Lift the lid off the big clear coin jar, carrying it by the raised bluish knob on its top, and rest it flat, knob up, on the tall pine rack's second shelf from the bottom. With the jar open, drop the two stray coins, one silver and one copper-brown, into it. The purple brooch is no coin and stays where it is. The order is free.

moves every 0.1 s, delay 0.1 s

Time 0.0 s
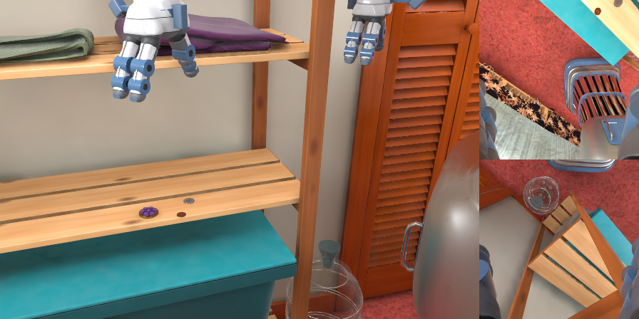C524 R564546473500600500449500414114t500428616i515570617m485570617e634459471 L470545413500600500551500586114t500572616i515429617m485429617e537475377

hold
R501504502499500501500t500505500i500495500m500495500
R502512506497500502500
R503521510495500503500i500496500
R503529513494499505500t500504499i500496499m500496499
R504537515494500506500t500502500i500499500m500499500
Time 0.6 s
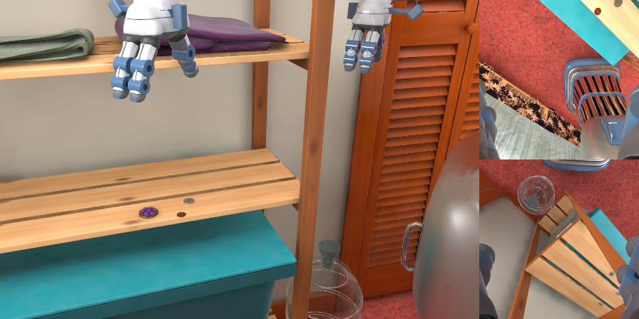C524 R565555477495600493449492414108t500434616i515565618m485565618e633460473 L470545413500600500551500586114t500572616i515429617m485429617e537476377

R505543518493500507500t500508502i500494501m500494501
R504547518493501508500t500502500i500499500m500499500
R504549518495501508500t500506501i500495501m500495501
R503550517497501507500t500498499i500501499m500501499
R503550515498502506500
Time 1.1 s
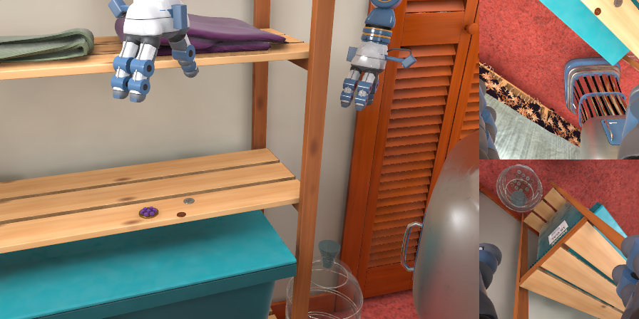C524 R567581486482597483450476416098t500439617i515560618m485561618e625468486 L470545413500600500551500586114t500572616i515429617m485429617e537476377

R502549514500502506500
R502549514502503505500
R502550513503503505500
R501551511505503504500
R501551510507503503500
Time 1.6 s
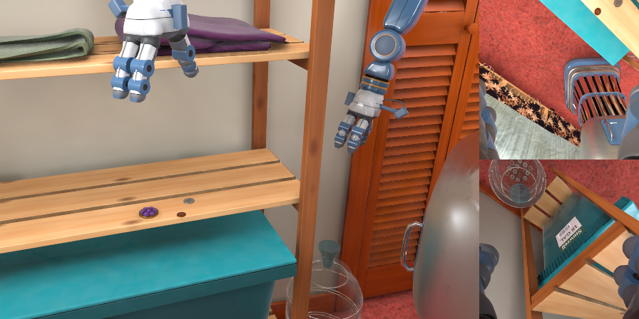C524 R568606493473595486449474418103t500437616i515562617m485562617e616481499 L470545413500600500551500586114t500572616i515429617m485429617e537475377

R501550509509503502500
R502550508510503501500
R502551508511503499500e449543490
R502547507512503498500e452543485
R502539505512503498500
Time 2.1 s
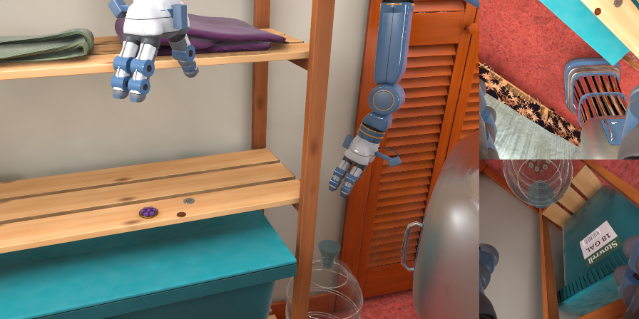C524 R569634498472596504445487418103t500436616i515563617m485563617e592502501 L470545413500600500551500586114t500572616i515429617m485429617e537475377

R501530503510502499500
R501522502507501499500
R501513501504501499500 L501499500
hold
hold
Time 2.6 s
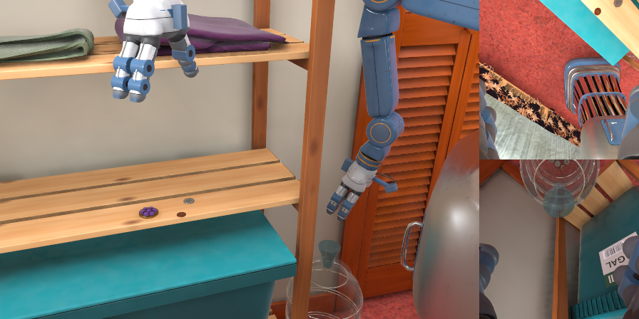C524 R570647499475595518442500418103t500436616i515563617m485563617e577518493 L470545413500600500551500586114t500572616i515429617m485429617e537475377

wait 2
R500500500
R500505500e500505499 L500505499e500506500
R500512499e500513499 L500512500e500513500
R500519499e500520500 L501520500e500519500
R500524500e499525500 L500524500e500521500
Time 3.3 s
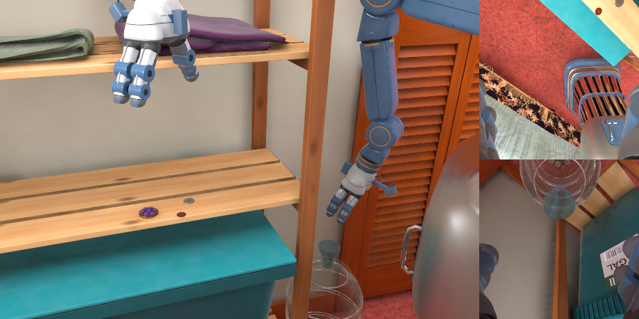C524 R570650499475595518442500418103t500436616i515563617m485563617e576521493 L470548413500600500551500586114t500572616i515429617m485429617e537478377

R501524500e499525500 L500524500e499521500
R500520500e500521500 L500520500e500520500
R500519500e500520500 L501519499e501520500
R500521500e500521500 L501520499e500521500
R500521500e500521500 L500521500e500521500
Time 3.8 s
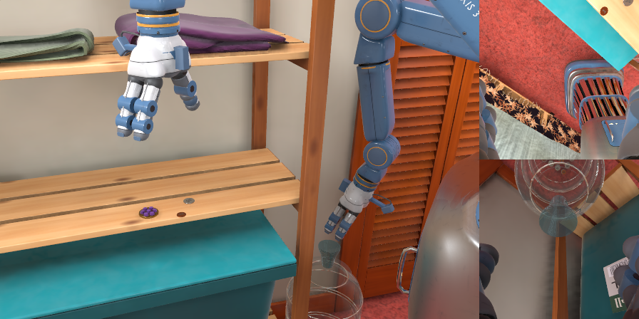C524 R570662499475595518442500418103t500436616i515563617m485563617e576534493 L470560413500600500551500586114t500572616i515429617m485429617e537489378

R500519500e501519500 L500519500e500521500
R500514500e502514500 L500514500e501520499
Le501512499
hold
hold
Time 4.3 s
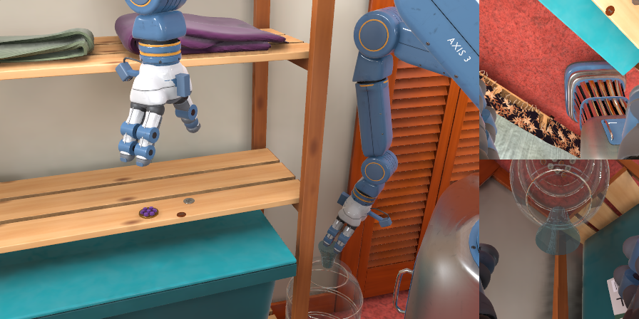C524 R570671499475595518442500418103t500436616i515563617m485563617e576542493 L470569413500600500551500586114t500572616i515429617m485429617e537500377

hold
hold
R500505500502500502500t500502500i500497500m500497500
R500510501504499505500t500505500i500494500m500494500
R499513502505499508500
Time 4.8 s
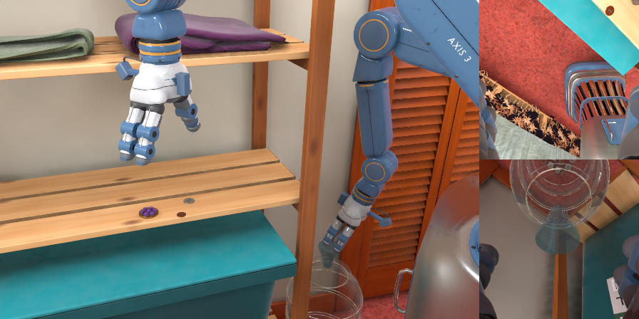C524 R570671499474595519442500418102t500437616i515562617m485562617e576543493 L470568413500600500551500586114t500572616i515429617m485429617e537499377

R498515502506500509500t500504500i500494500m500494500
R497519502508500511500t500504500i500494500m500494500 L501500500
R496522503509500513500t500505500i500494500m500494500
R495522504508500513500i500494500m500494500
R495520505508500513500t500505500i500494500m500494500
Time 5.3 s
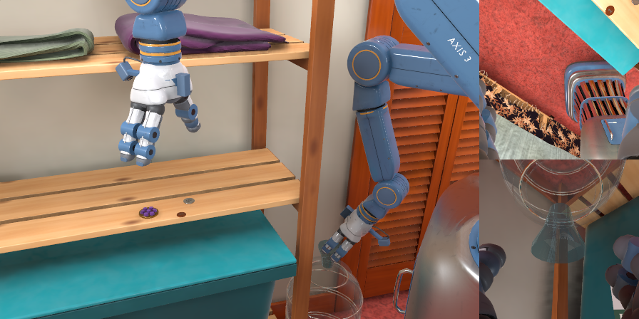C524 R568681500457585530443501418087t500443616i515554617m485554617e575560494 L470569413500600500551500586114t500572616i515429617m485429617e537499377

R495517504508500512500t500505500i500494500m500494500
R496515503506500510500t500505500i500494500m500494500
R496512503505500507500t500505500i500495500m500495500
R496509503504500506500t500505500i500495500m500494500
R497506502503500504500t500505500i500495500m500495500
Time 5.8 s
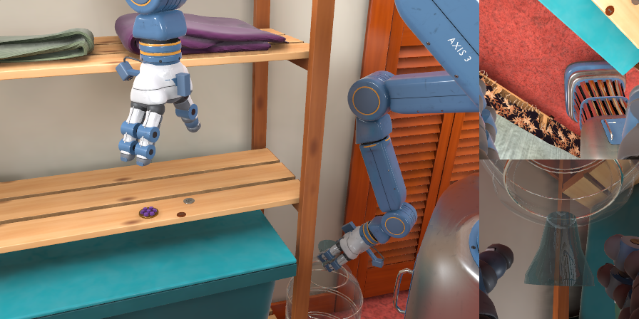C524 R566690502442571540443500418073t500450616i515546617m485546617e577578494 L471568413500600500551500586114t500572616i515429617m485429617e537499377

R499503501502500502500t500505500i500495500m500495500
R500501500t500505500i500495500m500495500
Rt500505500i500495500m500495500
Rt500505500i500495500m500495500
Rt500505500i500495500m500495500
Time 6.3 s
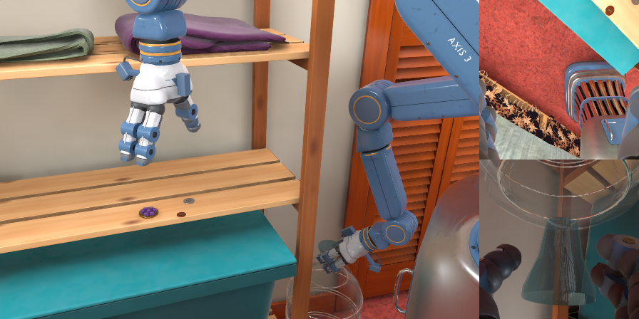C524 R565692503439567543443501418060t500457616i515540617m485539617e578582493 L471568413500600500551500586114t500572616i515429617m485429617e537499377

Rt500505500i500495500m500495500
Rt500505500i500495500m500495500
Rt500505500i500495500m500496500
Rt500506500i500495500m500495500
Rt500500499i500495500m500501500
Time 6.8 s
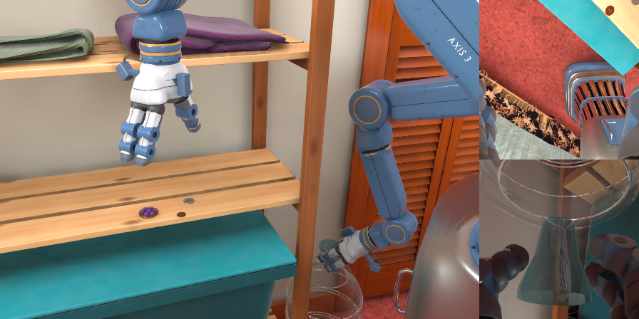C524 R565692503439567543443501418048t500463616i515533617m485534617e578582493 L471569413500600500551500586114t500572616i515429617m485429617e537499377

Rt500499500i500495500
Ri500495500
Ri500495500
Ri500495500
Ri500495500
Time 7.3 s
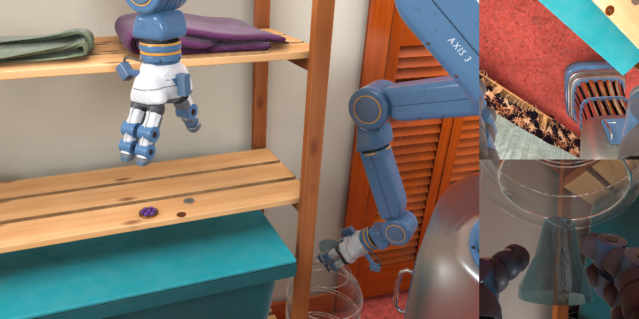C524 R565692503439567543443501418045t500463616i515526617m485535617e578582493 L471569413500600500551500586114t500572616i515429617m485429617e537499377

Rt500504499i500498499m500497499
Rt500511497i500494497m500492498
Rt500517493i500490494m500487496
Rt500517493i500488494m500487496
R500498500t500516494i499488495m501486496
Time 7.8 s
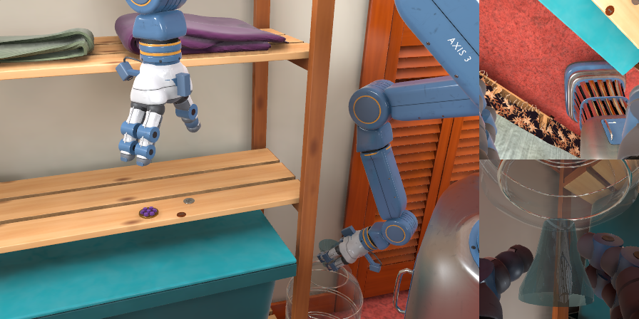C524 R565692503439567543443501418039t500467615i516524616m484533617e578582493 L470569413500600500551500586114t500572616i515429617m485429617e537499377

R500492500t500515495
R500483500e500486505
R499473501
R498464502500499500500
R497456502500497499500
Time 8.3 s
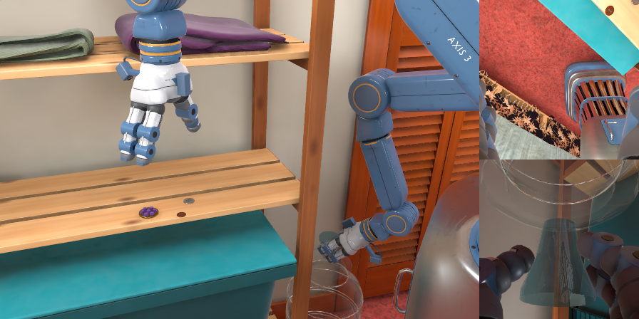C524 R564681503439567542443500418038t500468615i516524617m484534617e577572495 L471568413500600500551500586114t500572616i515429617m485429617e537499377

R495450503500496498500m502485495
R494447504500496498500
R493447505500496498500
R493447506500495499500
R493447505500495499500t500514495i497488495e516440495
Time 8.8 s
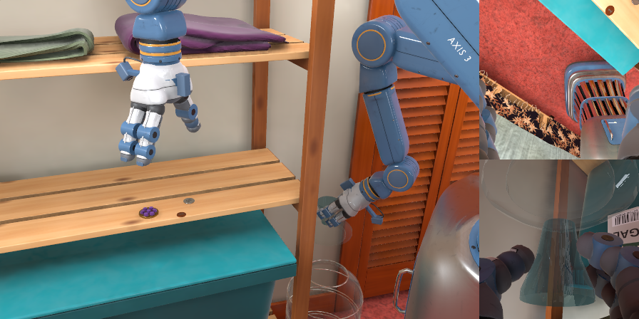C524 R561656506439569538449502414038t500468615i516524617m484533617e576547494 L470569413500600500551500586114t500572616i515429617m485429617e537499377

R494447505501495499500e521440493
R494447505501494499500
R494447505501494500500
R494446504502494501500
R492446502502494502500
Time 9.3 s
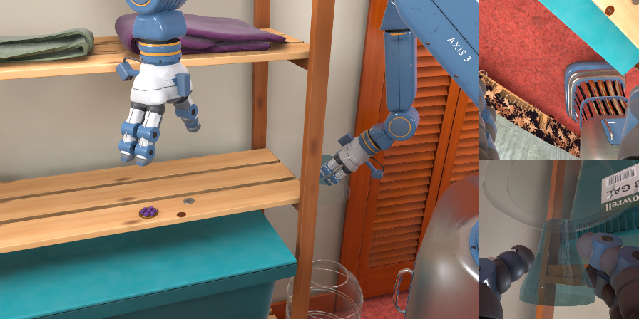C524 R558627508436570532459504409038t500467615i516524617m484533617e588515489 L470569413500600500551500586114t500572616i515429617m485429617e537499377

R490447501501494502500
R484450499501493503500
R477454496501493503500i497488494m503485495
R466463492501492502500
R458472488500491502500
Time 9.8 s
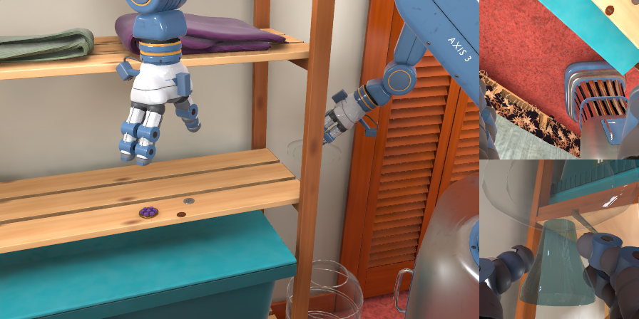C524 R549600508429566525470505405038t500467615i516524617m484533617e609493480 L471568413500600500551500586114t500572616i515429617m485429617e537499377

R452483486499491502500
R450492485499491501500
R449499484498491500500
R450503485498492499500
R454507486499493499500
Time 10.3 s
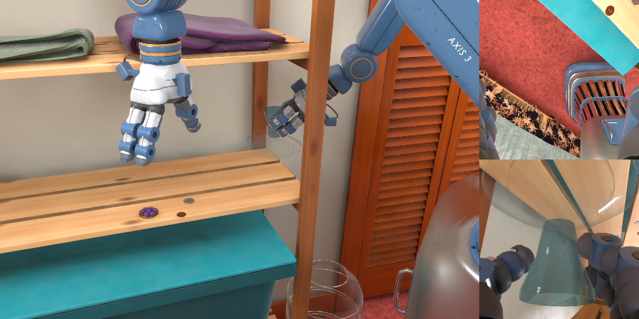C524 R522595501425566511487502401038t500467615i516523617m484533617e604494478 L470569413500600500551500586114t500572616i515429617m485429617e537499377

R459509487499494499500m504485494
R468512489499495500500
R477513493499497500500
R487511496499498500500
R495507498
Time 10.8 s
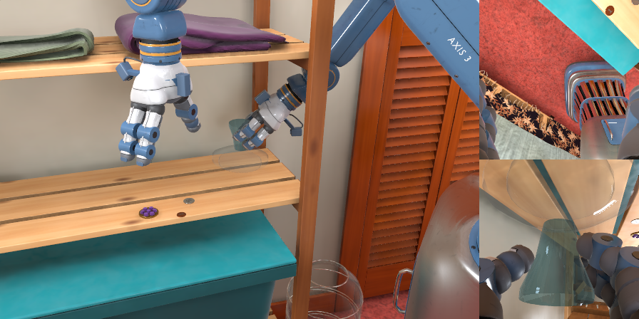C524 R503601495426567503496500400038t500467615i516523617m484533617e591505482 L470569413500600500551500586114t500572616i515429617m485429617e537499377

R499503499
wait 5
R501499500
hold
hold
hold
R500501500t500514495i496488494m505485494
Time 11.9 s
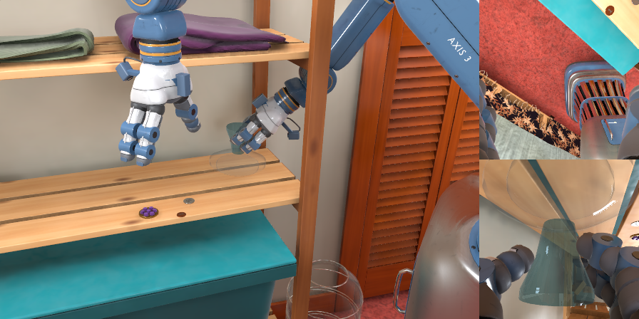C524 R503602495426567503497500400038t500467615i516523617m484533617e591506482 L470569413500600500551500586114t500572616i515429617m485429617e537499377

R501503500
R501504500
R500505500
R500505500
R500505499
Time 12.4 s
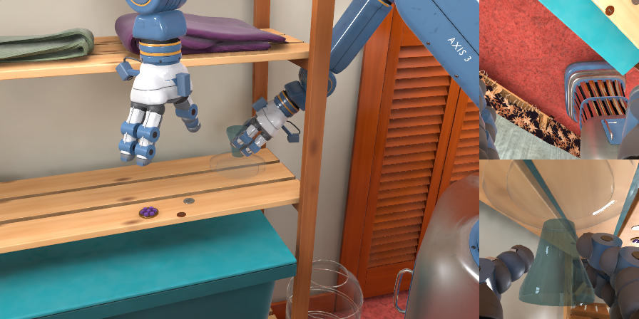C524 R503605495426567503496500400038t500467615i516523617m484533617e589507482 L470569413500600500551500586114t500572616i515429617m485429617e537499377

R501506499
R500499500
R501499500
hold
hold
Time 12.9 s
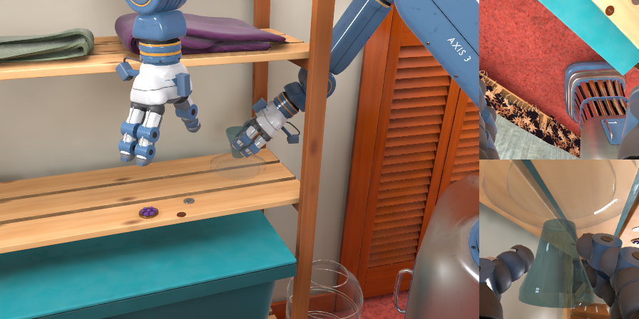C524 R503605495426567503497500400038t500467615i515523617m485533617e589507482 L470569413500600500551500586114t500572616i515429617m485429617e537499377

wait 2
Ri498488494m502485494
Rt500509498i498493497m502491497
Rt500496504i498506503m502501502
Rt500476505i498524506m501518504
Rt500466501i500541502m500528503
Rt500467497i501540499m499530500
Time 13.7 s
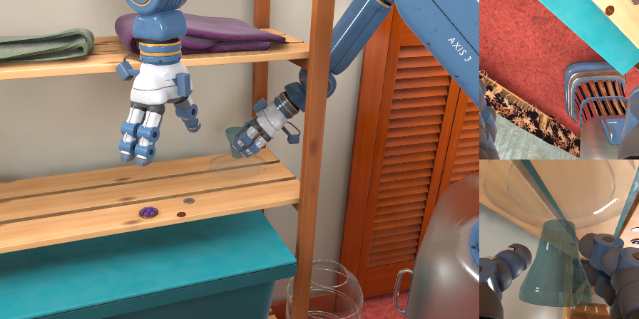C524 R503605495426567503497500400048t500461619i514529620m486536619e589507482 L471569413500600500551500586114t500572616i515429617m485429617e537499377

Ri501525497m499523497
Ri500516495
Ri500508497m500509497
Rt500498499
hold
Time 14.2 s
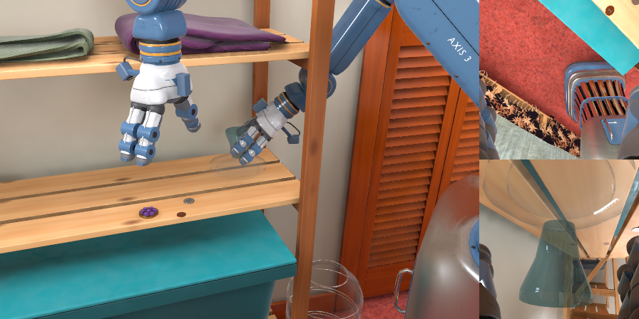C524 R503605495426567503497500400114t500429616i515568618m485567619e589507482 L470569413500600500551500586114t500572616i515429617m485429617e537499377

hold
hold
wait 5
R509499500 Lt500499500i500501500m500501500
R518498502 Lt500494500i500507500m500507500
R528496505499500500500 Lt500488500i500512500m500512500
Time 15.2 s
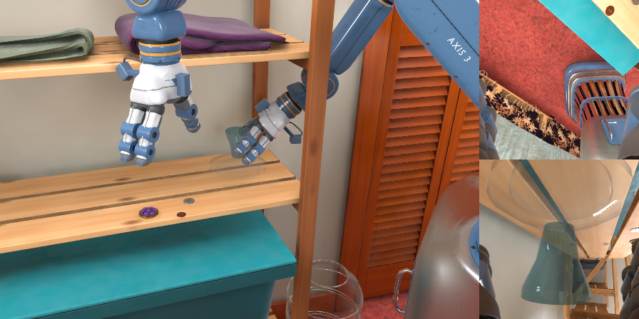C524 R505605495426567503497500400114t500428616i515571618m485570617e590506482 L470569413500600500551500586114t500571616i515430617m485430617e537499377

R535495510 Lt500488500i500511500m500511500
R543493514499501499500 Lt500489499i500510499m500510499
R548492516499502499500 Lt500489499i500511499m500511499
R551492517 Lt500489500i500511500m500511500
R551493517499502500500 Lt500488497i500512497m500512497
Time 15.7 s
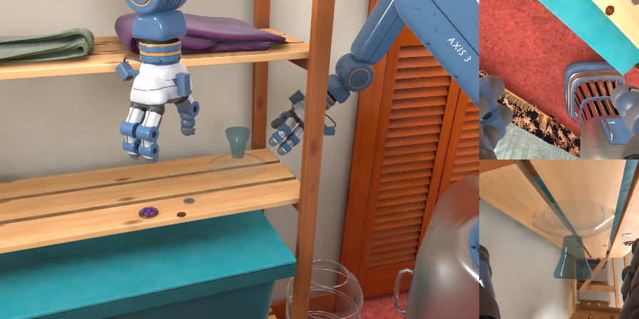C524 R528601501426567503495499400114t500428616i515571618m485570617e603499486 L471569413500600500551500586085t500554616i515447617m485447617e537499377

R550493518499503500500 Lt500488495i500512495m500512495
R550493517500503500500 Lt500487493i500513493m500513493
R551493517500503500500 Lt500488494i500513494m500513494
R551493516500503500500 Lt500488496i500512496m500512496
R550493515501504500500 Lt500489498i500512498m500512498
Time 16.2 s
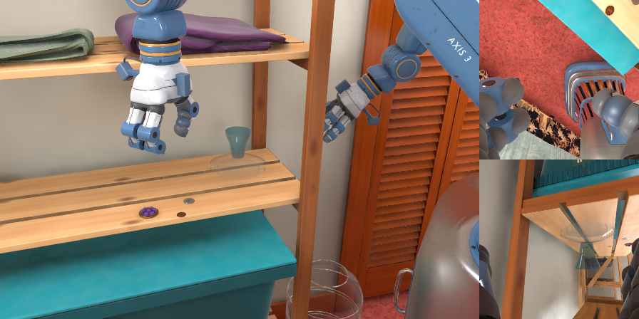C524 R556597510426567507489498401114t500428616i515571618m485571617e624493487 L471569413500600500551500586049t500537609i515465611m485465611e537499377

R548494514501504501500 Li500508499m500508499
R542495512501504501500 Lt500494500
R534496509501504500500 Lt500495500i500505500m500505500
R525497505 Lt500498499i500501500m500501500
R517498504500502500500 Lt500495497i500504498m500504498
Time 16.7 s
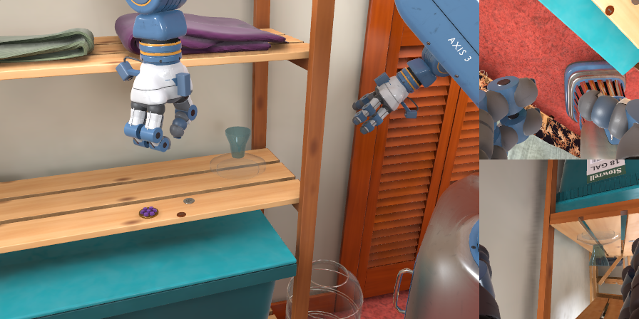C524 R578595516426566513482500402114t500428616i515571618m485571617e639489484 L471568413500600500551500586029t500526608i515475609m485475609e537499377

R509499502 Lt500499500i500501500m500501500
Lt500497499i500503499m500503499
Lt500495498i500504499m500504499
Lt500500501i500500501m500500501
Lt500498500i500501500m500501500
Lt500502502i500499501m500499501
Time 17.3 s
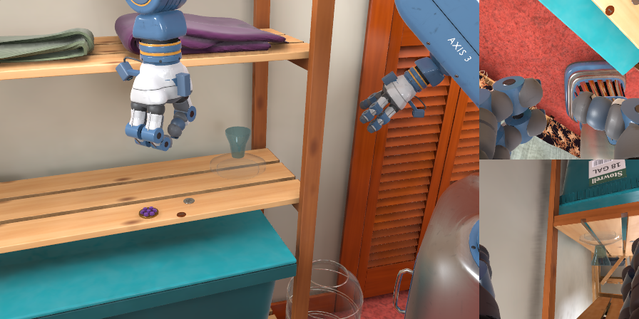C524 R582594516426566514481500402114t500428616i515571618m485571617e641488482 L471569413500600500551500586021t500522607i515478609m485478609e537499377

L500500500t500502501
L501504500499501499500
L503511500497502498500e495505501
L504519500496503497500e491509500
L505527500495504496500e488512500
L507532500494505495500e485516500
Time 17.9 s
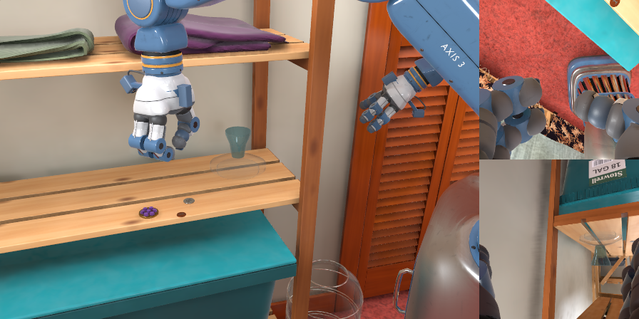C524 R582594516426566514481500402114t500428616i515571618m485571617e641488482 L472575413503600495554502584024t500524608i515478609m485478609e535501378

L509537501493507494500e482520499
L510541501493508494500e480524497
L510543501494509494500e479527494
L511543501496509495500e479529491
L510541503498509496500e479532488
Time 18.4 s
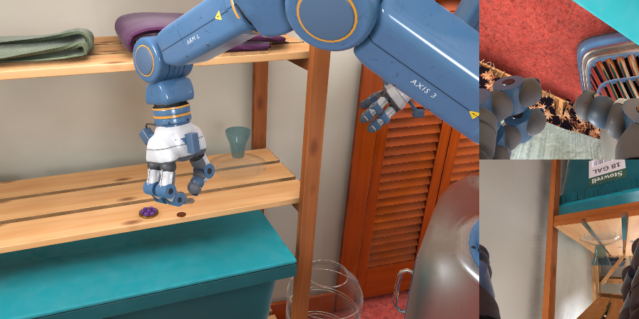C524 R582594516426566514481500402114t500428616i515571618m485571617e641488482 L477599414513597481568506573024t500524608i515478609m485478609e523516376

L510539504499508496500e480535486
L508535505501507497500e481537483
L505530506504507499500e484536479
L502524506506505501500e487535477
L498518506507503503500e490533476
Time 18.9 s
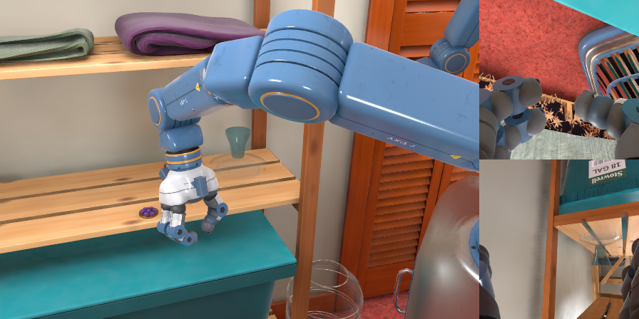C524 R582594516426566514481500402114t500428616i515571618m485571617e641488482 L481616416514597482577501564024t500524608i515478609m485478609e515532369

L494513506508501504500e493532476
L492508504509499504500e496529476
L490504501508498505500e498526478
L489501499507497505500e499524481
L489499499507496505500e500520483
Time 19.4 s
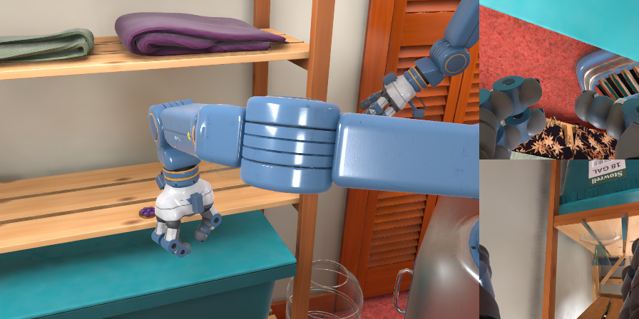C524 R582594516426566514481500402114t500428616i515571618m485571617e641488482 L477621418507600496576497565024t500524608i515478609m485478609e511549356

L490498498506496504500e501517485
L493498497504497503500e501510490
L496499498e501505495
Le500503499
hold
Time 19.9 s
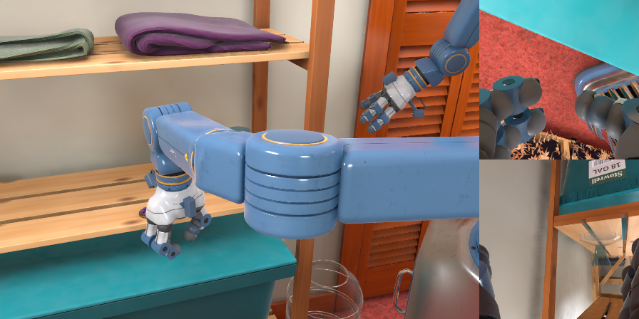C524 R582594516426566514481500402114t500428616i515571618m485571617e641488482 L473620418502600504573496568024t500524608i515478609m485478609e511556350

hold
hold
L499499507
L498498515499499499500
L497497524498498498500
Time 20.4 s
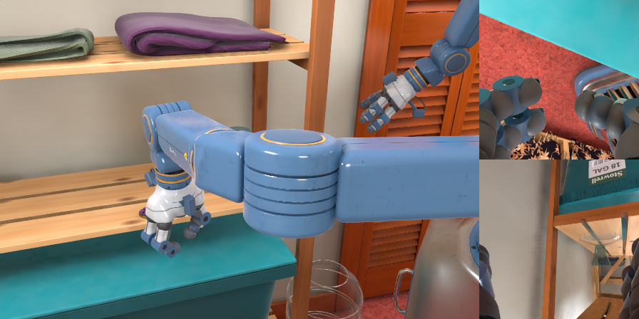C524 R582594516426566514481500402114t500428616i515571618m485571617e641488483 L472620420502600504573496568024t500524608i515478609m485478609e511556351

L497496531497498498500
L498497535497499498500
L499497537498499498500e500506542
L499498532
L500499525499500500500
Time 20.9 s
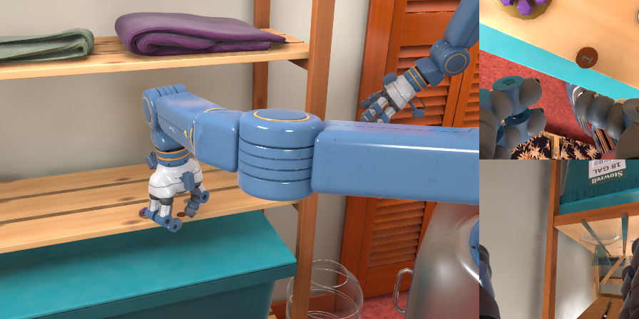C524 R582594516426566514481500402114t500428616i515571618m485571617e641488482 L472619437506600499571496570024t500524608i515478609m485478609e510558371

L500499516
L500500510
L500500505
hold
hold
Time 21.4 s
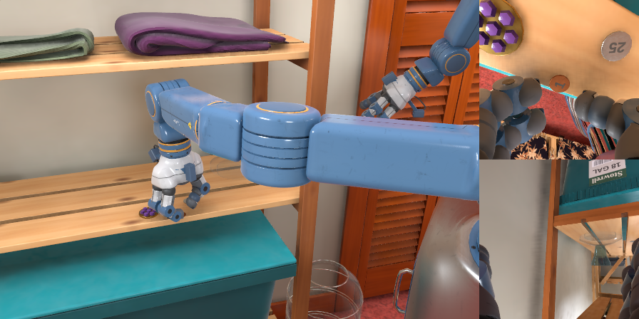C524 R582594516426566514481500402114t500428616i515571618m485571617e641488482 L472619444506600498571497570024t500524608i515478609m485478609e511558381

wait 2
L500502500
L499504500
L500505500
L500505500
L500505499
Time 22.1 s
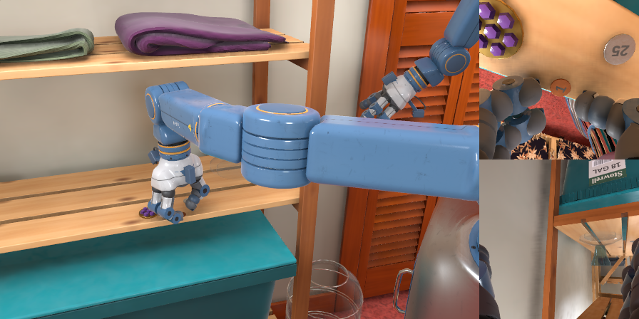C524 R582594516426566514481500402114t500428616i515571618m485571617e641488482 L471620444506600499571497570024t500524608i515478609m485478609e511559381

L501505500
L501504500
L500499500
hold
hold
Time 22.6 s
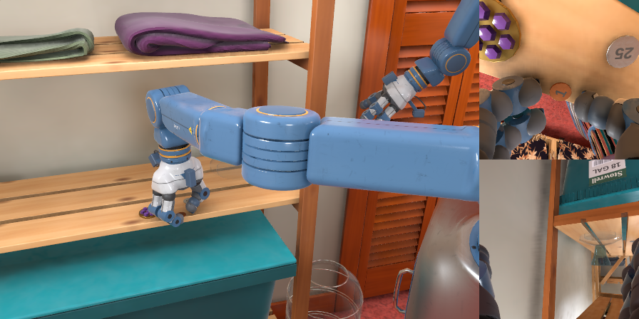C524 R582594516426566514481500402114t500428616i515571618m485571617e641488482 L471621444506600499571497570023t500524608i515477609m485478609e511560381

hold
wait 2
L501500500t500496500i500504500m500504500
L501501500500499499500t500495500i500505500m500505500
hold
L500501500500500500500t500495500i500505500m500505500
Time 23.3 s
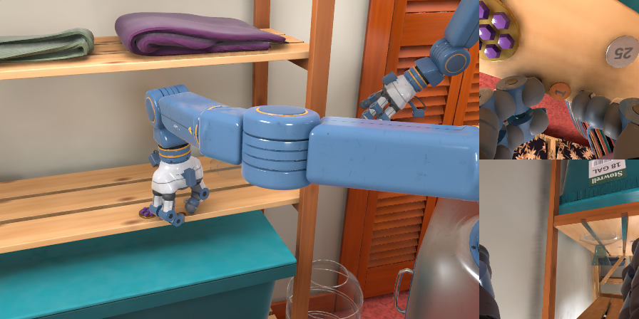C524 R582594516426566514481500402114t500428616i515571618m485571617e641488482 L471621444507600499570496571018t500521608i515480609m485480609e511560381

Lt500495500i500505500m500505500
L500501499t500495500i500505500m500505500
Lt500495500i500505501m500506501
Lt500495500i500506503m500506502
Lt500501500i500500499m500507501
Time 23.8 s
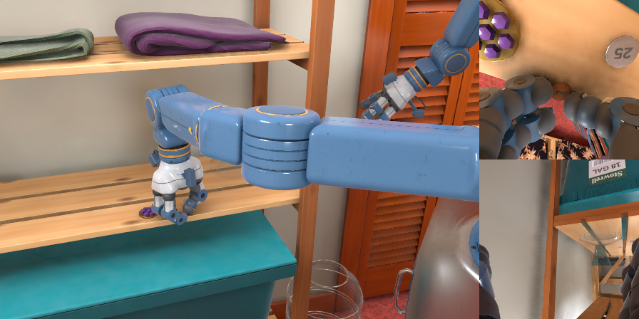C524 R582594516426566514481500402114t500428616i515571618m485571617e641488482 L471621444506600499571496571006t500515608i515486610m485487610e511560381

Lt500501499m500506500
Lt500497498i500502499m500501499
Lt500495498i500504499m500500498
Lt500494497i500506498m500501497
hold
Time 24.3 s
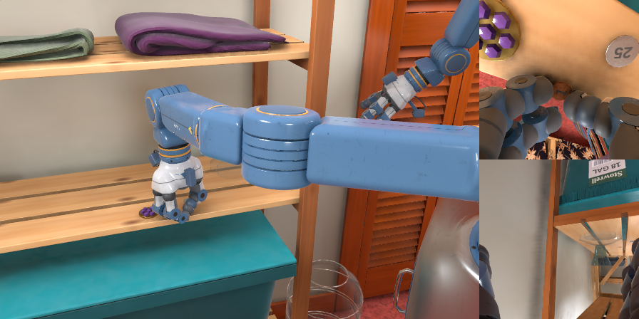C524 R582594516426566514481500402114t500428616i515571618m485571617e641488482 L471621444506600499571496571003t500515609i515486611m485491610e511560381

hold
L500500500
L500498500
L501495499
L503492499
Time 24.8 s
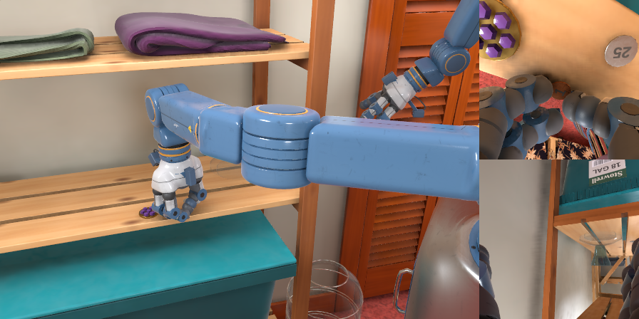C524 R582594516426566514481500402114t500428616i515571618m485571617e641488482 L471621444506600499571496571002t500514608i516486612m485493608e511559381

L508493499
L513497498i499508495
L522500496501501500500
L532501494501501501500e497497475
L541503491501502502500e498496471
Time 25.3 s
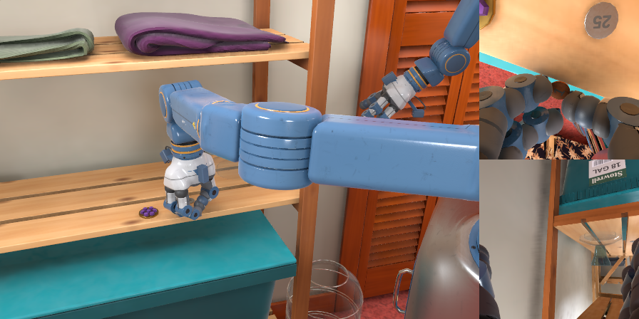C524 R581594516426566514481500402114t500428616i515571618m485571617e641488482 L479619442506600499571496570002t500514608i516485612m485493608e510557375

L547505489501503503500e500495468
L549507487501504504500e501494471
L550508487501505505500e502493475
L550510487502506505500e502496482
L550510488502506506500e502498485
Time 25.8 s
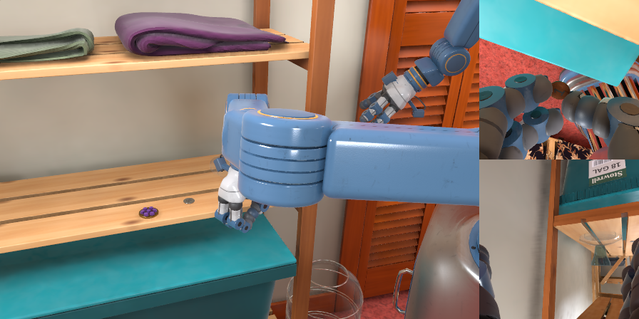C524 R582594516426566514481500402114t500428616i515571618m485571617e642488482 L507623435497600502577501564002t500514608i516485612m485493608e510553358

L549511490502507506500e501499492
L550513492502508505500e500503499
L550513495503509505500e499506505
L550514499503509505500e497510512
L548515505503510505500t500496498i498509494e497515524
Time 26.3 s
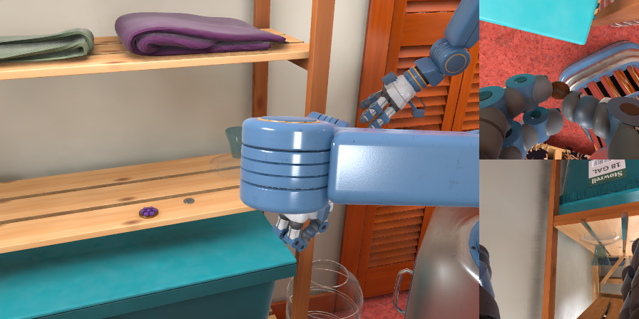C524 R582594516426566514481500402114t500428616i515571618m485571617e642488482 L532629430487599508584507554002t500514608i516485612m485493608e510554357

L547516512503511505500e497519535
L543519520503512504500e500524542
L537521526504513505500
L530523532504513506500
L524525537505513506500e511533541
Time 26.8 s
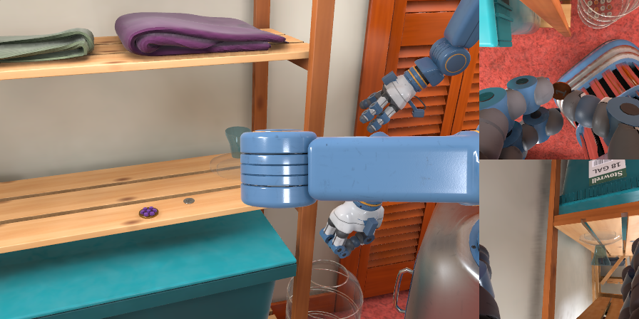C524 R582594516426566514481500402114t500428616i515571618m485571617e641488483 L555640440481596518593512534002t500514609i514486612m485493608e511565376

L517526540506513506500e513538531
L511527541506513506500e514530528
L507528542506513506500
L505528542506513505500
L502529541505513505500
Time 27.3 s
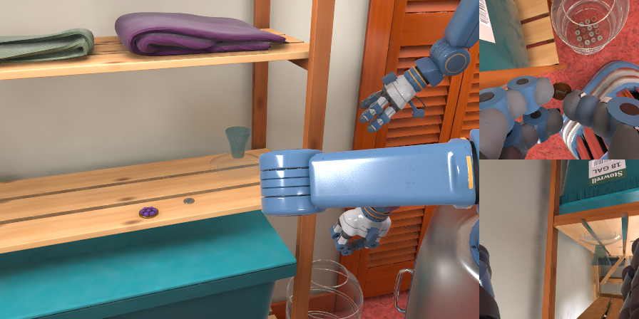C524 R582594516426566514481500402114t500428616i515571618m485571617e641488482 L563655462476591533597520513002t500514609i514486612m485493608e518581395

L500529541505514505500i501508494
L498530541505515505500e515507524
L497531540505516505500e515506523
L497533538505516504500e516511519
L496535536504516504500
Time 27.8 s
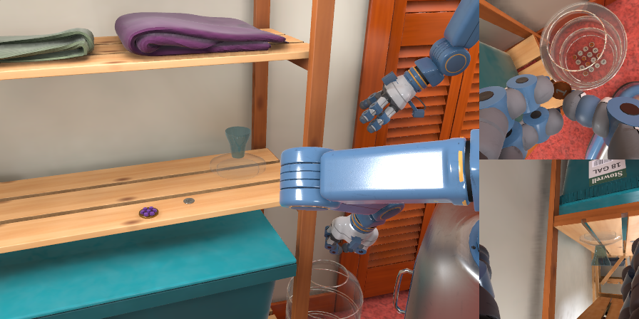C524 R582594516426566514481500402114t500428616i515571618m485571617e641488482 L564672484479586547595529488002t500514609i516487611m485493608e527586409

L496536530503515503500
L496535524502513502500
L496531516502509502500
L497526509502505501500
L498519504
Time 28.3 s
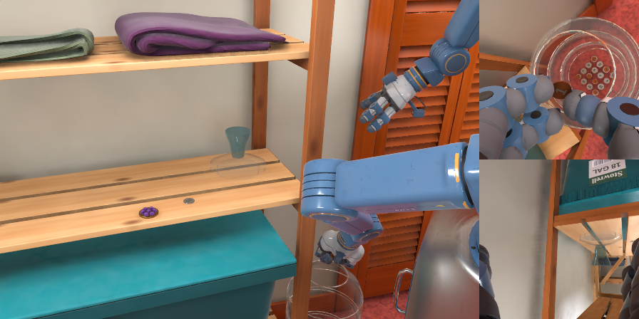C524 R582594516426566514481500402114t500428616i515571618m485571617e641488482 L563691497487583554588535468002t500514609i516487611m485493608e538596416

L498511501
L499505500500500500500
hold
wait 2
Lt500498498i499504497
L500498500t500501500i500501500
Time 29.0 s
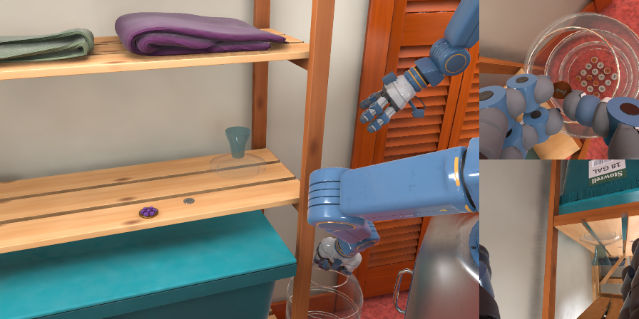C524 R582594516426566514481500402114t500428616i515571618m485571617e641488482 L563695497488583555588535467002t500514609i516487611m485493608e541600416

L500497500i500499499m500498499
L500496500t500502500i500497499m500497499
L500491499t500503500i500496499m500496499
L500485498500499500500t500506499i500493499m500491500
L501478495499497500500t500510499i500489499m500488501
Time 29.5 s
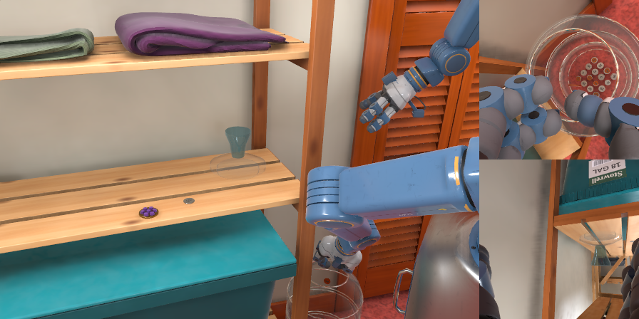C524 R582594516426566514481500402114t500428616i515571618m485571617e641488482 L563693497488583555588535468006t500516609i516485610m485491607e540598416

L501471490498495500500t500509499m500487502e486480498
L502464481498492500500i500494500m500490502e482475494
L503461473497488499500e482477491
L503461467495486499500m500496501
L503463464494486498500
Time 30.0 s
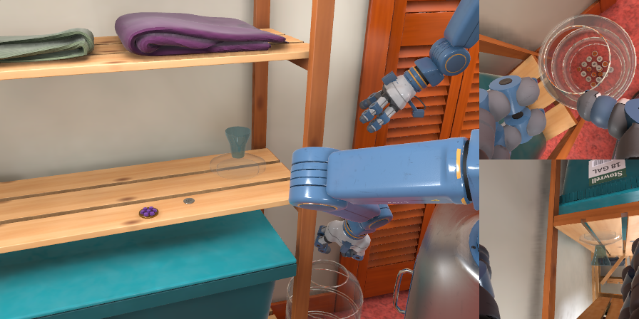C524 R582594516426566514481500402114t500428616i515571618m485571617e641488482 L564676489481584550592534478027t500526608i516476609m485477609e531588413

L502464461493486498500
L501465459493487498500
L499467458493488497500
L497468458492489496500
L495469457492490495500
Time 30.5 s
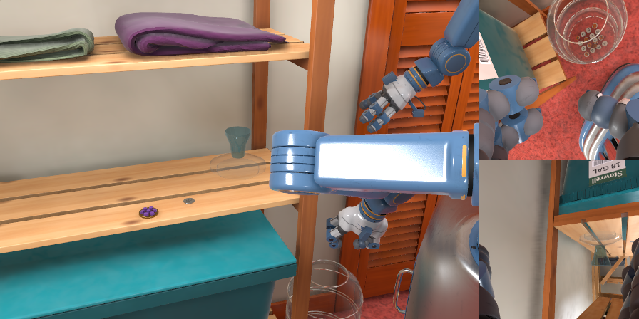C524 R582594516426566514481500402114t500428616i515571618m485571617e641488482 L564657468474590535596528497029t500527608i516475609m485475609e522577405

L492470457492490495500
L488471457492491495500
L484471458493492494500
L478473460494492494500
L472475463494492493500e490474446
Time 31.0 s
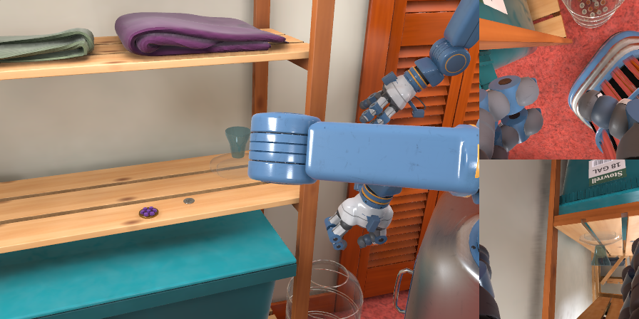C524 R582594516426566514481500402114t500428616i515571618m485571617e641488482 L558640445478596518597520510029t500527608i516475609m485475609e513563388

L466477468495492493500e495475445
L460479473496492494500e499475446
L454481482496493494500e503478456
L451483491497495493500e505483468
L449485501497496494500e503491482
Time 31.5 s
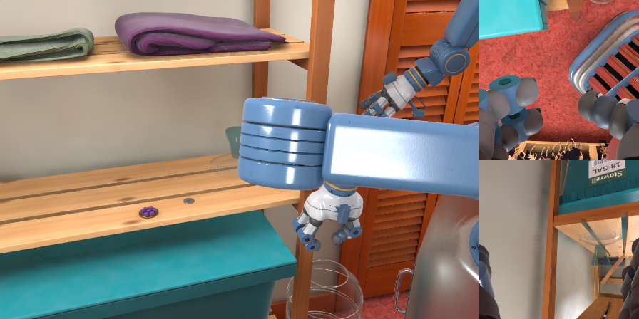C524 R582594516426566514481500402114t500428616i515571618m485571617e641488482 L538628429488599507597510523029t500527608i516475609m485475609e510550361

L449487509497496495500e501496498
L450489515497497495500e499500511
L451490520497499495500e497506518
L453492523497499496500e497508524
L454494525498499497500e498508530
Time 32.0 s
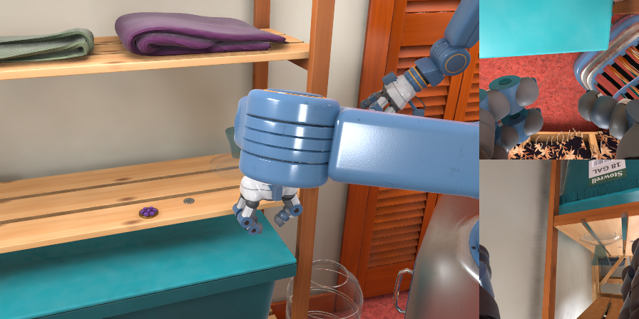C524 R582594516426566514481500402114t500428616i515571618m485571617e641488483 L508621437500600500596500528029t500527608i516475609m485475609e510549363

L453495526498500498500e499511537
L453496526498500498500e501513541
L457498524
L460498522499499500500
L467499518
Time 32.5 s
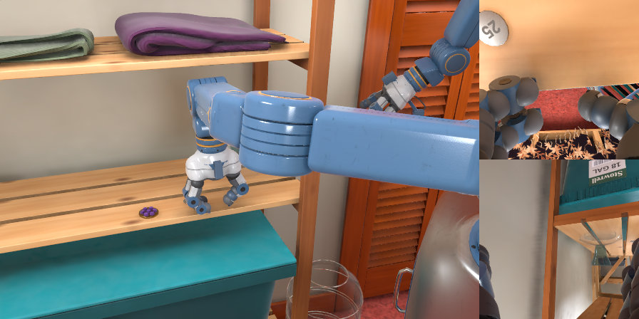C524 R581594516426566514481500402114t500428616i515571618m485571617e641488483 L486619450505600497596496529029t500527608i516475609m485475609e511554380

L474500514500500500500
L482500509
L490500505
L495500502
hold
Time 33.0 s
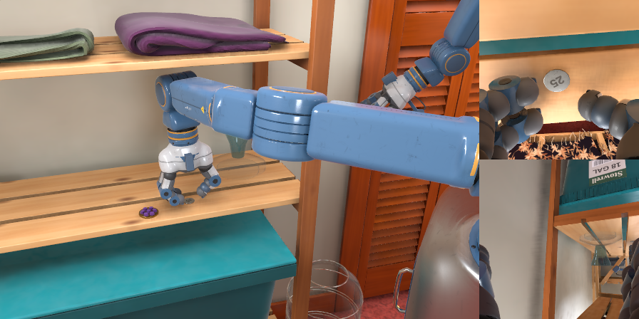C524 R582594516426566514481500402114t500428616i515571618m485571617e641488483 L474618457506600496596495529029t500527608i516475609m485475609e516558397

hold
hold
L500501499
L501503499
L502505500
L501505500
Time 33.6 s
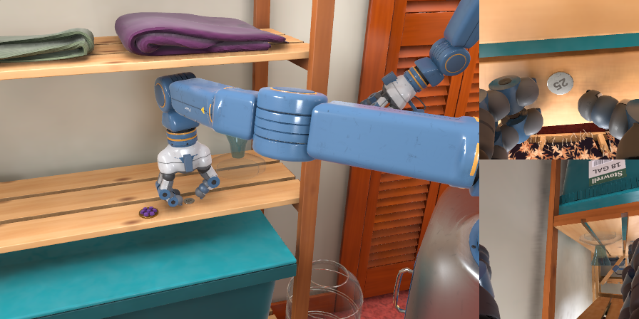C524 R582594516426566514481500402114t500428616i515571618m485571617e641488483 L473619457506600496596496529029t500527608i516475609m485475609e516558397

L500505500
L500504500
L500504500
L501505500
L500500500i500499500
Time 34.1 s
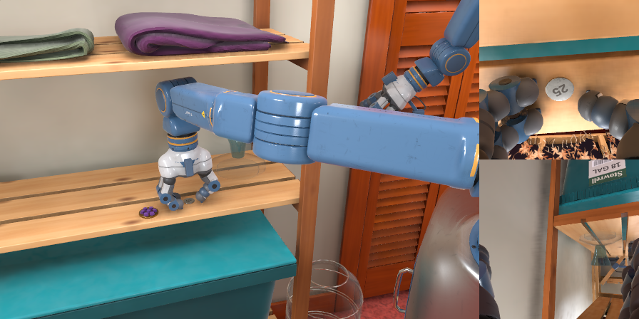C524 R582594516426566514481500402114t500428616i515571618m485571617e641488483 L473621457505600497596496529029t500527608i516475609m485475609e516559397

hold
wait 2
Li499500501
hold
Lt500496500i500503501m500504500
L501501500t500495500i500505500m500505500
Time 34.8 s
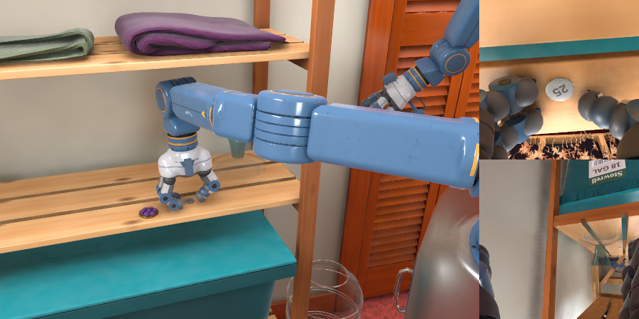C524 R582594516426566514481500402114t500428616i515571618m485571617e641488483 L473621457505600496596496529029t500527608i515475609m485475609e516559397

L501501500499500501500t500495500i500505500m500505500
Lt500495500i500505500m500505500
Lt500495500i500505500m500505500
Lt500495500i500505500m500505500
Lt500495500i500505500m500505500
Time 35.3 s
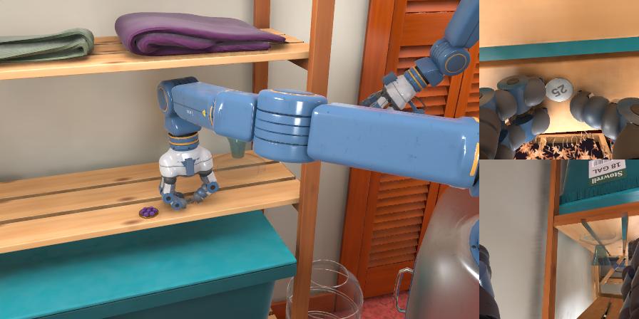C524 R582594516426566514481500402114t500428616i515571618m485571617e641488483 L474621457504600496596497529015t500519608i515481610m485482610e516559397

Lt500495500i500505500m500506500
Lt500498500i500502500m500507502
L500502499t500500499i500500499m500507502
Lt500501499m500507500
Lt500499499i500502499m500501499
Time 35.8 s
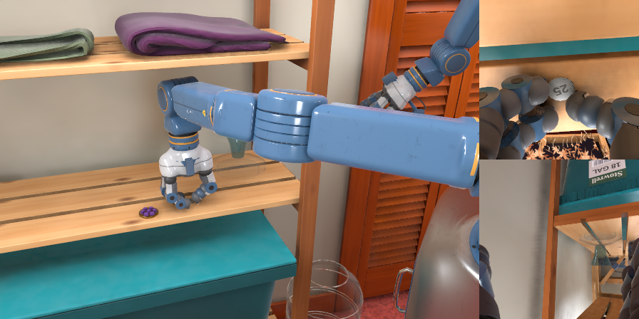C524 R582594516426566514481500402114t500428616i515571618m485571617e641488483 L474621457504600496596497529008t500517608i515483610m485490612e516559397

Lt500496499i500504499m500499499
Lt500495498i500505498m500501498
Lt500494497m500502497
Lm500502498
hold
L500501500
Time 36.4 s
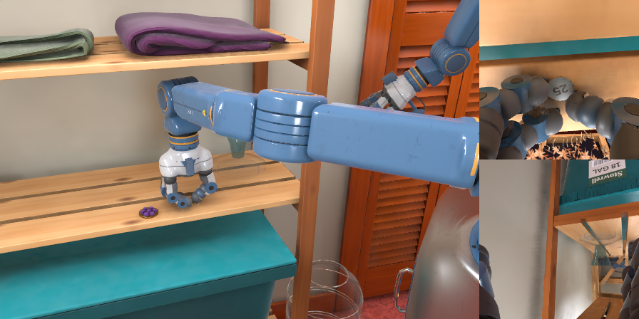C524 R582594516426566514481500402114t500428616i515571618m485571617e641488483 L474621457504600496596497529006t500517608i516483610m485492608e516559397

L500500500
L500497499
L501494499
L504492498i499507496
L509494496
L514498493
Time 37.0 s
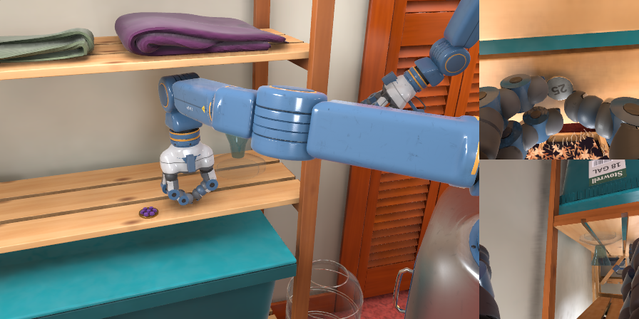C524 R582594516426566514481500402114t500428616i515571618m485571617e641488483 L475619456504600496596497529006t500516608i516482611m485493608e516557396

L521500488
L530500483501501501500e491490462
L539500477501501502500e492489456
L544501473501502503500e496485454
L547503472501502504500e499483460
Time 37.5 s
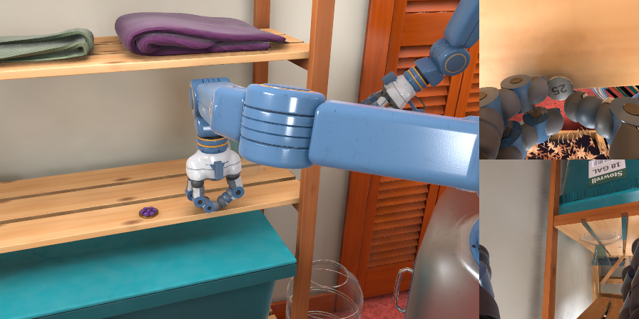C524 R581594516426566514481500402114t500428616i515571618m485571617e641488483 L490619447502600497596500528006t500516608i515482611m485493608e511552378

L547504472501503504500e501486465
L547505473501503504500e502489470
L547507475501504504500e503490477
L548508479501504505500e503490486
L550510483501505505500e502494495
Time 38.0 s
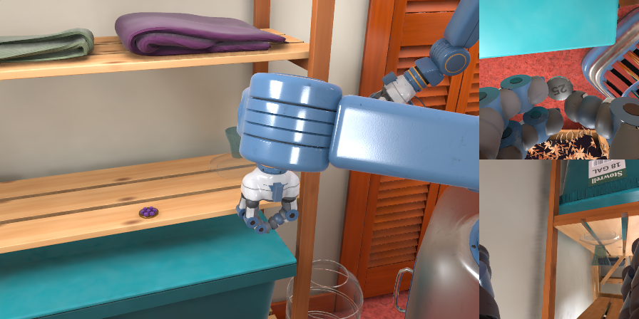C524 R582594516426566514481500402114t500428616i515571618m485571617e641488483 L518623431491600500597509522006t500516608i515482611m485493608e512543359

L551512490501506505500e499502506
L551514498501507505500
L549517509501508504500
L545520517501508504500
L540522525501508505500e501527554
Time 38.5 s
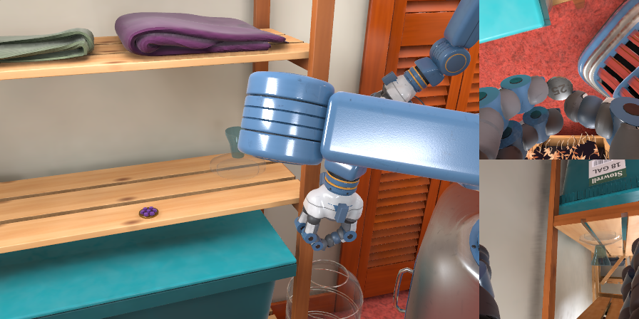C524 R582594516426566514481500402114t500428616i515571618m485571617e641488483 L542630430483598503598517510006t500516608i515482611m485493608e511546367

L534524531502508506500
L529526536503508506500t500496498i500508495
L524526539504508506500
L520527541505509507500
L515528542506509507500
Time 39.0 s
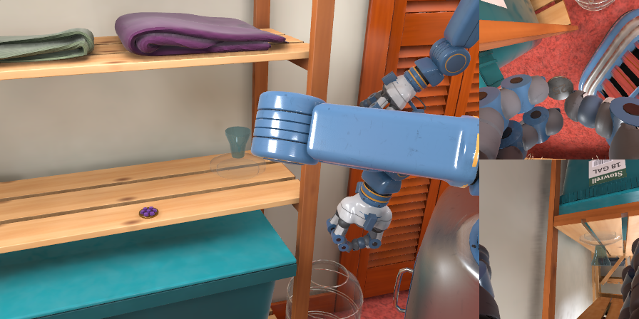C524 R582594516426566514481500402114t500428616i515571618m485571617e641488483 L560646451472595513596529495006t500516609i516483611m485493608e518563402

L512529542506509506500i499508495m500501501e519524533
L509529542506510505500e520525528
L506530543506511505500
L503531542506512505500
L500532541507514504500
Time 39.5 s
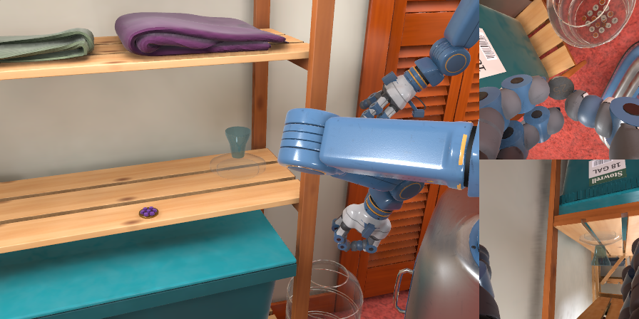C524 R582594516426566514481500402114t500428616i515571618m485571617e641488482 L565661471466590527590539483005t500516609i515483611m485493609e528573415

L497534540507515503500
L495536538506516502500
L494537535506516502500
L493538529505514501500e518515511
L493537522504512500500e518515510
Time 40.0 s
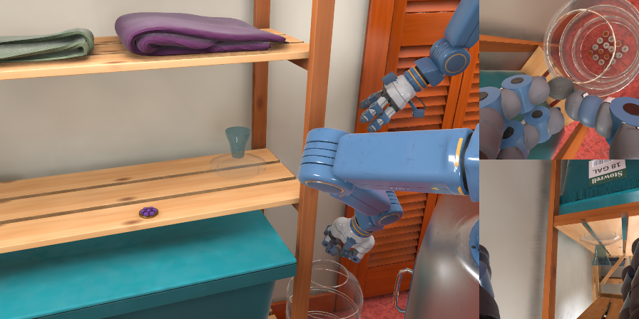C524 R582594516426566514481500402114t500428616i515571618m485571617e641488482 L564681492472585546581546463005t500516609i515483611m485493609e538585422

L494531514502508500500
L496526507501505500500
L497518504e509512501
L498510502e506505502
L499504500e502501501
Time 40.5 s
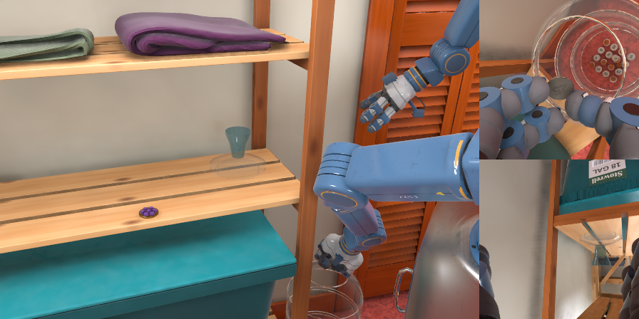C524 R582594516426566514481500402114t500428616i515571618m485571617e641488483 L563695497478583551576547456005t500516609i515483611m485493609e546593425

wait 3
L500499500
hold
L500499500
L500499500
hold
hold
L500499500t500497498i500505497
L500498500t500499499i500501499
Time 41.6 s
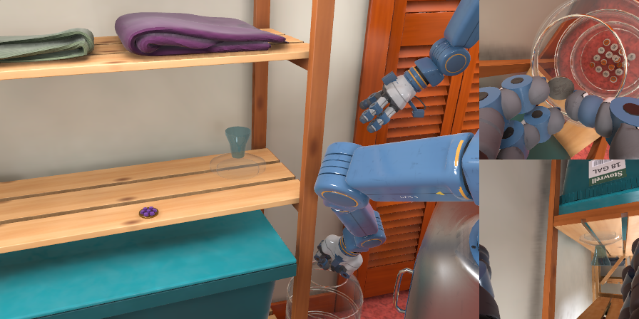C524 R582594516426566514481500402114t500428616i515571618m485571617e641488483 L563695497478583551576547456005t500516609i515483611m485493609e547593426

L500497500t500501500i500499500m500499499
L500496500t500502500i500498500m500497498
L501492499t500503500i500497500m500496499
L502486497501500499500t500506499i500494499m500489500
L505478495502499498500t500510499i500490499m500485501
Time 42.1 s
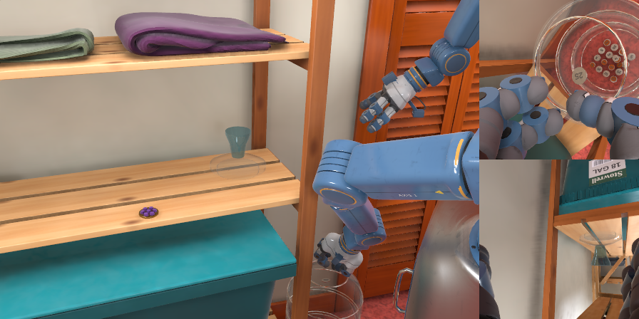C524 R582594516426566514481500402114t500428616i515571618m485571617e641488483 L563693497478583551576547456008t500518609i515482611m485492608e546591426

L508471494502499498500t500514499i500488498m500479502
L514464494503498496500t500516502i500484502m500478503e484477495
L518459495505498494500t500516504i500484505m500480505e484477494
L519462497506498494500i500488504m500486504
L517469498505498495500t500507502
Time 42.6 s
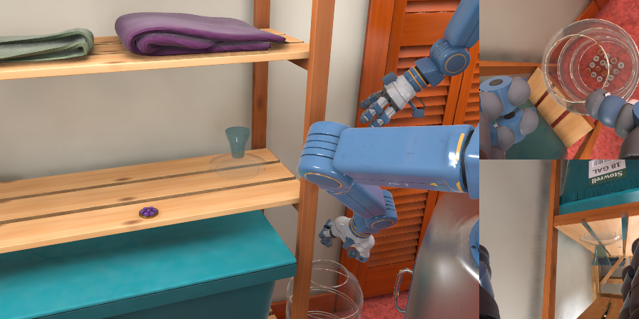C524 R582594516426566514481500402114t500428616i515571618m485571617e641488483 L570674494483581556581544461050t500537611i516464613m485466612e536580422

L513478499504498496500i500497500
L510486499503499497500
L505493500
hold
hold
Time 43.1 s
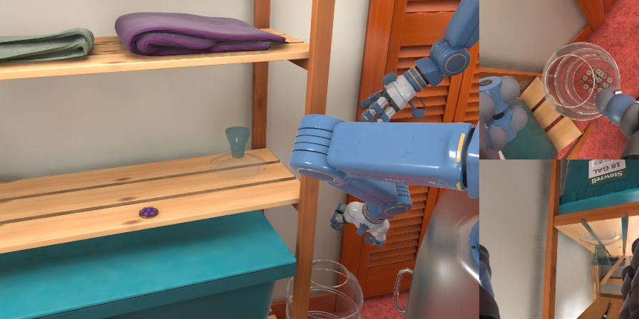C524 R582594516426566514481500402114t500428616i515571618m485571617e641488483 L575666493486579560584541465059t500542612i516459614m485460614e534578421

hold
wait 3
L500500499
hold
hold
L500500500
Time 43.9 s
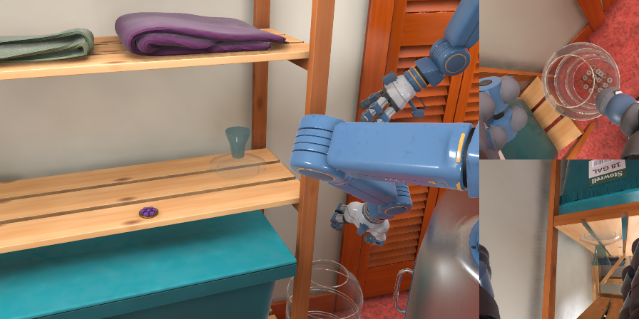C524 R582594516426566514481500402114t500428616i515571618m485571617e641488482 L575666493486579560584541465059t500542612i516459613m485460614e534578421

hold
hold
hold
hold
hold
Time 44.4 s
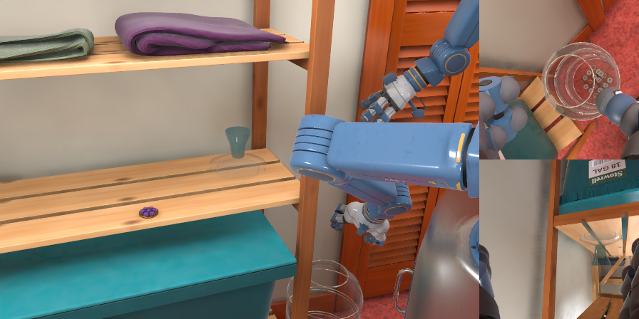C524 R582594516426566514481500402114t500428616i515571618m485571617e641488482 L575666493486579560584541465059t500542612i516459613m485460614e534578421

hold
hold
hold
hold
hold
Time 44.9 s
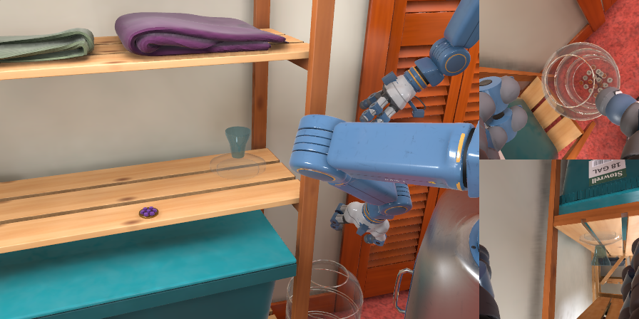C524 R582594516426566514481500402114t500428616i515571618m485571617e641488482 L575666493486579560584541465059t500542612i516459613m485460614e534578421

done
